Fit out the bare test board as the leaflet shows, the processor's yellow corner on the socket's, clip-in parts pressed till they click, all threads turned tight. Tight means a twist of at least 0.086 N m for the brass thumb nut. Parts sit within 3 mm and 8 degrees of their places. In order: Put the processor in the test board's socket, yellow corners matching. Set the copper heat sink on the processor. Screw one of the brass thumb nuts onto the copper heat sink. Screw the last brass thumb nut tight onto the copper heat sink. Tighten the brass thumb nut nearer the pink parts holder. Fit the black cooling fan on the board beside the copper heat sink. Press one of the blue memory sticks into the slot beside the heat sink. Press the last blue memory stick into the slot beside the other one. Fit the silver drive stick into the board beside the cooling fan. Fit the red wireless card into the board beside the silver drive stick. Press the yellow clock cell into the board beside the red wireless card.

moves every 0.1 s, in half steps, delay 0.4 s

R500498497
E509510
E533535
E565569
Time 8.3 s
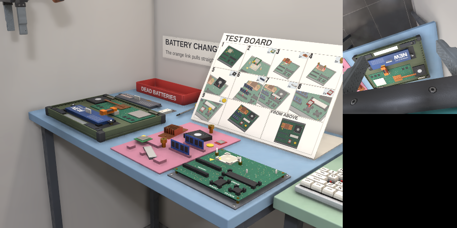C518 R385532533500600500442500581110

E596602
E615622
E618625
E603609
E573577
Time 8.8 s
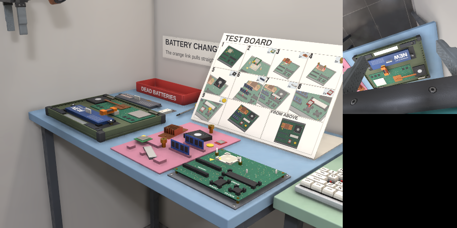C518 R385532533500600500442500581110

hold
hold
hold
hold
hold
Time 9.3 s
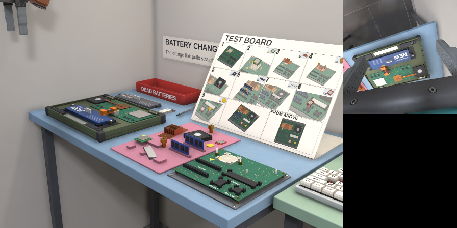C518 R385532533500600500442500581110

hold
R501498496
R510500493501500498500
R527506487502500497500
R555516478505498496500
R585526467507498493500
R615536457509496491500
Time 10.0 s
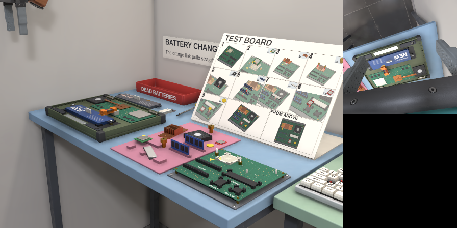C518 R386532533500600500442500581110

R634542452509496487500
R645546448511496485500
R649546444511496486500
R648546444511496486500
R649546443511496486500
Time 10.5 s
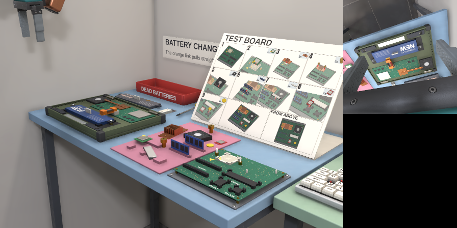C518 R404538527504600505440499580110

R648546445512496484500
R650548445511496486500
R650548446510496485500
R651548447510498485500
R650546446511498483500
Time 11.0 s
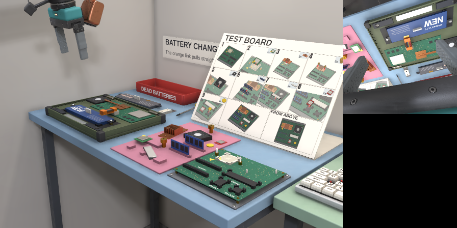C518 R431547517512599512438498579110

R650546444511498483500
R650546445510496485500
R647546446510496485500
R636542450509496486500
R620536456509498487500
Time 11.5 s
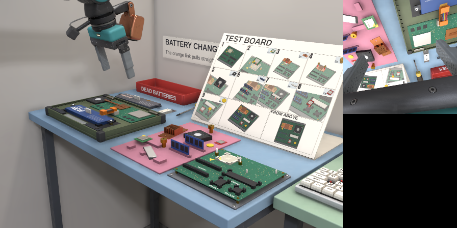C518 R466559505522595521436498577110

R591526465506498490500
R562518478
R532508488
R512502495500500497500
hold
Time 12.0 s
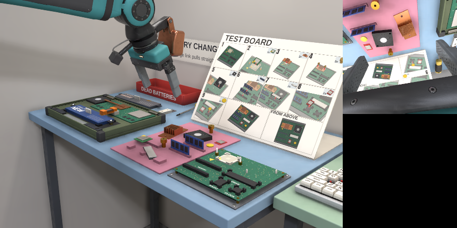C518 R493567496530591528434499575110

hold
hold
hold
hold
R496496499
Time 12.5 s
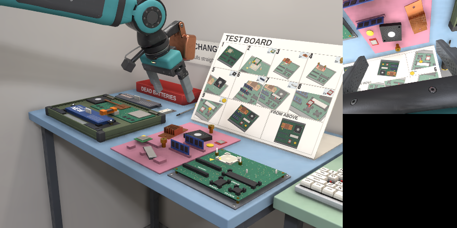C518 R497569494531591528434500575110

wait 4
R496498499499508501460
R490498499499520504460
R480498499498540509460
R471498497497560513460
R462502497495580516469
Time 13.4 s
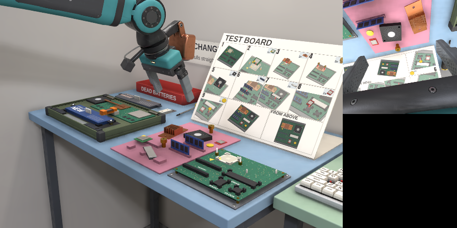C518 R497569494531591528434500575102

R458510496494596515500
R453530497493604510500
R452550495493608504500
R452572494492608497500
R454584494492606492500
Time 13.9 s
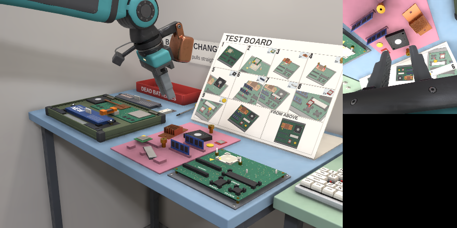C518 R491569494531594511473497596031

R456586496491596487500
R461582497493584486500
R471564497494564485500
R481546496496544491500
R487524498498524494500
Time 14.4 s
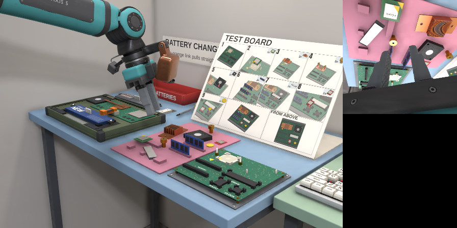C518 R482584493530594482547502588031

R494510497
hold
hold
hold
hold
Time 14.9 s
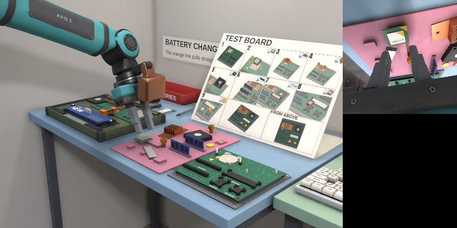C518 R478594493530591470572500569031

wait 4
R500500497
R500506497
R500512497
R499518499
R499518499
R499516499
R499510499
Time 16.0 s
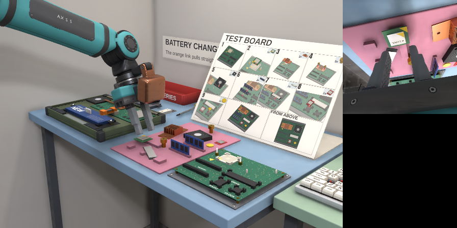C518 R478595492529591470572500569031

R499506499
hold
hold
R499500499500500500484
hold
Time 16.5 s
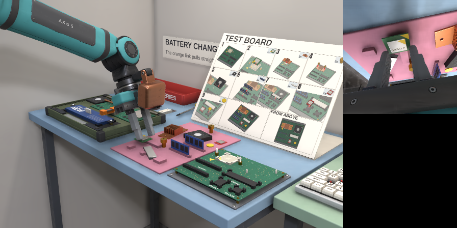C518 R478598492529591470572500569031

hold
hold
hold
hold
R504484496501496501500
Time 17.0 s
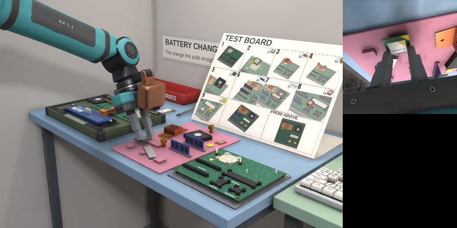C518 R478598492529591470572500569025

R511466491502490504500
R532434478502474507500
R554410466504454510500
R581400452507434513500
R597406442509420514500
R609430436507412510500
R611456436507406505500
R611478436506406500500
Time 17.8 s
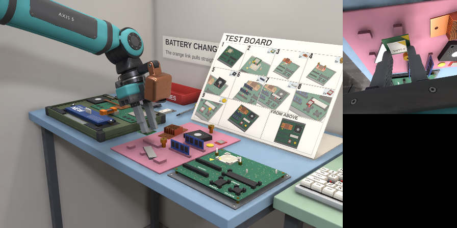C518 R484588489529592476559502580025

R610490437507408495500
R609494438506410492500
R605496438505412486500
R600496439505414485500
R585496449506428483500
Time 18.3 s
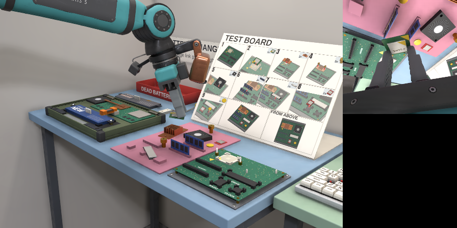C518 R506577476531595501499499600025

R566494461505444485500
R538496477502466489500
R518496489
R504496498500494497500
hold
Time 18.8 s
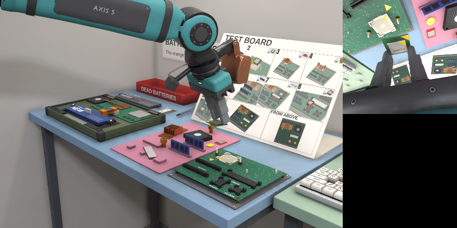C518 R528576464532592524443498582025

hold
hold
hold
hold
R496498502
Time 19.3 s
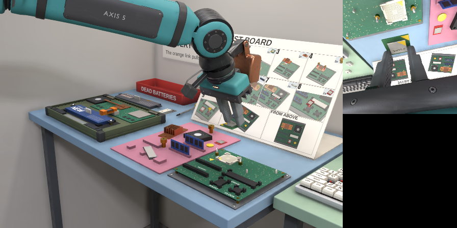C518 R532576462532590528434500575025

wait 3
R497496500
hold
hold
R497512500
R494528500
R494554500501498498500
R494568500
R496572499
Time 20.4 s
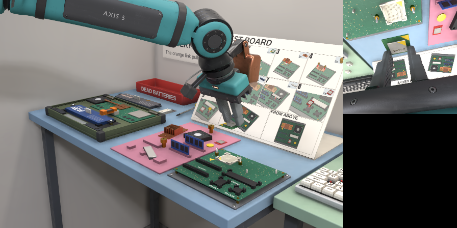C518 R531577462532590528434500575025

R497562500
R497544500
R497528500
R497512500
R497504500
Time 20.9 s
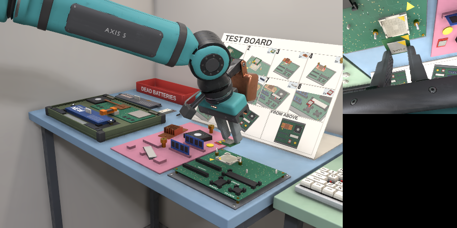C518 R531590462532590529433500575025

hold
hold
hold
R497502500
R497506500500502497500
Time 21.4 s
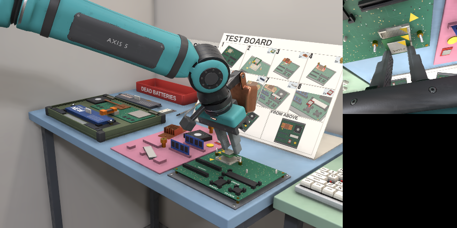C518 R531594462532590529433500575025

R497510500
R497510500
R497508500500500500500
R497506500
R497504500
R497502500
hold
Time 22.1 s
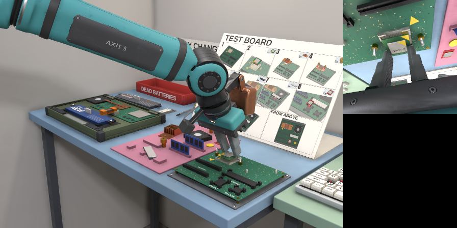C518 R531596462533590529434501575025

R499500501
hold
hold
hold
R497498500
R497496500500500500510
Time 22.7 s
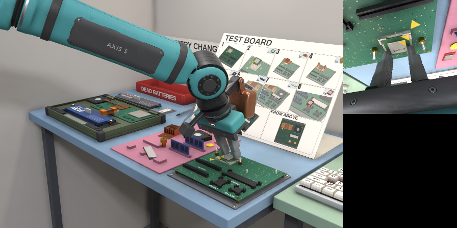C518 R531597462533590529434500575025

R497496500500500500507
hold
hold
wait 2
R499482501
R497466503
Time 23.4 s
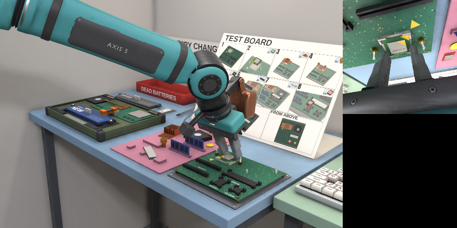C518 R531597462533590529434500575032

R491442510
R480432525501498499500
R462444552501494499500
R444464578501490499500
R425486607501488499500
R414492625501486499516
R405496636503486497500
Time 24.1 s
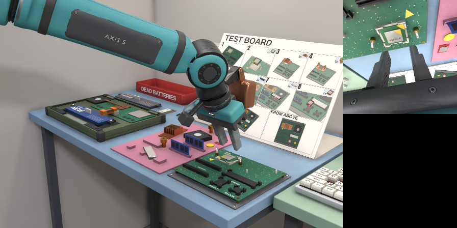C518 R529589465533590529434500575032

R404500639503486497500
R407512634503486497500
R413524624501488499500
R429538601503490500500
R447542574503492500500
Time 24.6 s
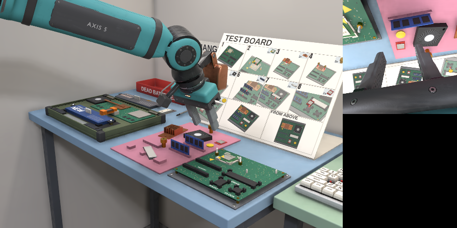C518 R513586488531589533427500569048

R469532541
R484518518
R494504505
hold
hold
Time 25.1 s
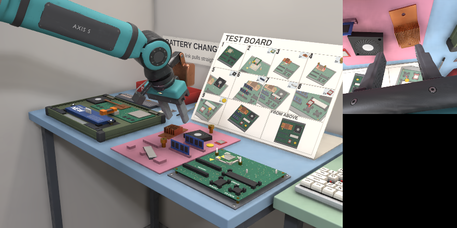C518 R498592510530589536422501563048

hold
hold
hold
R500498497
hold
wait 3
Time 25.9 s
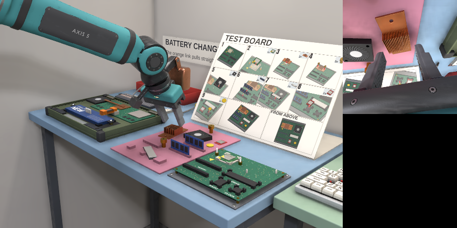C518 R497594512529588536422500562048

R497504500
R497512500
R497522500
R500526500
R499522498
R499516498
hold
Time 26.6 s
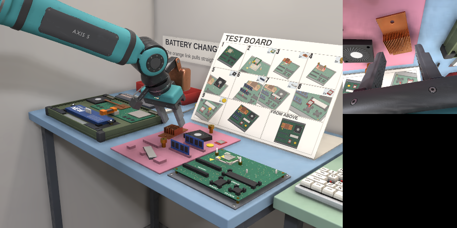C518 R497595512529588536422500562048

hold
hold
R500498500500500500482
hold
hold
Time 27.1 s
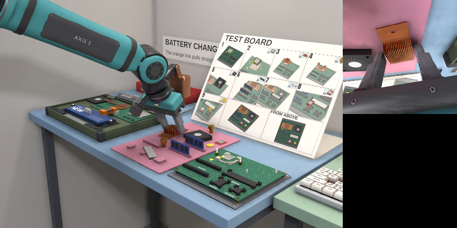C518 R497599511529588537422500562048

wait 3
R501482494500504500500
R504464489500510503500
R515434470496526508500
R527412451496544514500
R543412427492566518500
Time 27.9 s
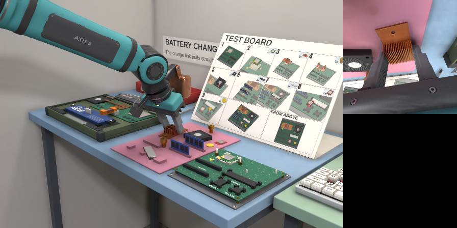C518 R497599512529588536422500562039

R553430409492584520500
R560458397489598517500
R565480392487604513500
R566490389487608505500
R566496389488608499500
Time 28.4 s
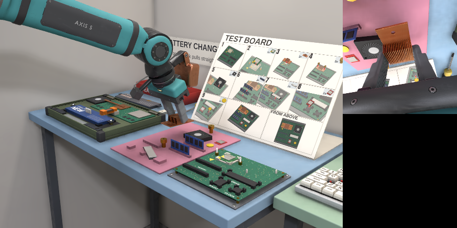C518 R502586503530592526442496581039

R564498390489608491500
R564500390489606487500
R560516397488598482500
R555530408490588478500
R541540429491568480500
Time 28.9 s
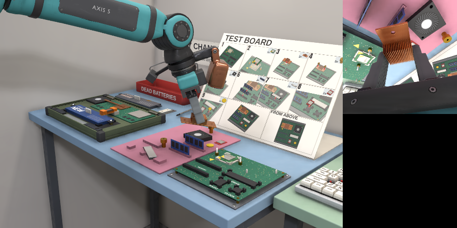C518 R515583483531595498505500600039

R526538451494546485500
R513526472495526491500
hold
hold
hold
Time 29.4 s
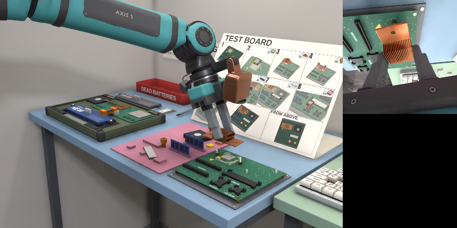C518 R528588462531590469570501572039

hold
R498500499
R498504499498500499500
R498508499
R499510502
R499510502
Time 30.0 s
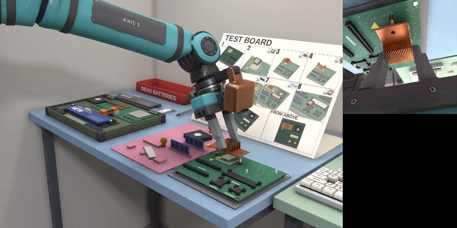C518 R529590459531588465575500566039

R497510500
R497510500
R497510500
R497508500
R497506500
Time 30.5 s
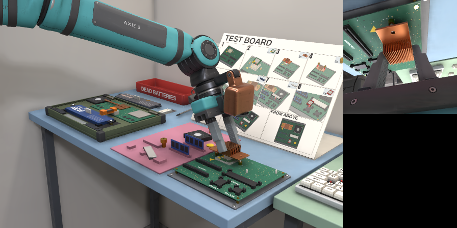C518 R529593459531588464575500566039

hold
hold
hold
R498496499
R498496499500500500510
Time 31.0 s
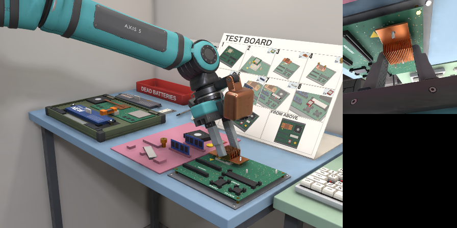C518 R529595459531588464575500566039

R498496499500500500506
hold
hold
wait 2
R497482500
R496466502499496502500
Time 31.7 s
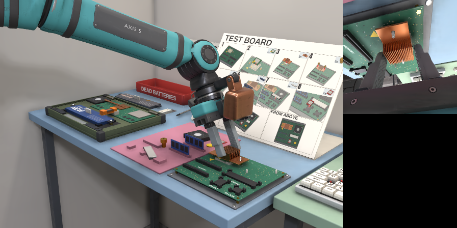C518 R529595459531588464575500566045

R490444505498486506500
R484436509495470514500
R472448518490448526500
R463468522486428534500
R455488528484412540500
R451496531485402542481
R450498534485398543500
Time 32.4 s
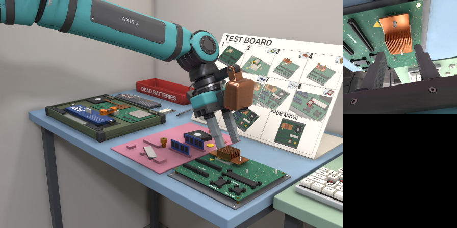C518 R528587460530589466568505573045

R449498532486396542500
R450498533487394540500
R449500532491392538500
R448500532493392535500
R449500531495392535500
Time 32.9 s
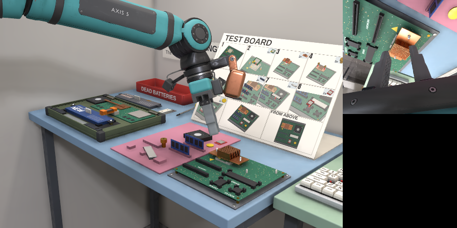C518 R518585466524593473505526596026

R450498533496390533500
R450498533498390530500
R450498533500390526500
R450498533502390524500
R448498532504388522500
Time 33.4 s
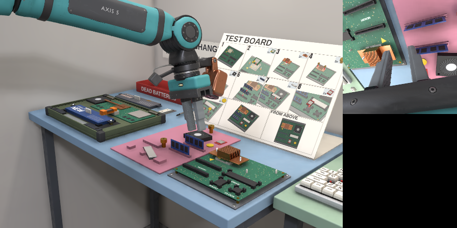C518 R508585473516597482430524568026

R449500532504388522500
R451508532507392518500
R456518528508400515500
R464532523507418512500
R472538518505438509500
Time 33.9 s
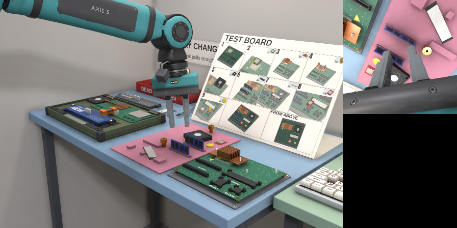C518 R498585480508599492400508495026

R482532510504464505500
R491516506503482502500
hold
hold
hold
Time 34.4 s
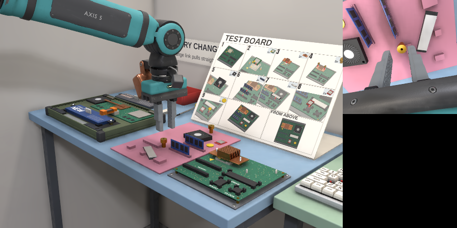C518 R490591486501600499422500437026

R497506500
R499514501
R499522501
R500522500
R498518499
R498512499
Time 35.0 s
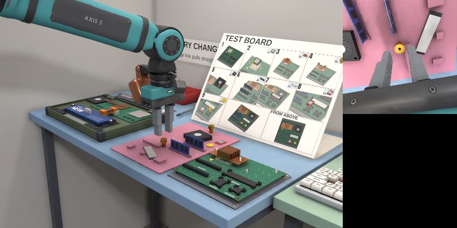C518 R490593486500600500425500434026

hold
hold
hold
R497498500500500500482
hold
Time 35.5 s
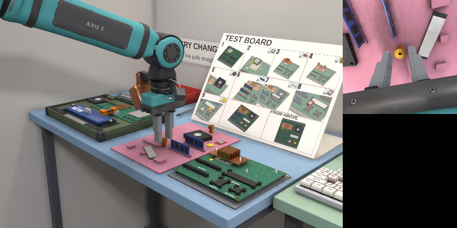C518 R490597486500600500425500434026

hold
hold
hold
hold
R501482498
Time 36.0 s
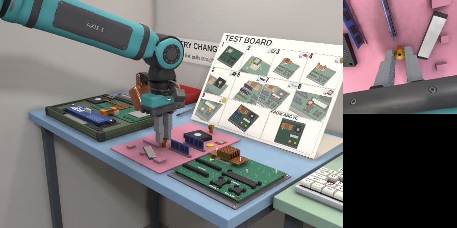C518 R490597486500600500425500434016

R504464495500496500500
R519436487500482500500
R537420477500466500500
R566426458500442500500
R593446444499420499500
R612474432499404498500
R620494427499398498500
R607516435499406498500
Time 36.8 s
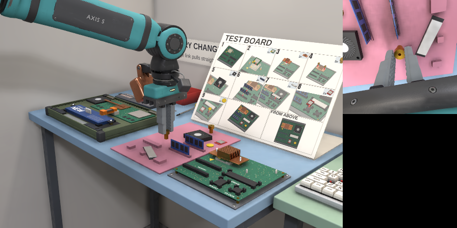C518 R493587484500600500433500425016

R589532445499422498500
R558532465498448498500
R532524478498470500500
R512510493498486500500
hold
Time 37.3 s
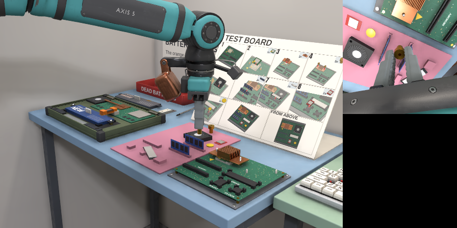C518 R516584471500600501494501400016

hold
R498498500
hold
hold
R498502500
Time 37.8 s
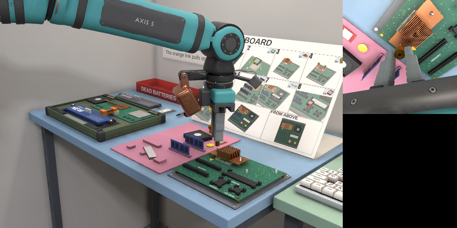C518 R522589467500600500513500401016

R498504500502500498500
R498508500
R496508499
R496508499
R498510500
R498508500
R498506500
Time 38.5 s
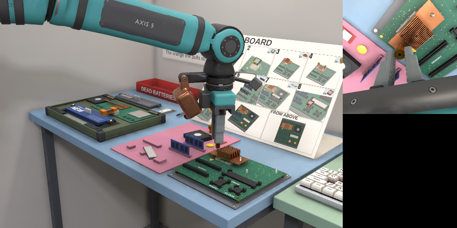C518 R522590467500600501513501401016

hold
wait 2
R498502500500528500500
R498502500500558500500
R498502500500594500500
R498502498500618500500
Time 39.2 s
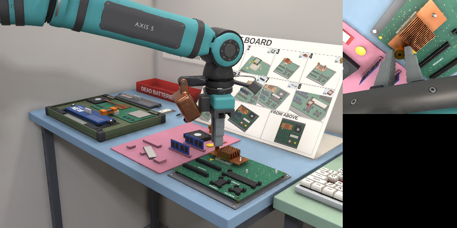C518 R522592467500600501513501401016

R498502498500632502500
R497500499501638502500
R497500499501640502500
R497500497500642500500
R497500498500642500500
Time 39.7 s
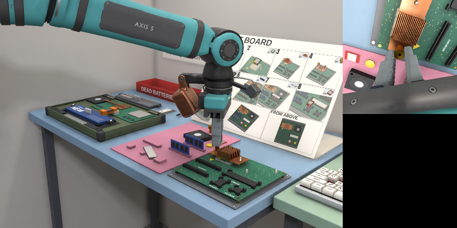C518 R522592467501600500452501412016

R496500498500642500500
R497500497500640500500
R496500498500640502500
R495500497500640502500
R497500497501642502500
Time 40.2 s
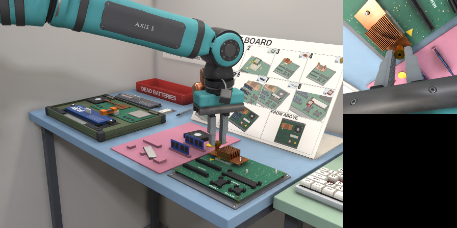C518 R522592467501600501400501495016

R496500498500642500500
R496500498500640500500
R497500498500640500500
R496500498499640502500
R496500499500642502500
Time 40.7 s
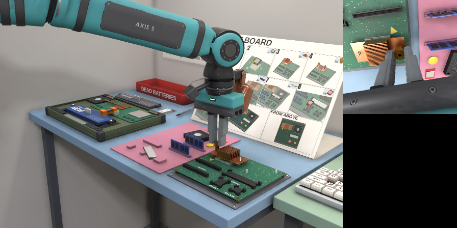C518 R522592467500600501442500582016

R496500498500642502500
R496498499500642502500
R497498499500640500500
R496498498498640501500
R496498499499640501500
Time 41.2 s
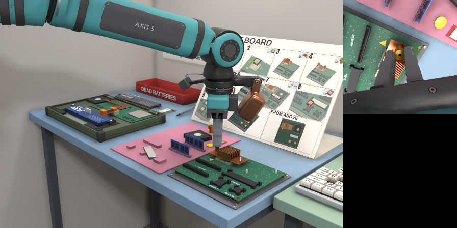C518 R522592467501600501539499592016

R497498498499640502500
R496498499499640502500
R496498499500642502500
R496498498500642502500
R496498499500630502500
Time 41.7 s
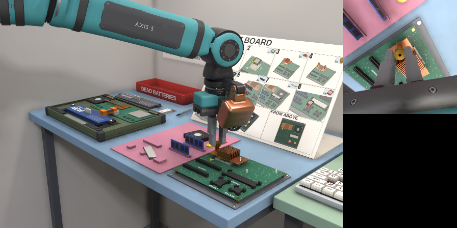C518 R522592467501600500599499516016

R497498499501612502500
R496498498501580502500
hold
R496498499500518500500
R497498498500506500500
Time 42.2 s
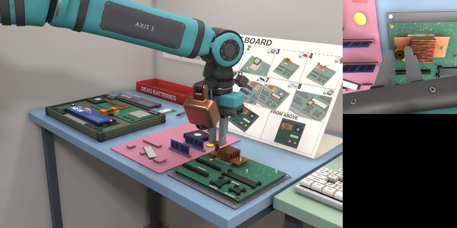C518 R522592467501600500570500429016

hold
hold
R497496501500500500500
hold
hold
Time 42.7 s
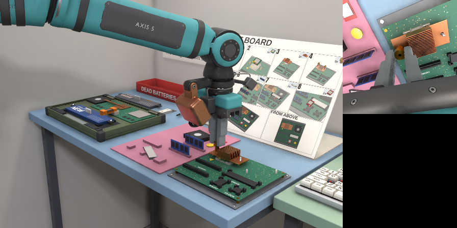C518 R522592467500600500555500416016

hold
R498498499500474500510
R497498498500444500509
R497498498500406500500
R497498500500382500500
R497498500500368500500
R498498501499362498500
R498496501499360498500
R498496500500360498500
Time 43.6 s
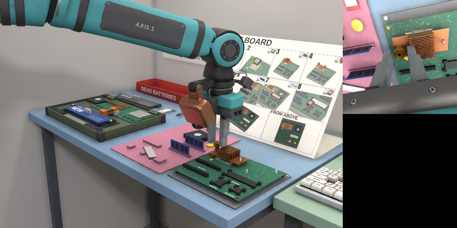C518 R522592466500600500580500440025

R496496500500360500500
R496498499500362500500
R497498501498362499500
R497498500500362497500
R498496501499360498500
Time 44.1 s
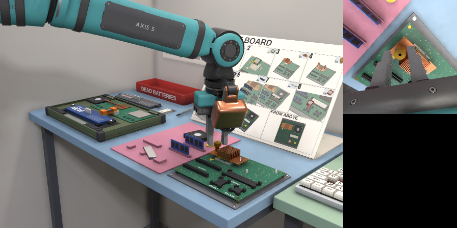C518 R522592467500600500594500535025

R497496499500360500500
R498496501500360500500
R498498500500362500500
R498498500500362500500
R498498499500362500500
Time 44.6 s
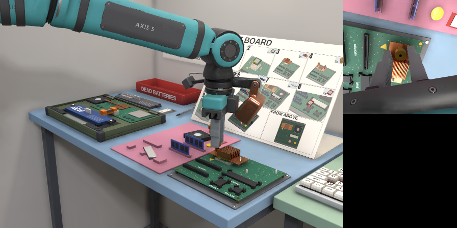C518 R522592467500600500521500598025

R497496501500360500500
R497496500500360500500
R497496500500360500500
R497498499500360500500
R498498501500362500500
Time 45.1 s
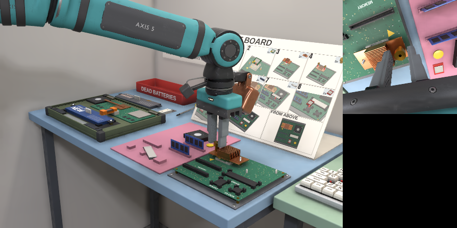C518 R522592467500600500428500570025

R498498500500362500500
R498496500500362500500
R498496499500360500500
R497496501500360500500
R499498501500360500500
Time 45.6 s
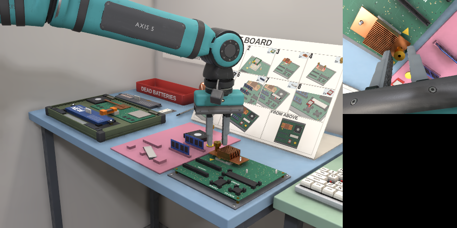C518 R522592467500600500403500476025

R498498501500372500500
R498498501500390500500
R498496500500422500500
R498496500498456500475
hold
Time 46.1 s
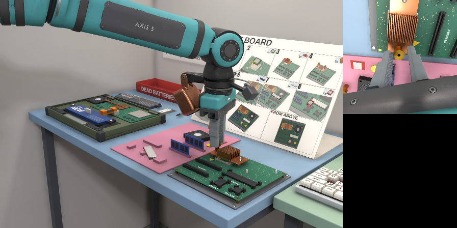C518 R522592467500600501469501405025

hold
R496498500500500498500
hold
hold
hold
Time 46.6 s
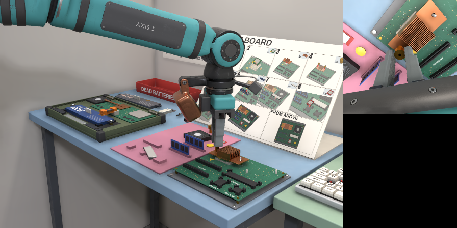C518 R522592467500600500512500401017

R496498500500528500500
R498498500500558500500
R498498498500594502500
R498498498500618502500
R498498498500632502500
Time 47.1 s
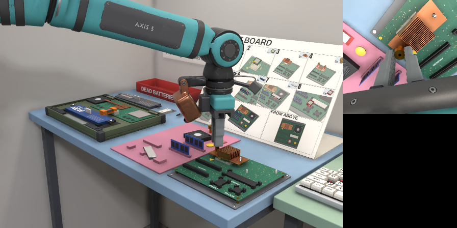C518 R522592467501600500512500401016

R497498499500638500500
R497498499500640500500
R496498498500642500500
R497498498500642500500
R496498498500640500500
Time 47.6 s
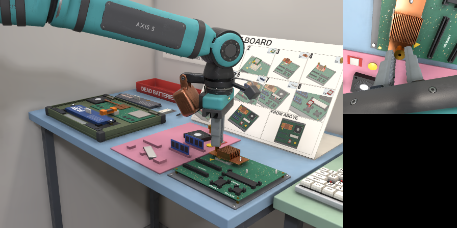C518 R522592467500600500443500418016

R497498497500640500500
R496498498500640500500
R496498499500640500500
R497498497500640500500
R496498498500640500500
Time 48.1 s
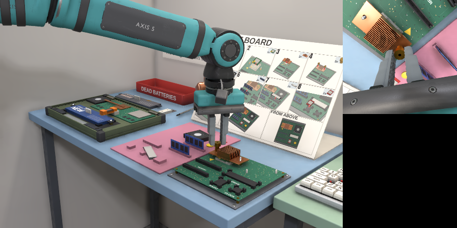C518 R522592467500600500400500505016

R496498498500642500500
R497498498499642502500
R496498498499642502500
R496498499500640502500
R496498498500640500500
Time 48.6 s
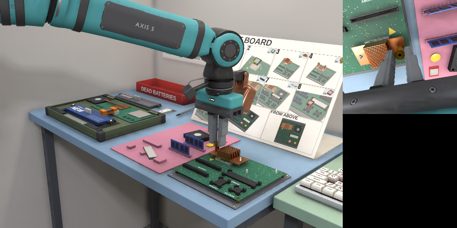C518 R522592467501600501451500587016

R496496499500640500500
R496496500500640500500
R496496498501640502500
R496496499501640501500
R496496500502642501500
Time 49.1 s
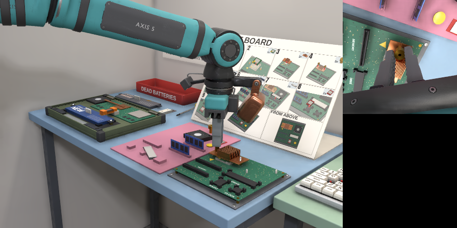C518 R522592467500600500548500588016

R496496499500642500500
R496496499500640500500
R496496498500640500500
R496496499500630500500
R497496499500612500500
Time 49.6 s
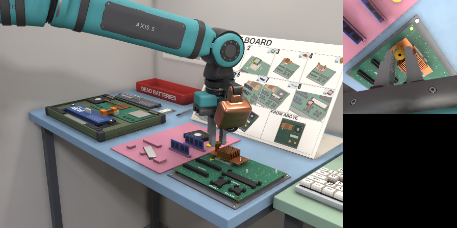C518 R522592467500600501600500506016

R497496500501580502500
hold
R496496499500518500500
hold
hold
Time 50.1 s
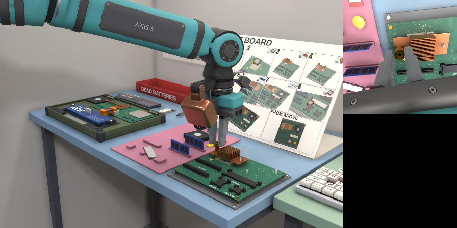C518 R522592467501600500565500424016

hold
R497496501
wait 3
R498496499499474502510
R497496498499444502508
R497496498500406500500
R497498500500382500500
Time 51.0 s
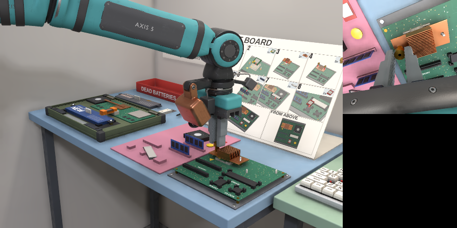C518 R522592467501600500555500416016

R497498500499368499500
R498498501499364498500
R498498501499362498500
R498496500500362500500
R498496500500360500500
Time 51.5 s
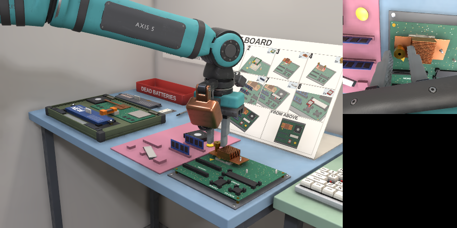C518 R522592467500600500594500465024

R498496500500360500500
R497498501501360498500
R497498500500362497500
R497498500499362498500
R497496499499362498500
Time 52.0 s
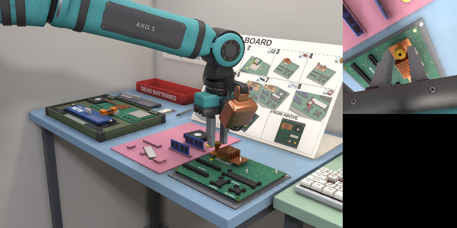C518 R522592467500600500580500561024

R498496501500362500500
R498496500500362500500
R498498500500360500500
R498498501500360500500
R497498501500360500500
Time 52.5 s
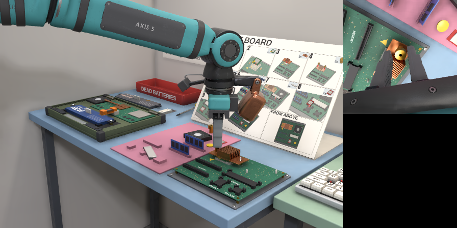C518 R522592467500600500491500600024

R497496500500362500500
R497496500500362500500
R497496499500362500500
R498498501500362500500
R498498500500364500500
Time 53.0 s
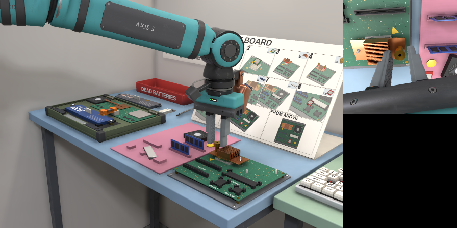C518 R522592467500600500411500546024

R498498500500378500500
R498496499500400500500
R497496501500436500500
R497496500500468500475
hold
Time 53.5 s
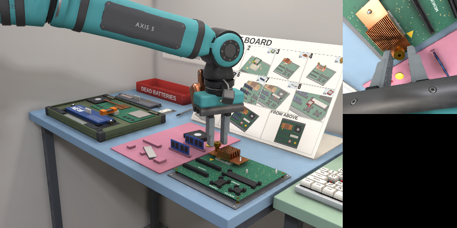C518 R522592467500600500413500451024

hold
hold
hold
hold
R496498499500528500500
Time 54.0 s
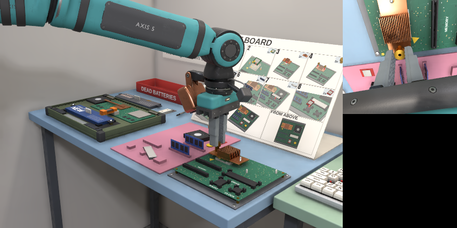C518 R522592467500600500430500429017

R496498499500558500500
R496498499500594500500
R496498499500618500500
R497498498500634500500
R496498499500640500500
R496498499500640500500
R496498498500640500500
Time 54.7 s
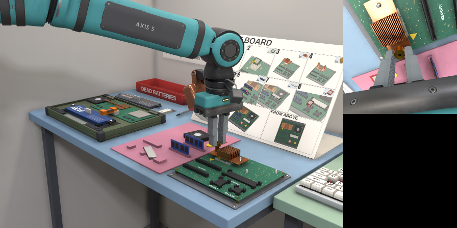C518 R522592467500600500407500464017

R496498499500642500500
R497498499501642502500
R496498498501642502500
R496498499501640501500
R497498498500640500500
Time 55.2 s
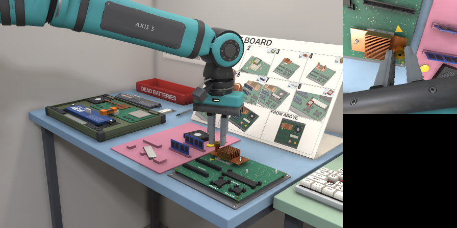C518 R522592467501600500420500559017

R496498499500642500500
R496498499500642500500
R496498498500642500500
R496498499501640502500
R497496499501640502500
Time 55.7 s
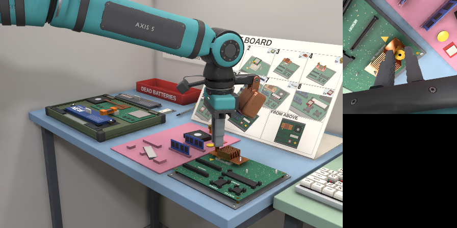C518 R522592467501600500507500600017

R496496498501642502500
R497496497500642500500
R496496498500642500500
R496496499499640502500
R496496498500640502500
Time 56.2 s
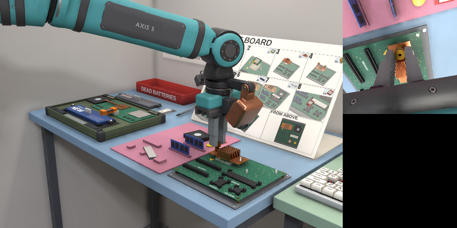C518 R522592467500600501588499547017

R496496499500638502500
R497496499501622502500
R497496499501602502500
R496496498501566502500
hold
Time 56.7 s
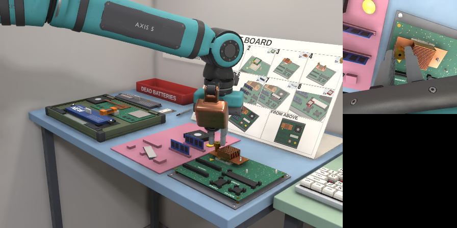C518 R522592467501600500587499450017

hold
hold
hold
R497496501500500500500
hold
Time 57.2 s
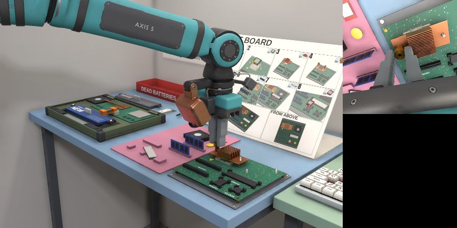C518 R522592467501600501555500417017

hold
hold
R498496499500500500510
R498496499500500500508
hold
R497498501
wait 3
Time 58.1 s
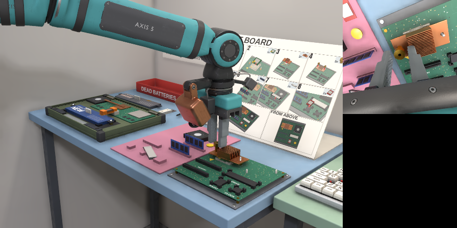C518 R522592467501600501555500417025

hold
hold
hold
R496496502
R496496502499502502500
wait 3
R496484502500494500500
R497470508500488500500
R497464522501470498500
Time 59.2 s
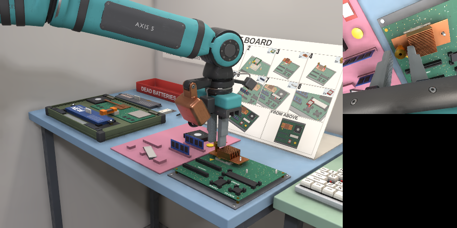C518 R522592467500600500554500416025

R498470538501450498500
R501482558500426500500
R501492575498406499500
R502496585499394499500
R501498587500388500500
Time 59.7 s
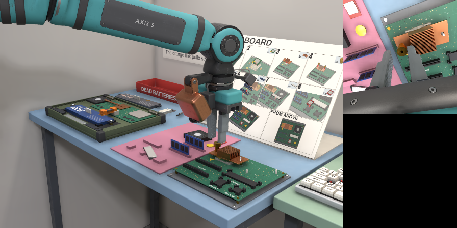C518 R522588469500600500562500422025

R502496588500386500500
R503496589500386500500
R502498588500386500500
R499498588500388500500
R502502584500392500500
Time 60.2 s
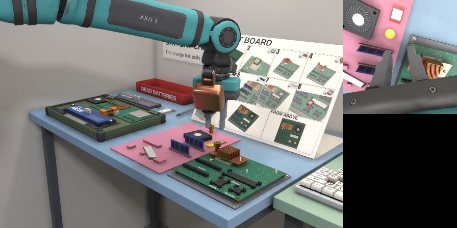C518 R523587485500600500598500480025

R501508578503398499500
R501520564503416499500
R500530547501438498500
R499526528501464499500
R500514513500482500500
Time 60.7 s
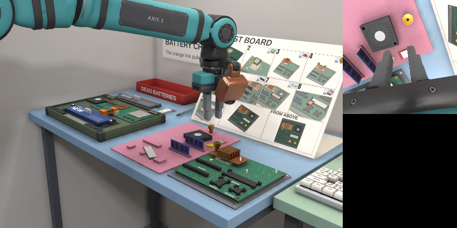C518 R524587503500600499582501558025

R498504504
hold
hold
hold
R497504499
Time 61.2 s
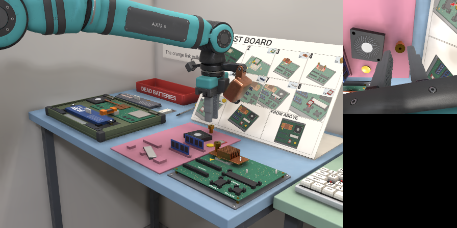C518 R524592511500600500556500583025

R497512499
R497520499
R497522499
R497518499
R497512499
R497506499
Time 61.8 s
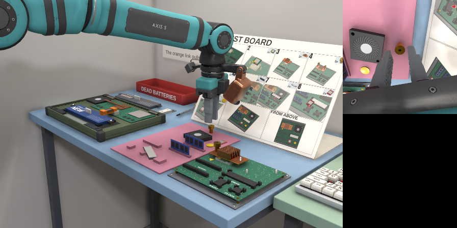C518 R524594511500600500555500583025

hold
hold
R499498498502500499484
hold
hold
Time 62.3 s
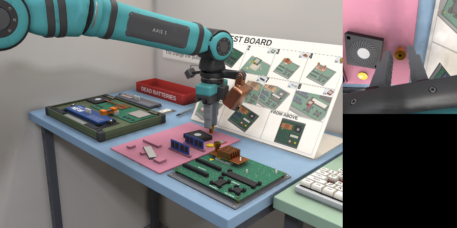C518 R524597511500600500555500583025

hold
hold
hold
R499482498500496500500
R498464494500488500500
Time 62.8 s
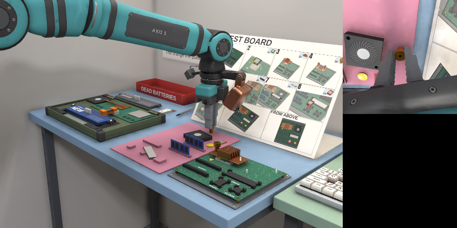C518 R524597511500600501555499583016

R501434483500470500500
R502418473500450500500
R507424459499426498500
R509446449499408498500
R509470442500394500500
R508486439500388500500
R508494440500388500500
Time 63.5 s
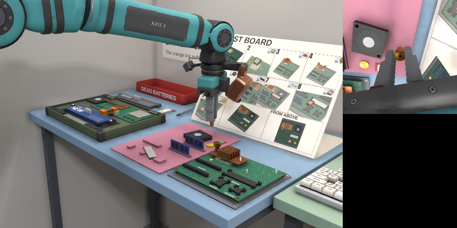C518 R524587508500600501538499592016

R508498438498388500500
R508498440498386499500
R510496438498386499500
R510496438500386500500
R510498439500386500500
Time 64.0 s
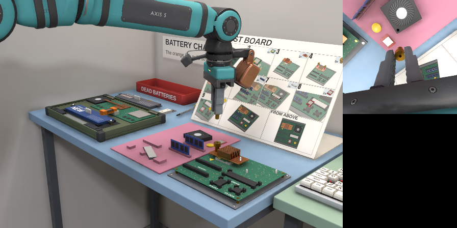C518 R526582496500600501464499593016

R509498440500386500500
R508498440500386500500
R509496439500386500500
R508496438500386500500
R508496440500386500500
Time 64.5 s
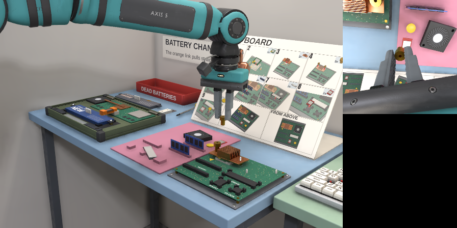C518 R528582485500600500410500544016

R508496440498386500500
R508498441498386499500
R508498440498386499500
R508500441500388500500
R509504443500390500500
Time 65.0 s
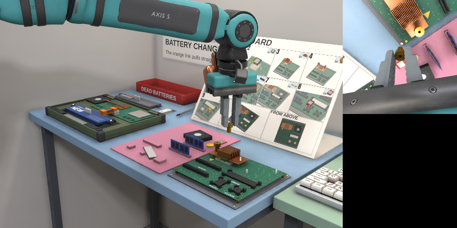C518 R531582471500600501410500456016

R507518449500402500500
R505530459499418498500
R503532470498444499500
R500524482498466498500
hold
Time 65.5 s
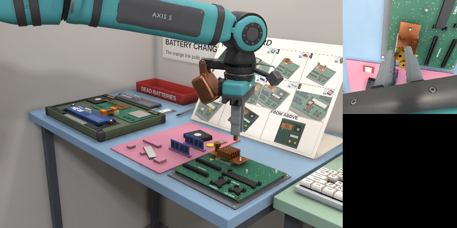C518 R533583458500600501470501404016

hold
hold
hold
R502500500
R504504500
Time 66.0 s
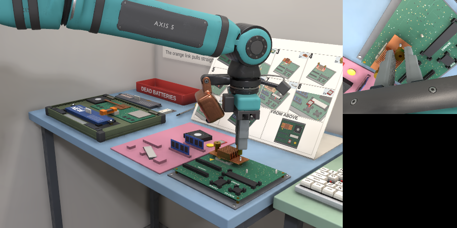C518 R534589453500600500503500400016

R504508500500498500500
R500510500
R498510500
R498508500
R498506500
R498504500
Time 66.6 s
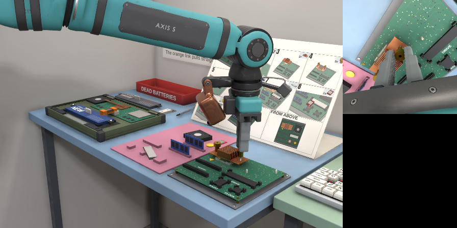C518 R535590453500600500504500400016

hold
hold
hold
R498500500502528500500
R498500500502558500500
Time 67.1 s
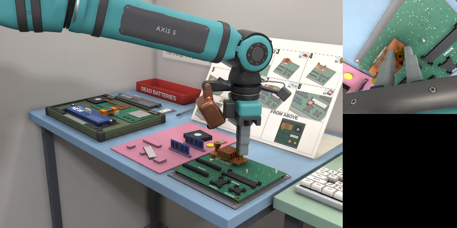C518 R535592453500600500504500400016

R498500500502594500500
R498500500500618500500
R498500500500634500500
R498500501500640500500
R498500501502640499500
R500500503501640499500
R501500503501640498500
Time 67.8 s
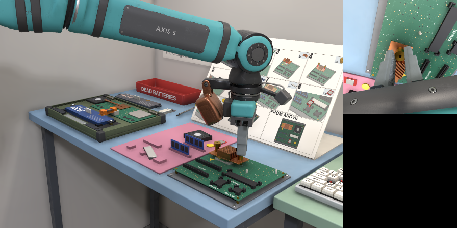C518 R535592453500600500453500412016

R501500503501640498500
R501500504500642498500
R502500504502642498500
R503498503501642498500
R503498503501640497500
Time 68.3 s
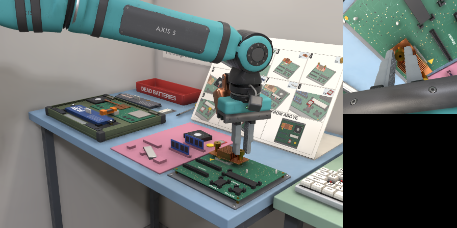C518 R534592453500600500400500493016

R505498504500640497500
R506498503500640497500
R505498503500642496500
R506498502499642496500
R506498501499642496500
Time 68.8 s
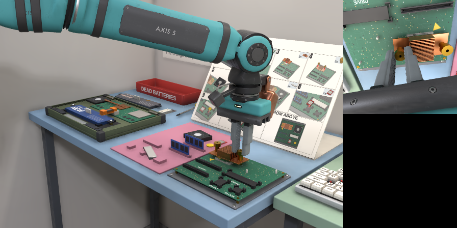C518 R534592453499600500441499581016

R506498500500640496500
R506498500499640496500
R506498499498640496500
R504498499499640498500
R504498498498640499500
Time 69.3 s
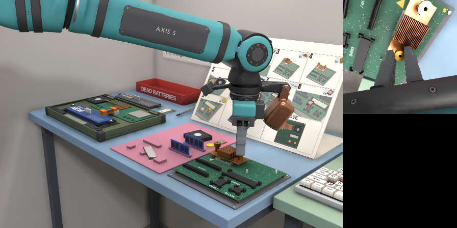C518 R534592453499600500537500593016

R504498497498642499500
R503498497498642499500
R502496496498642500500
R502496498498640498500
R501496497499630498500
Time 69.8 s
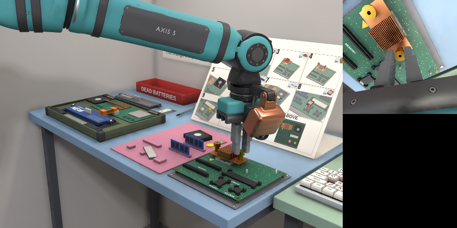C518 R534592454499600501598501518016

R501496497499612498500
R500496497500580500500
R500496497500544500500
hold
R499496497498506499500
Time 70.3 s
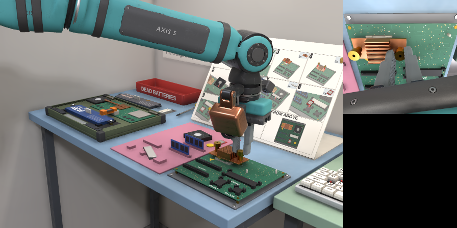C518 R535592454500600501569501428016

hold
hold
hold
R497496501500500500500
hold
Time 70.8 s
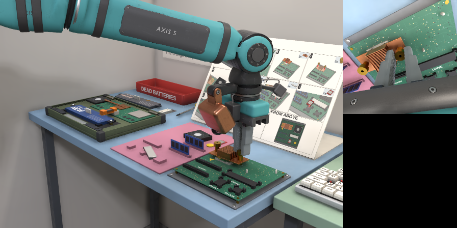C518 R535592454500600501548501412016

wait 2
R498496499500474500510
R499496497498442499509
R499496497498406499500
R498498499500382500500
R499498501500368500500
R498498501502362499500
R498496501501362497500
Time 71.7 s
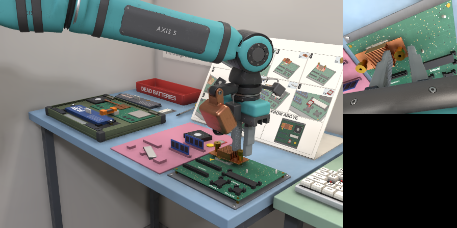C518 R535592453500600500563500422025

R496496501500362498500
R496496500500360498500
R498498500500360500500
R498498499500360500500
R498496499500362500500
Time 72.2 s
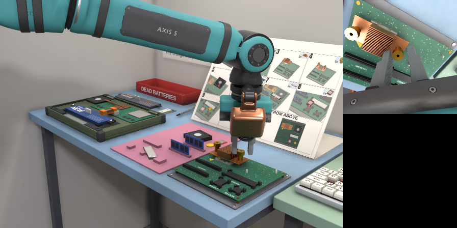C518 R535592453500600501600500506025

R497496500500362497500
R496496501501360497500
R496496502499360498500
R498498500500360500500
R498498500500362500500
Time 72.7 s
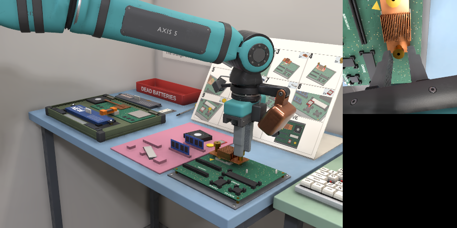C518 R535592453499600500548500588025

R498498500500362500500
R497496501500362500500
R497496500500360500500
R499496501500360500500
R498496501500360500500
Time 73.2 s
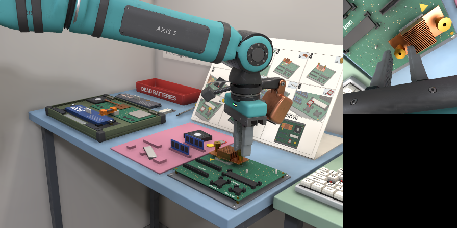C518 R535592453500600500460500592025

R498496501500360500500
R498498500500360500500
R498498500500362500500
R498498499500362500500
R497496501500362500500
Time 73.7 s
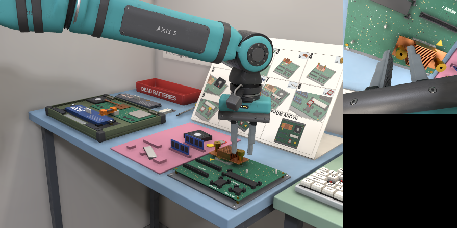C518 R535592453500600500400500505025

R497496500500360500500
R497496500500372500500
R497498499500388500500
R498498501500422500500
R498498500500456500475
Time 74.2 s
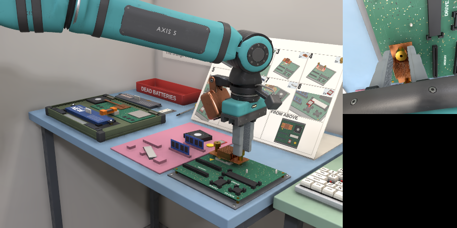C518 R535592453500600500443500418025

hold
hold
hold
hold
hold
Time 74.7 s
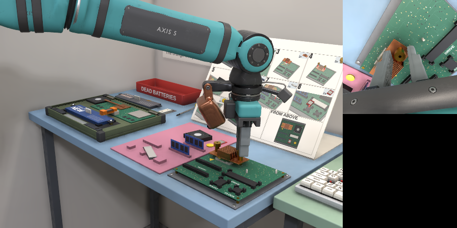C518 R535592453500600500503500400017

R498496500500528500500
R498496500500558500500
R498496500500594500500
R498496500500616500500
R498496500500632500500
R498496501500638500500
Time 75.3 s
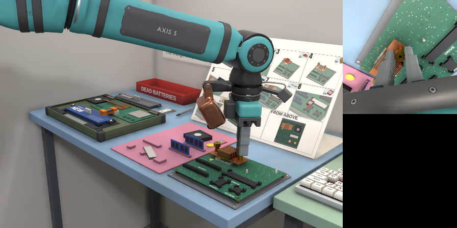C518 R535592453500600501491500400017

R498496501500640500500
R500496503500638500500
R500496504500638500500
R500496504500640500500
R501496504500640498500
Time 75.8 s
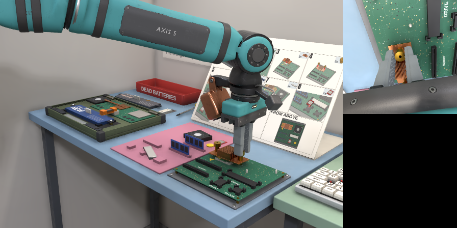C518 R535592453500600500416500446017

R502496504500640498500
R503496505501640498500
R504496505501640497500
R505496504500640497500
R506496502500638497500
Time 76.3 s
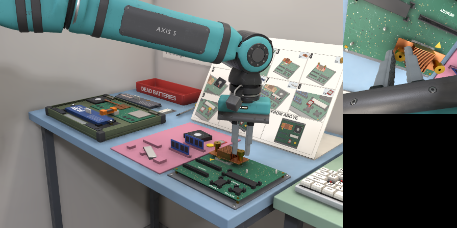C518 R534592453499600500406499533017

R505496503500638496500
R504496501499638496500
R502496500498640498500
R502496500498640498500
R502496501499640498500
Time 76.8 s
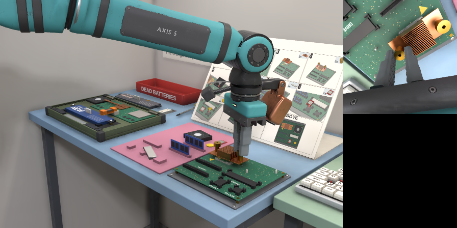C518 R534592453498600500478499598016

R503494501499640498500
R503494500499640498500
R503494500498638499500
R503494499498638499500
R502494499498638499500
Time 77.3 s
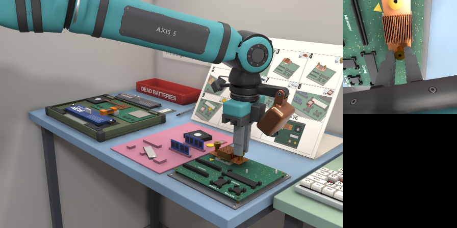C518 R534592453499600501578500563016

R502494500498640500500
R502494500500640500500
R502494499500628500500
R502494499499610498500
R503494500500578500500
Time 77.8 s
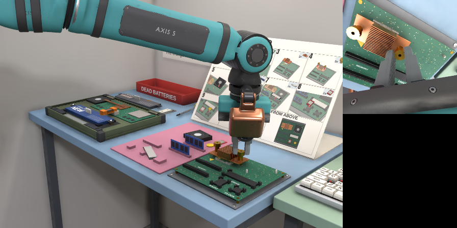C518 R534592453500600500595501468016

R503494500500544500500
hold
hold
hold
R497498501500500500500
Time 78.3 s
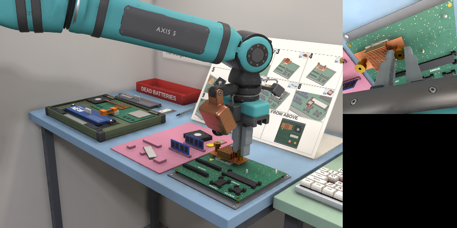C518 R534592453499600500549501413016

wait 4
R497496501500500500500
hold
hold
hold
R500496500499472497510
R502494501499442497509
R502494501501404498500
R500496500501382498500
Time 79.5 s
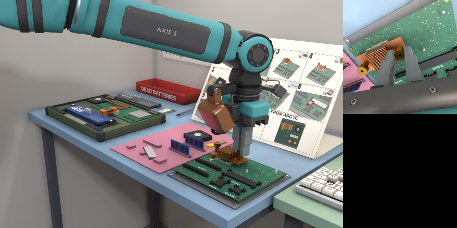C518 R534592453499600500547501412016

R499498499501368499500
R497498500499362498500
R498496501499362498500
R498496500500360500500
R498496500500360500500
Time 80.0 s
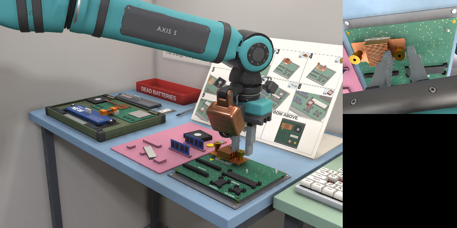C518 R535592453500600500586500449025

R498498500500360500500
R497498501501362498500
R497496501501362498500
R497496500501362499500
R497496499499360498500
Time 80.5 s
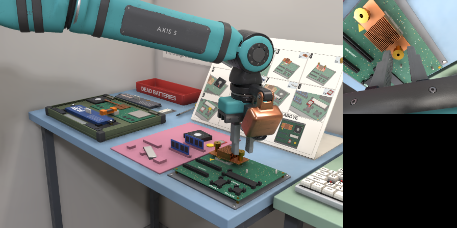C518 R535592453500600500589500545025

R498498501499360498500
R498498500500360498500
R496496500500362500500
R496496499500362500500
R497496501500360500500
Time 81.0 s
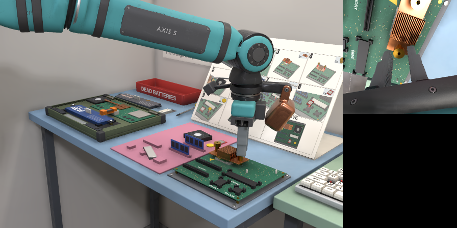C518 R535592453500600500509500600025

R497498500500360500500
R499498501500360500500
R497498499500362500500
R498496501500362500500
R498496500500362500500
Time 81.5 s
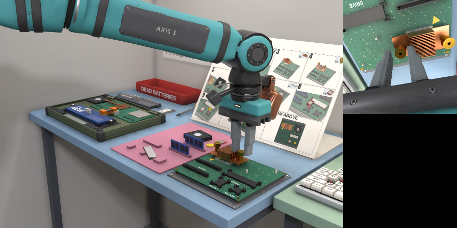C518 R535592453500600500420500561025

R498496500500360500500
R498498499500360500500
R497498501500360500500
R497496500500362500500
R498496501500372500500
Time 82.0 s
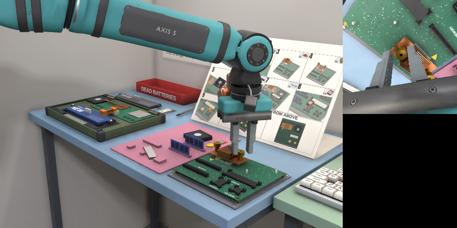C518 R535592453500600500406500465025

R498496501500390500500
R498498501500422500500
R498498500500456498475
hold
hold
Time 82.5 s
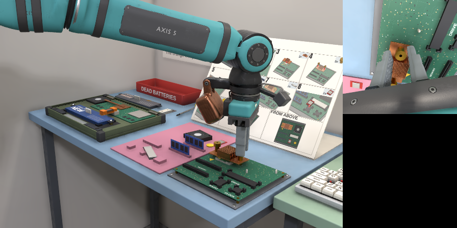C518 R535592453500600500469500405025

hold
hold
hold
R496496500500526500500
R496496500500554500500
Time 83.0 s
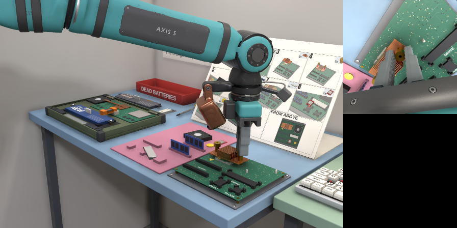C518 R535592453500600501504501400017

R496496500500592500500
R496496500500616502500
R496496501500634502500
R496496502501640502500
R498496504500642500500
R499496504500642500500
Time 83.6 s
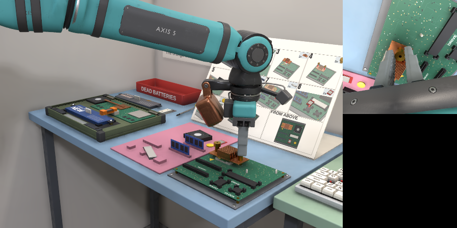C518 R535592453501600500462501408017

R500496504500642500500
R500496504500644500500
R501496504502644498500
R502496504502644498500
R503496505501642498500
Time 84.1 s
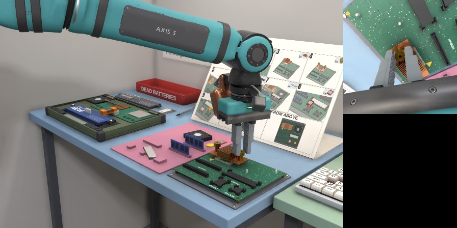C518 R534592453500600500401500484017

R504496504501642497500
R504496505500642497500
R505496504501644496500
R502496501499644497500
R502496501499644498500
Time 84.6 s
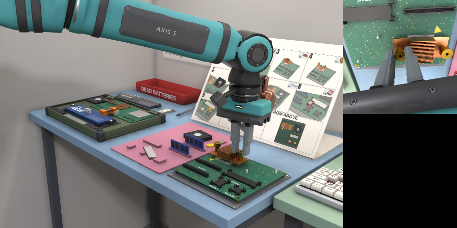C518 R534592453498600500436499577017

R502496500498642498500
R502496502500642498500
R503496501499642498500
R503496501499642498500
R503496500499644499500
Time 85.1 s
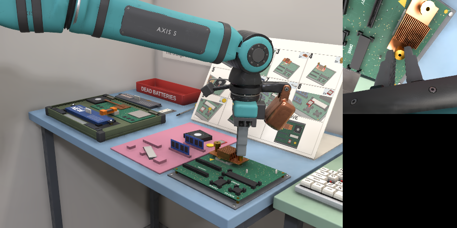C518 R534592453499600500523500597016

R503496500498644499500
R502496501498644499500
R502496500498640500500
R502496500500622500500
R502494500500598498500
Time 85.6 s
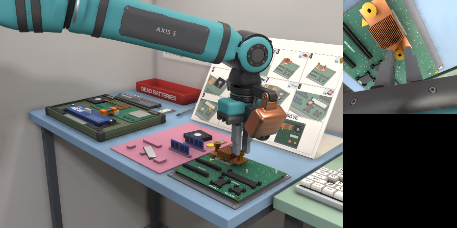C518 R534592453499600501595500530016

R503494501499562498500
hold
hold
hold
hold
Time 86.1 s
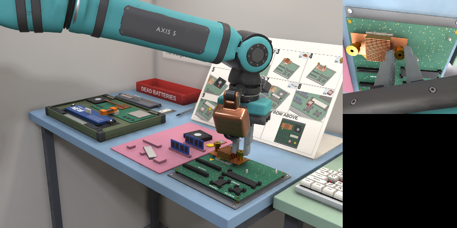C518 R534592453499600500582501442016

R503494500500522497500
R503494500500544497500
R503494500500560497500
R503494500500562497500
R503494500500546497500
hold
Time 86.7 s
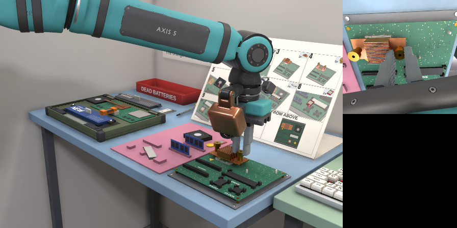C518 R534592453499600500576501435016

hold
hold
hold
R497496501500500500500
hold
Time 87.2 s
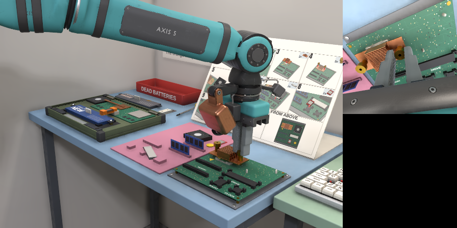C518 R534592453499600500551500414016

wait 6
R497496501500500500510
R497496501500500500509
hold
hold
hold
hold
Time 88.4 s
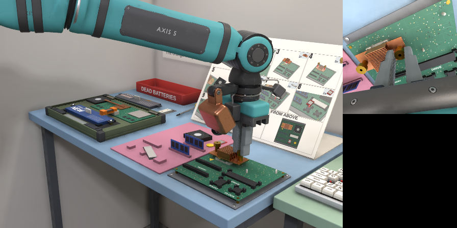C518 R534592453499600500550501414026

R500484500501496498500
R500472500501490498500
R498470503501474498500
R494478506499454497500
R491488511498428499500
R485494513498408499500
R483496515500394500500
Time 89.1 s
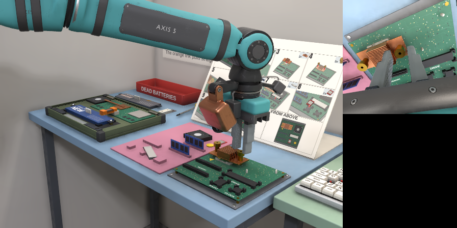C518 R535589453500600501555501416025

R482498516500388500500
R484496516500386500500
R483496517500386500500
R483496515500386498500
R482496516500386498500
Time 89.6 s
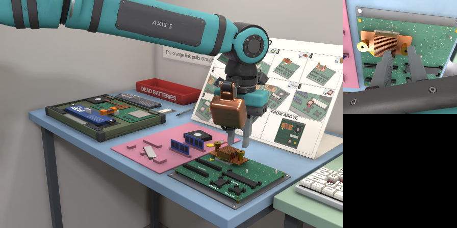C518 R532588456500600500594500466025

R483496516500386498500
R482496515500386500500
R483498516500386500500
R482498517500386500500
R483498517500386500500
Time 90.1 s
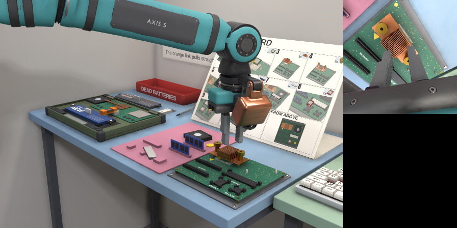C518 R529588459500600500589500546025

R484496516500386500500
R483496516500386500500
R483496515500388500500
R483498516500388498500
R483498515500392498500
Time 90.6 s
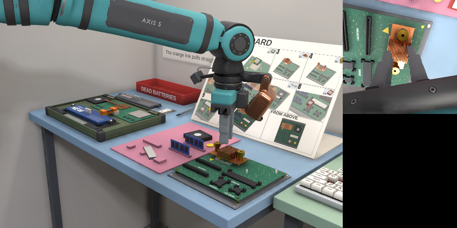C518 R526588463500600500526500597025

R487502513500406500500
R489506511500426500500
R493516508500452500500
R495522504500474500500
R496518502
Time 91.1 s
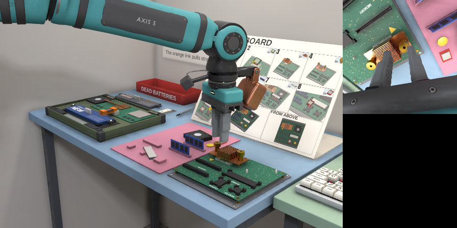C518 R523588466501600500449500586025

R497508500500496500475
R497500500
hold
hold
hold
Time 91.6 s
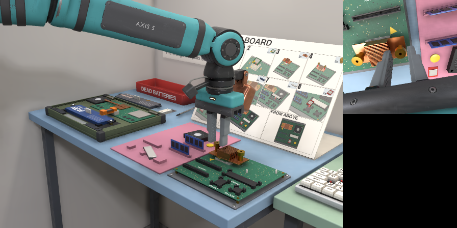C518 R523592467500600500431500573018

hold
R499498499500524500500
R499498499500550500500
R499498499500584500500
R498498499501606498500
R498496499501606498500
R498496499500588500500
R498496500500556500500
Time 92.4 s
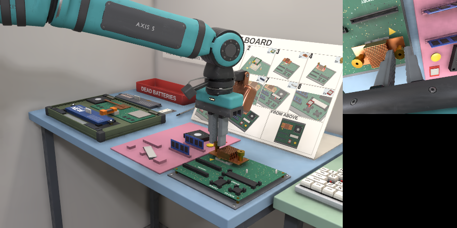C518 R522592467500600500443500582016

hold
hold
R498496500500504500500
hold
hold
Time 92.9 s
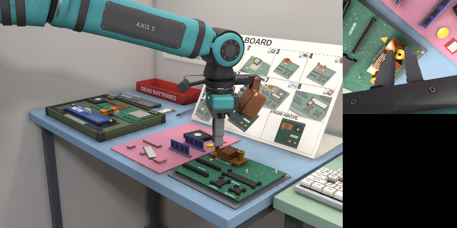C518 R522592467500600500500500600016

R498496498500502500510
R498496498500502500509
hold
hold
hold
hold
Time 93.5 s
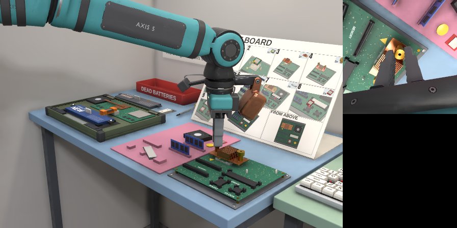C518 R523592467500600500503500600026

R496486508502496496500
R493476518504492494500
R487474544508480484500
R481480572512466472500
R473492610517448456500
R467500634518436445540
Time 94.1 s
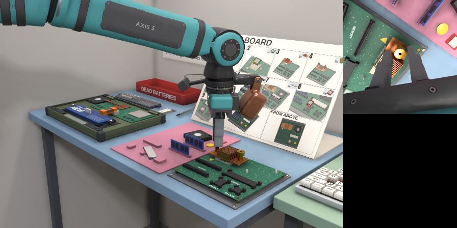C518 R523591467501600501502499600025

R466516637514436443540
R470532620511444447533
R477536585505460462500
R485528552503476475500
R491514525502488488500
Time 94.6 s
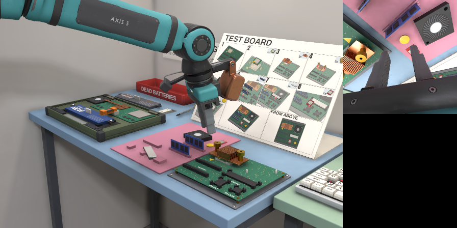C518 R517589489527595515466495594055

hold
hold
hold
hold
hold
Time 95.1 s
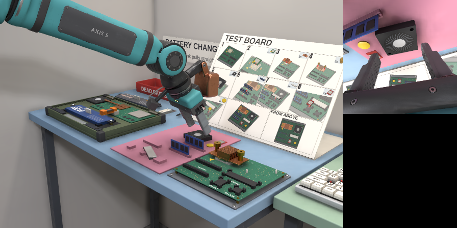C518 R515595501540588524448500586066

hold
R500498500
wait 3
R498504499
R498512499
R498520499
R498522499
R497518501
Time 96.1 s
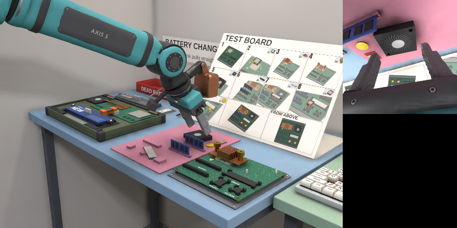C518 R515595501540588524448500586066

R497514501
hold
hold
hold
R498496499500500500481
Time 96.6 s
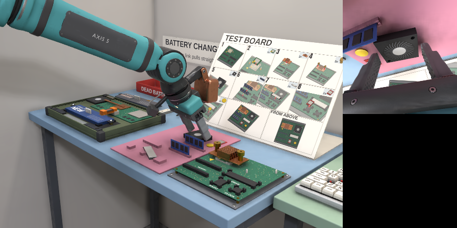C518 R515600501540588524448500586066

hold
hold
R498498499
hold
hold
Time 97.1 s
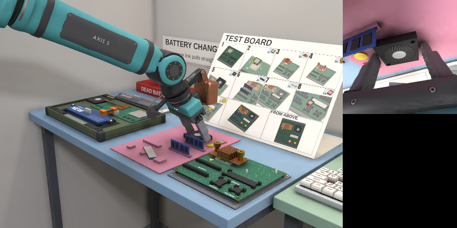C518 R515600501540588524448500586057

R501482494
R507464485501498498500
R519436460501496498500
R532418435500494500500
R549424401500492500500
R562444376500490500500
R572468360500488500500
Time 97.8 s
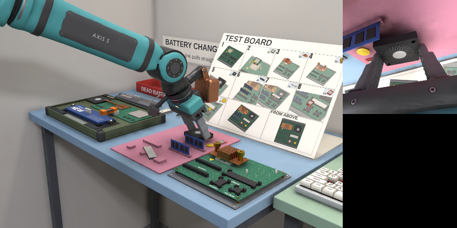C518 R516596499540588525447500585057

R575484356500488500500
R575494355498488499500
R574498354498488499500
R568498364498488499500
R561496380498490499500
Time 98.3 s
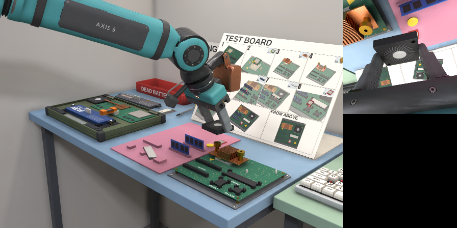C518 R529585474538588528441499581057

R545500410
R530504439498496499500
R515518468
R505532485
R501542496
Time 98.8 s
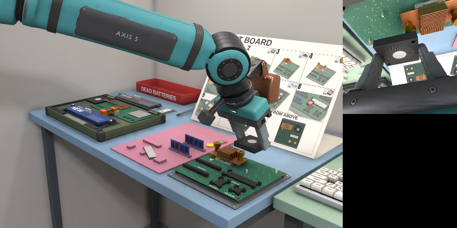C518 R543585447536588531435500576057

R498542499
R497528500
hold
hold
hold
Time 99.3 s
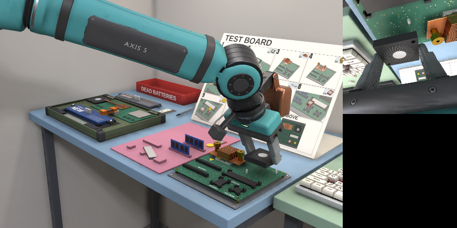C518 R545592443536588531434500575057

hold
hold
hold
R496496502
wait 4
R500500500500498500500
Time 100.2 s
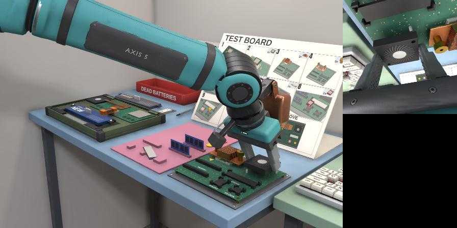C518 R545594443536588531434500575057

R500504500
R500508500
R499508501
R497508500
R497510500
R497510500
R499512501
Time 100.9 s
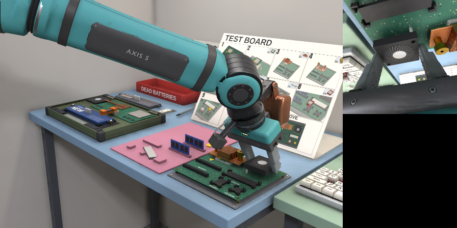C518 R545595443535588531434500575057

R499512501
R499512501
R497516500
R499518501
R499520501
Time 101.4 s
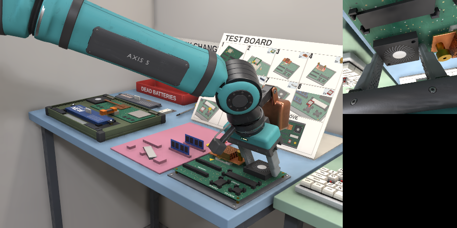C518 R545598443535588531434500575057

R499518501
hold
hold
R499506501
R499496501
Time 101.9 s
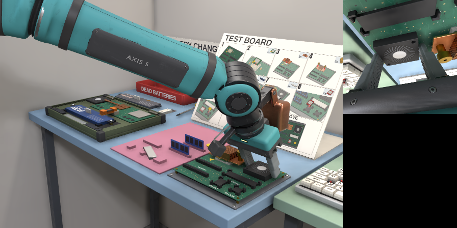C518 R545598443536588532434500575057

R499494501
R499494501499500501510
R499494501499500501507
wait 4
R497482500
R497466500
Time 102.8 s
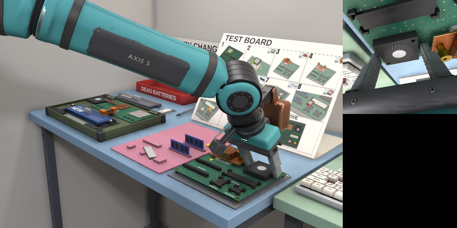C518 R545598443535588531434500575064

R497440500
R496428499
R489438506
R477460514
R453484535
R427492552500500500512
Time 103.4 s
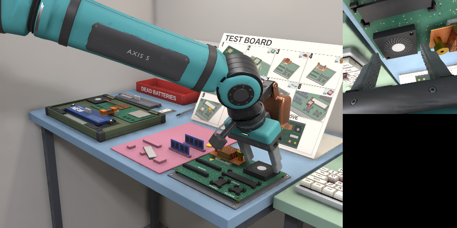C518 R545594443535588531434500575064

R398494575
R379496588499500501500
R367496596
R366498597
R372506590
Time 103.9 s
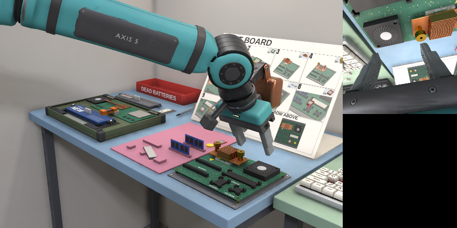C518 R537586449535588531434500575075

R387514582
R412524564500500503500
R439526545
R466520523
R484510510
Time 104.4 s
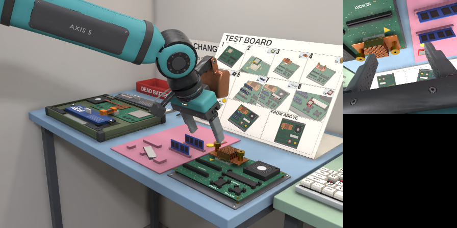C518 R511586469535589530434501575076

hold
hold
hold
R498508499
R499518502
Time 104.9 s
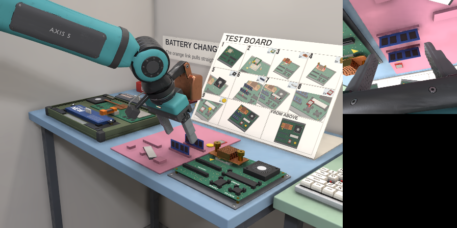C518 R501591476534589530434500575076

R499530502
R499534502
R497530500
R497520500
R497510500
hold
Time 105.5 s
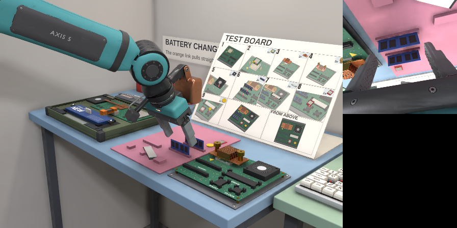C518 R501594476534589530434500575076

R499500499
R499498499499500499482
hold
hold
hold
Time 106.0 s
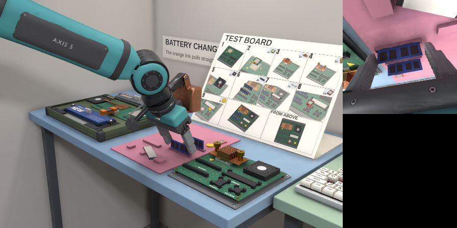C518 R501598476534589530434500575076

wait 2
R499484499
R501470496
R510462482
R523464462
R544476432
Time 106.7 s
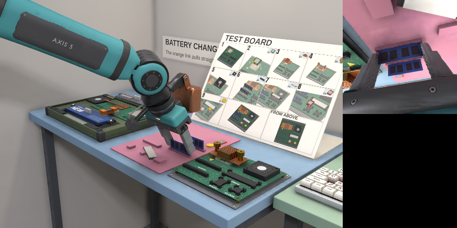C518 R501598476534589530434500575066

R559488406
R566496398
R561498407
R544498432
R527496457
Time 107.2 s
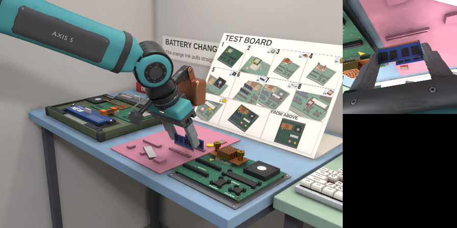C518 R505592469534589530434500575066

hold
R502496491
hold
hold
R497498500
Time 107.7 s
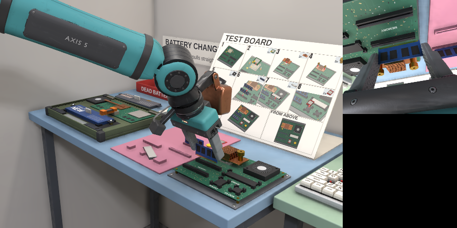C518 R516592454534589530434500575066

hold
R499500502
R499506502501500498500
R498510499
R499510499
R499508499
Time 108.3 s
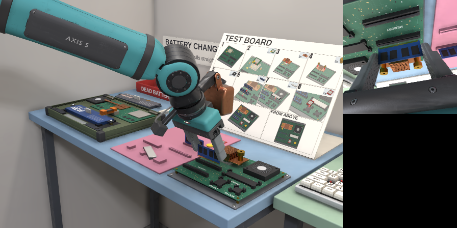C518 R516592453534589530434500575066

R497506500
R497508500
R497512500
R499516501
R497516500
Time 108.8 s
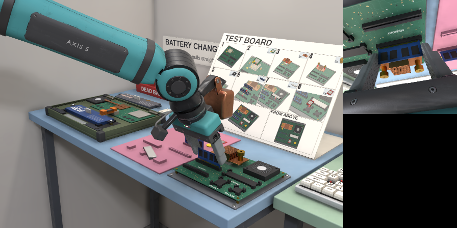C518 R516594453535589530434501575066

R499520502500500500500
R499522502
R499524502
hold
hold
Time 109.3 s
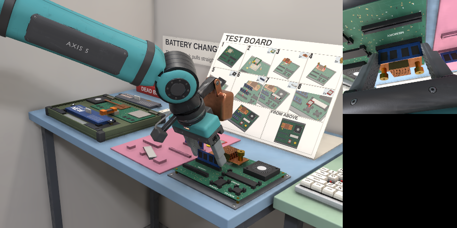C518 R516595453535588531434500575066

hold
R497510500
R497500500
R497498500
R497498500500500500510
R497498500500500500508
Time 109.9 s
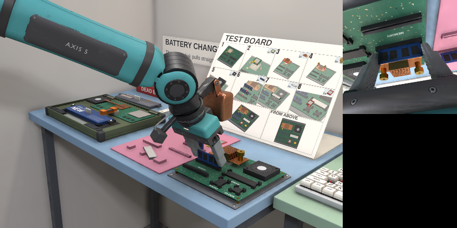C518 R516595453535588531434500575066

hold
hold
hold
hold
R498482499
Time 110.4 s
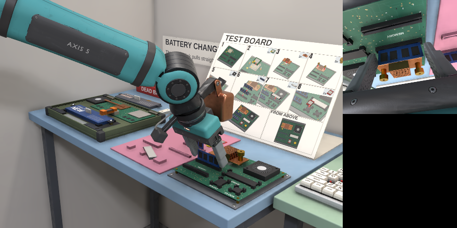C518 R516596453534589530434500575074

R498466499
R499452502
R496450507
R493464526
R489480552
R483492589
R478496619
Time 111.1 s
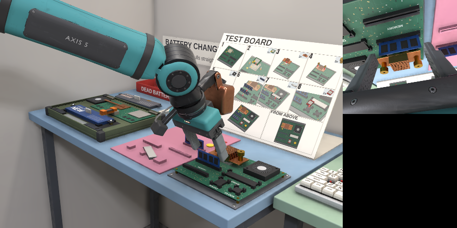C518 R516590453534589530434500575074

R474500629
R474506624499500502500
R479514596
R486520568
R492514536
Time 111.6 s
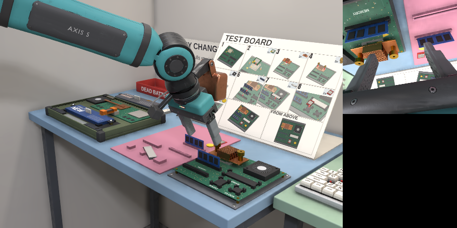C518 R513587471534589530434500575074

hold
hold
R497498500
hold
hold
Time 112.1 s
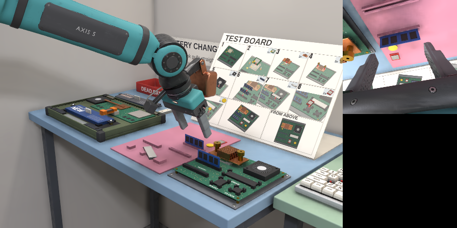C518 R511591485534589529434500575074

R497508500
R497518500
R497530500
R497534500
R497530500
R498520499
R498510499
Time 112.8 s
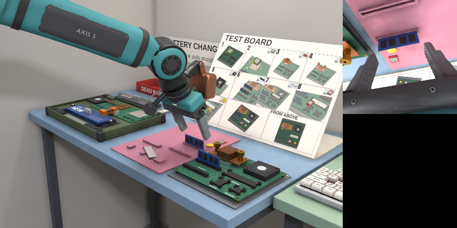C518 R511593485534589530434500575074

hold
hold
hold
R497496500500500500483
hold
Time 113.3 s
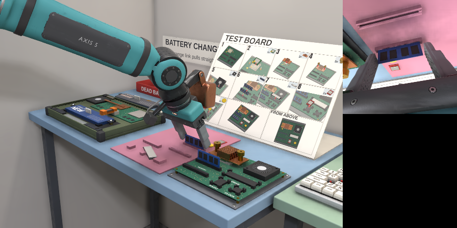C518 R511598485534589530434500575074

hold
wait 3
R498482499
R498464493
R497436473
R495420451
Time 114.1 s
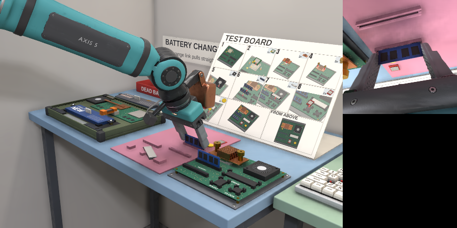C518 R510598485534589530434500575066

R494426412
R491448380
R490482358
R489512352501500498500
R491536372
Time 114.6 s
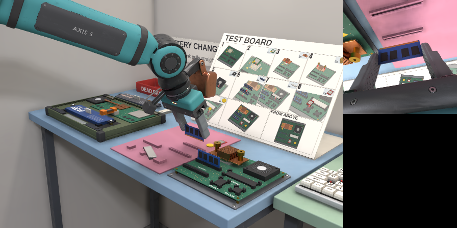C518 R510587478534589530434500575066

R492548397
R495540437
R496524465
R496510486
hold
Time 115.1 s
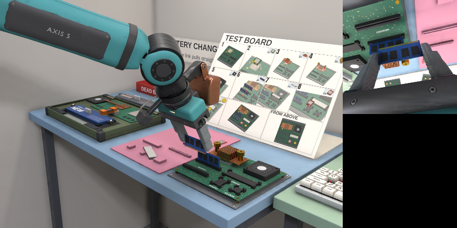C518 R508589451534589531434499575066

hold
hold
R500502500
R498506499
R498510499
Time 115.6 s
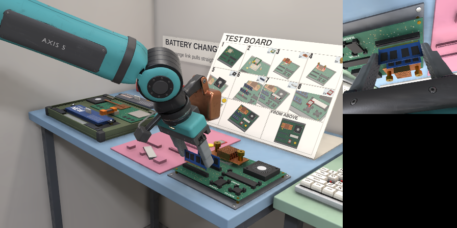C518 R508592446534589530434500575066

R498508499
R497508500
R497508500
R497510500
R499514502
R497512500
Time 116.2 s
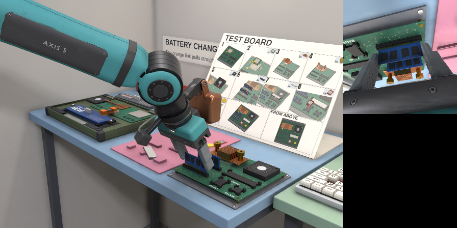C518 R508594446534589530434500575066

R499518502
R499520502
R499524502500500500500
hold
hold
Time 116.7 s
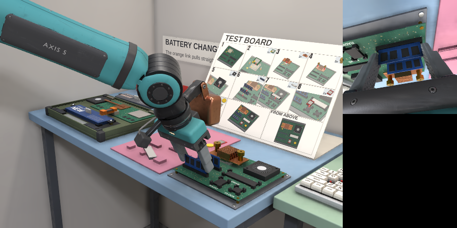C518 R508595446535589530434500575066

hold
R500510500
R500500500
R500498500
R498498499500500500510
R497496500501500498508
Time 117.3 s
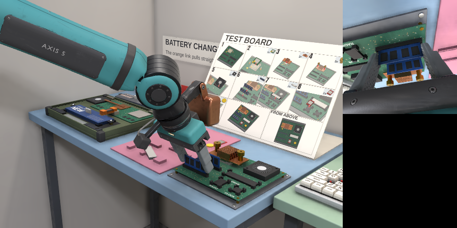C518 R508596446535588531434500575066

R497496500
hold
hold
hold
hold
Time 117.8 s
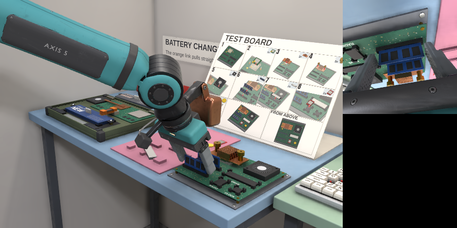C518 R508596446534589530434500575076

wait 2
R499482502
R499466502
R497448500
R496440502500498500500
R489452512497490500500
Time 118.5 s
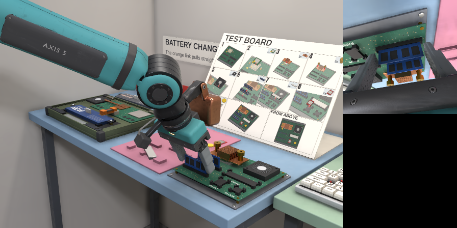C518 R508595446534589531434500575074

R476472527496476502500
R457490550494454503500
R439496571494434506460
R423498594497416505460
R412500607501406504464
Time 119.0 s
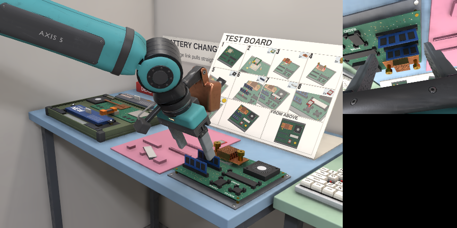C518 R508586447533589531432500573074

R407512609506400503500
R410524606511402502500
R421540592515416501500
R438548573514434499500
R458540548512456499500
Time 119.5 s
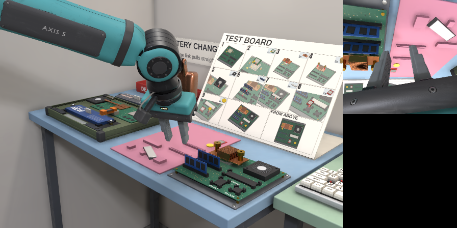C518 R494586463512591540404500530024

R476526527508474499500
hold
hold
R496500499
hold
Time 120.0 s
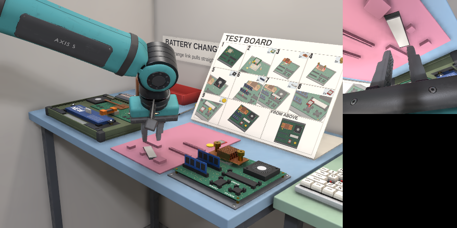C518 R481594480490587548402500479024

hold
hold
R498502501
R498506501
R498512501
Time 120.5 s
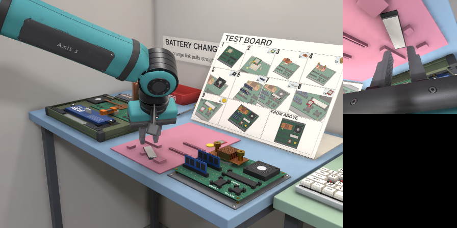C518 R480595480488587549403500476024

R498518501
R498518500
R498516500
R498510500
R498506500
hold
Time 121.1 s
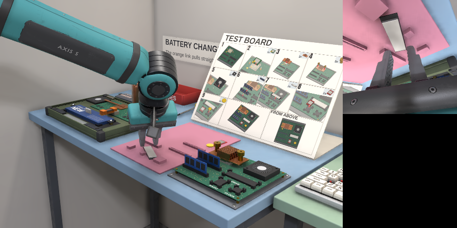C518 R480598481488587549403500476024

hold
R498498500500500500486
hold
hold
hold
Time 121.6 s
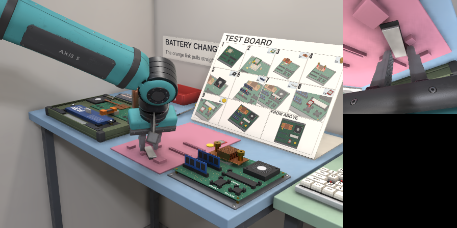C518 R480600481488587549403500476024

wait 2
R500484498498504501500
R506466493495510503500
R518434484488524507500
R531412470481542512500
R547412456470564517500
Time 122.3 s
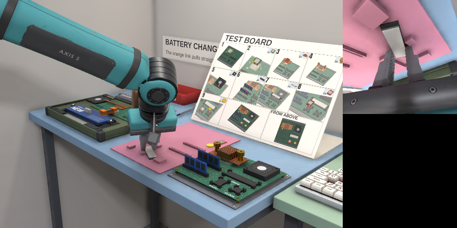C518 R480600480488587548403500476019

R560430443465582520500
R568458436461596517500
R572480433463602514500
R573494430465606507500
R574498429468606503500
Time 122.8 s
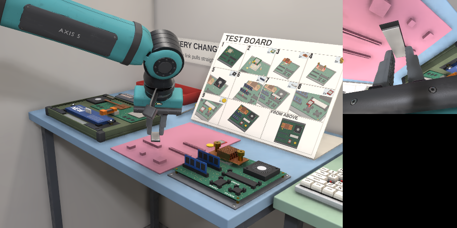C518 R487585474494592538401490510019

R574500430470608498500
R573500431472608493500
R573500431476608485500
R573498432477608480500
R573498430481608473500
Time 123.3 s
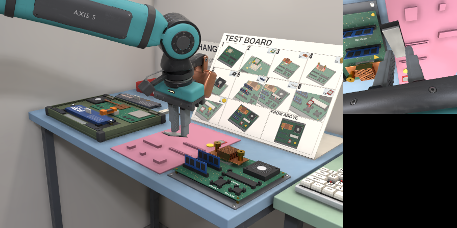C518 R503583460507599514436494577019

R573496432484606470500
R574498432486604463500
R572504433490602459500
R564520438493592458500
R557536447495580459500
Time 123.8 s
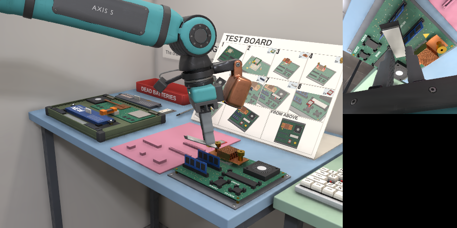C518 R517583447519598490502510599019

R541552460496558467500
R528556475497538477500
R512546486499520487500
R504526496
hold
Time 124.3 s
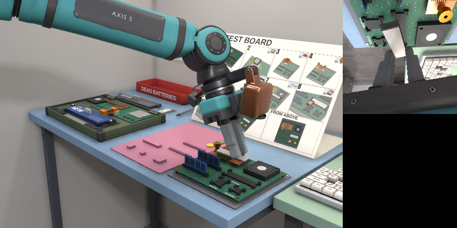C518 R532587433532588466569503572019

hold
hold
R497504500
R498508499498500499500
R498510499
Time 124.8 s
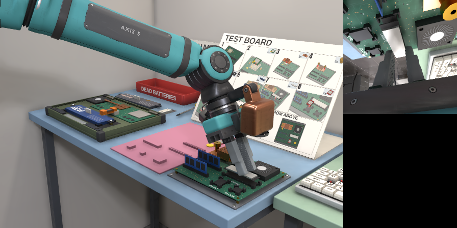C518 R534594431533586462575500566019

R498508499
R497506500
R497506500
R497508500
R497510500
R497516500
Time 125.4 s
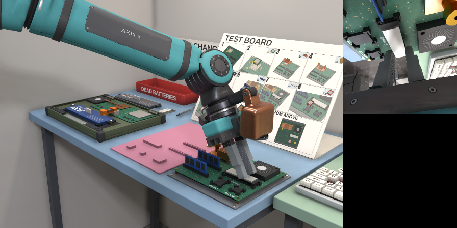C518 R534596431534586462575500566019

R497522500
hold
hold
hold
R497508500
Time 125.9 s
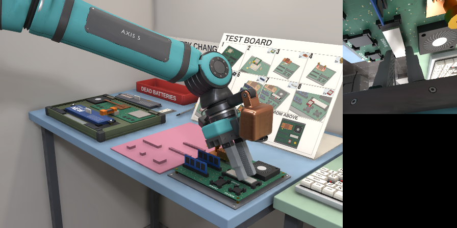C518 R534596431535586462575499566019

R497498500
R497496500
R497496500500502503510
R497496500500502500507
hold
R497496500500500500500
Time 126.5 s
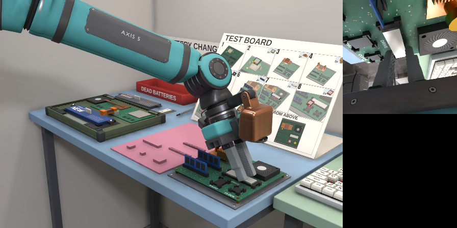C518 R534597431534586462575500566019

hold
hold
hold
R498482506502496501500
R498466514502490504500
R497444537503474508500
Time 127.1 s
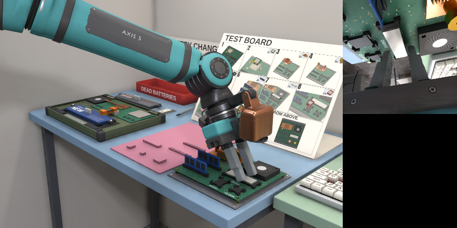C518 R534597431533586461576500566026

R493436564505456512500
R490446596507434518500
R490466620507416520500
R489486637509404518500
R490496646510398513500
R488498648510396505500
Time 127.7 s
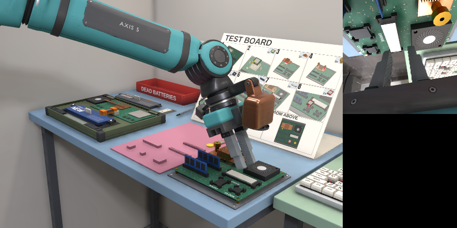C518 R534589438534589469564502577026

R489498646512394497500
R490496643511396491500
R489496634509404487500
R491498613508420483500
R491504589508438484500
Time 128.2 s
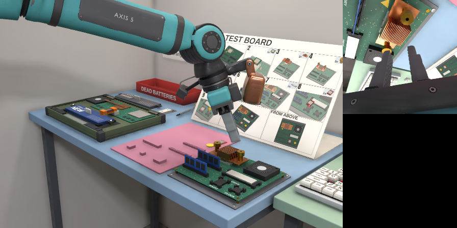C518 R532586466536593499499502600026

R496520554506460489500
R496538528
R497548510501492498500
R498548503
R497530500
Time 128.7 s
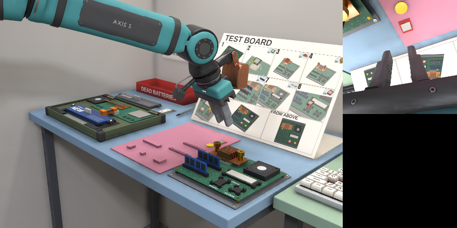C518 R530586491537589526442500582026

R497516500
hold
hold
hold
R498504499
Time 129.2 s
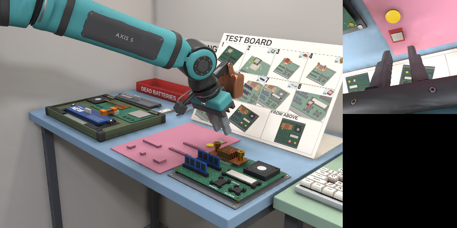C518 R530595493536589529438500578026

R497512500
R497520500501502498500
R497522500
R497518500
R497512500500500500500
hold
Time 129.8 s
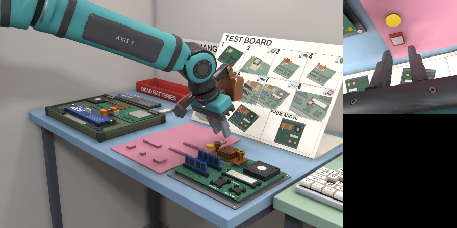C518 R530597493536589529438500578026

R498500499
R498498499500500500483
hold
hold
hold
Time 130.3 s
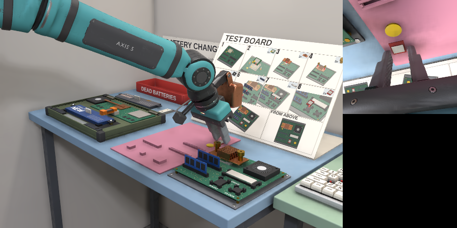C518 R530600493537588529438500579026

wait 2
R497482500
R497464498
R496436486
R493418469
R489424436500498500500
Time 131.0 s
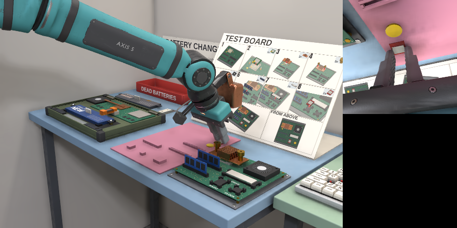C518 R530600493537588529438500579017

R484444404
R479470371500496500500
R476488350500496500500
R474494341
R474500336500496500500
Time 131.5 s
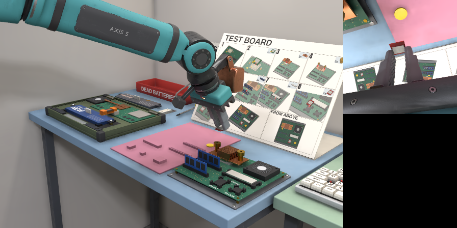C518 R528587484536588529438500578017

R472510339
R475524346498496499500
R478538371
R484546399497498500500
R488538437
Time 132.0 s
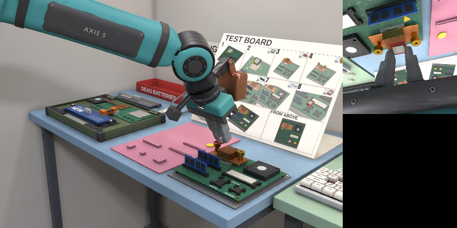C518 R524586452536588531435499576017

R492524467
R495508488
hold
hold
hold
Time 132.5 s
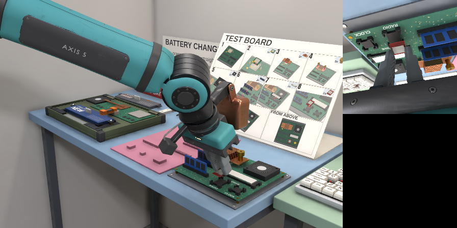C518 R521594432535588531434500575017

R499502502
R497506500499500502500
R497508500
R497506500
R497506500
R497506500
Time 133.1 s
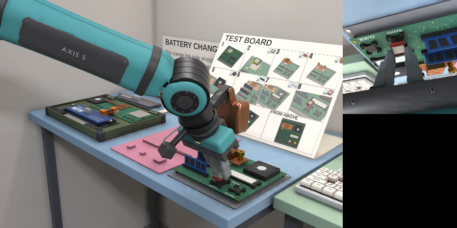C518 R521595432535588531434500575017

R497508500
R497510500
R497516500
R499522502
hold
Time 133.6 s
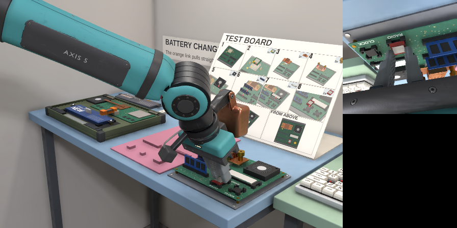C518 R520597432535589530434500575017

R497520500
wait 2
R497510500
R497500500
R497498500
R497496500499500502510
R497496500500500500507
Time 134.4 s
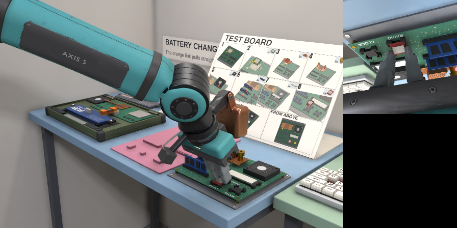C518 R521597432536588531434500575017

hold
hold
hold
hold
R498482506
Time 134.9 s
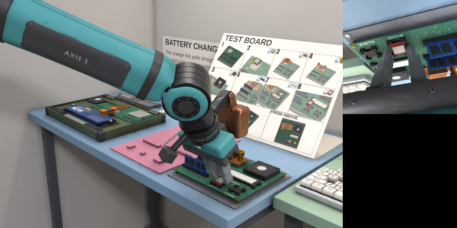C518 R521597432535589531434500575024

R498466517500502500500
R499444544500506500500
R501434572500510500500
R502446609500514500500
R503466638500518500503
R504486656500520500500
R503494662501520498500
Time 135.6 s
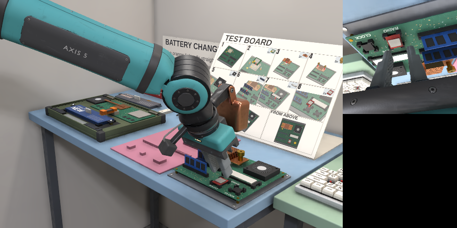C518 R521591436535589530436500576024

R502502660501520498500
R501512651502520497500
R502532626501516498500
R499548594501512498500
R499548556
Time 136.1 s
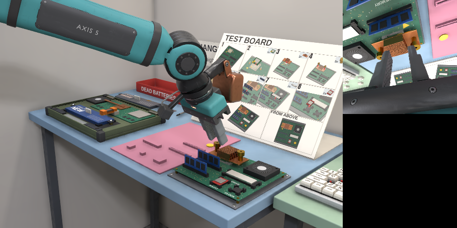C518 R522586465538589525446500584027

R499538529503504499500
hold
R497508501
hold
R498498499
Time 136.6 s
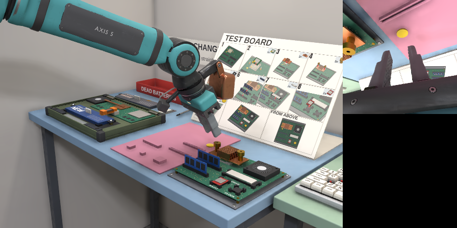C518 R522594487542589521455500589027

hold
hold
hold
R497504501
R497512501498500499500
R497520501
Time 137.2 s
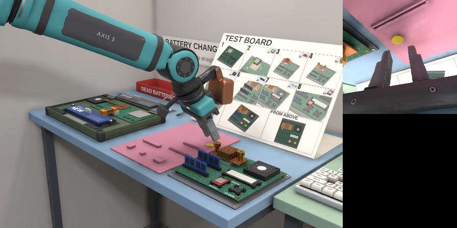C518 R522596487542588521455499590027

R497522501
R497518501
R497512501
hold
R498502499
hold
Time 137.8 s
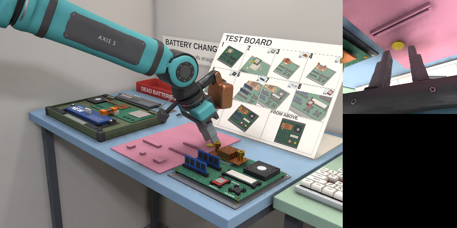C518 R522600488542588521455500590027

R498498499500500500483
hold
hold
hold
hold
hold
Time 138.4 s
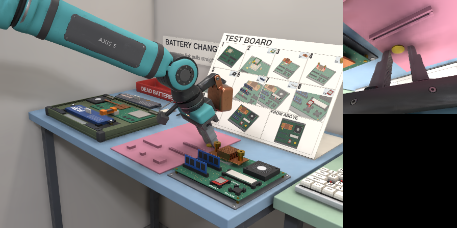C518 R522601488542588521455500590019

R499484497
R499466493
R499436475500498500500
R502416452500494500500
R505422413500490500500
R509444381500486500500
R513470357500484500500
R515486343500482500500
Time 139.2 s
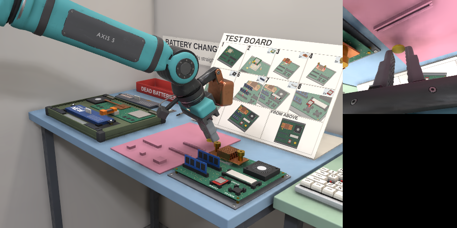C518 R523593484542588521454500589018

R514496339500482500500
R513500338500482500500
R512512342498482499500
R512526352498482499500
R510540377498486499500
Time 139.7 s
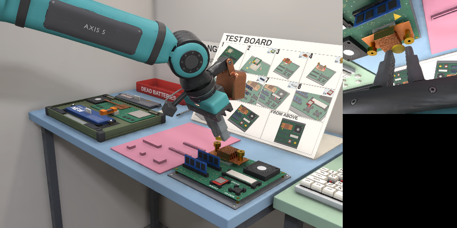C518 R525586459539588526445500584018

R507546408500490500500
R502536444
R499518473
R498504490498498499500
hold
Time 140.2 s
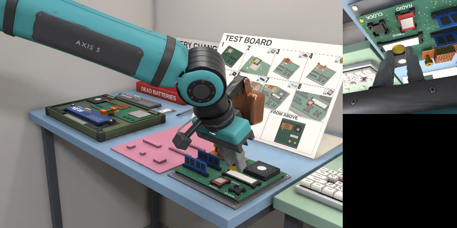C518 R528592427536588531435500576018

hold
hold
R497502500
R497506500
R497510500499500501500
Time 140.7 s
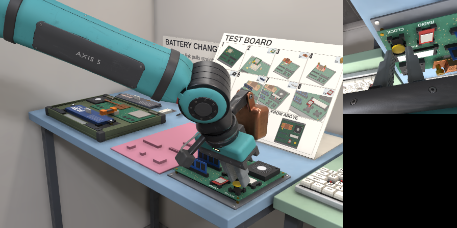C518 R528594424536588531434500575018

R497508500
R497506500
R497506500
R497508500
R497510500
R497516500
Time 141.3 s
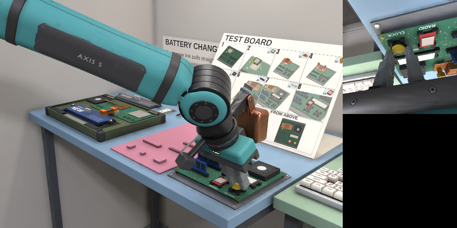C518 R528596423535589531434500575018

R497520500
hold
R497520500
hold
hold
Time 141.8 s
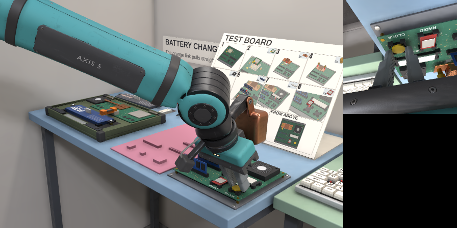C518 R528597423536588531434501575019

R497506500
R497498500
R497496500
R497496500500500500510
R497496500500500500507
hold
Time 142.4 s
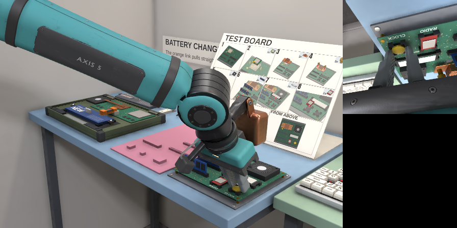C518 R528597423535588531434500575018

hold
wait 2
R499482501
R499462504
R497432519
R492406536499500501500
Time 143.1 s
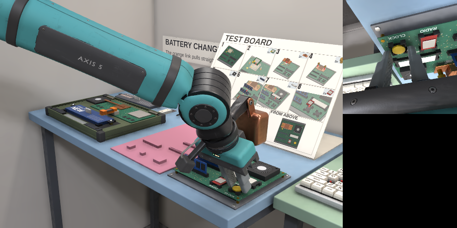C518 R528597423535588531434500575025

R491392564496500504500
R488392583495500506540
R489416581495500506540
R491444564496500504540
R494470537499500501540
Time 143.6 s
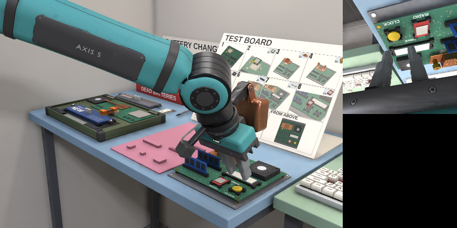C518 R528586427535589531434500575025

R495486517500500500528
hold
hold
hold
hold
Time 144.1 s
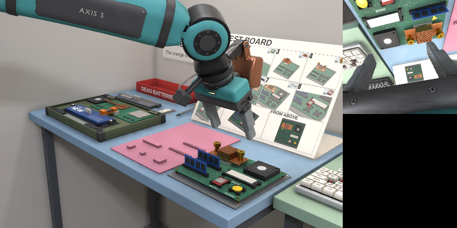C518 R527573440532591528434500575100

hold
hold
hold
hold
hold
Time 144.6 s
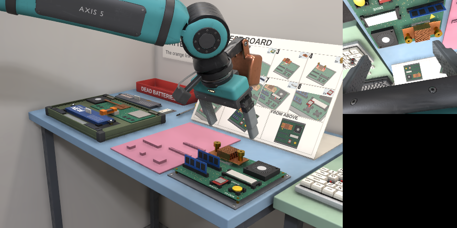C518 R526573441532591528434500575099

hold
hold
hold
hold
hold
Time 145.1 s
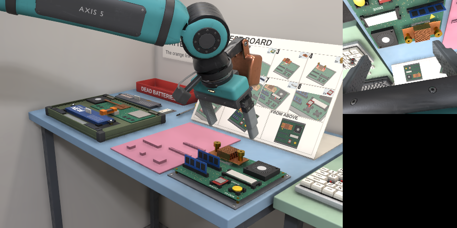C518 R526573441532591528434500575099

done
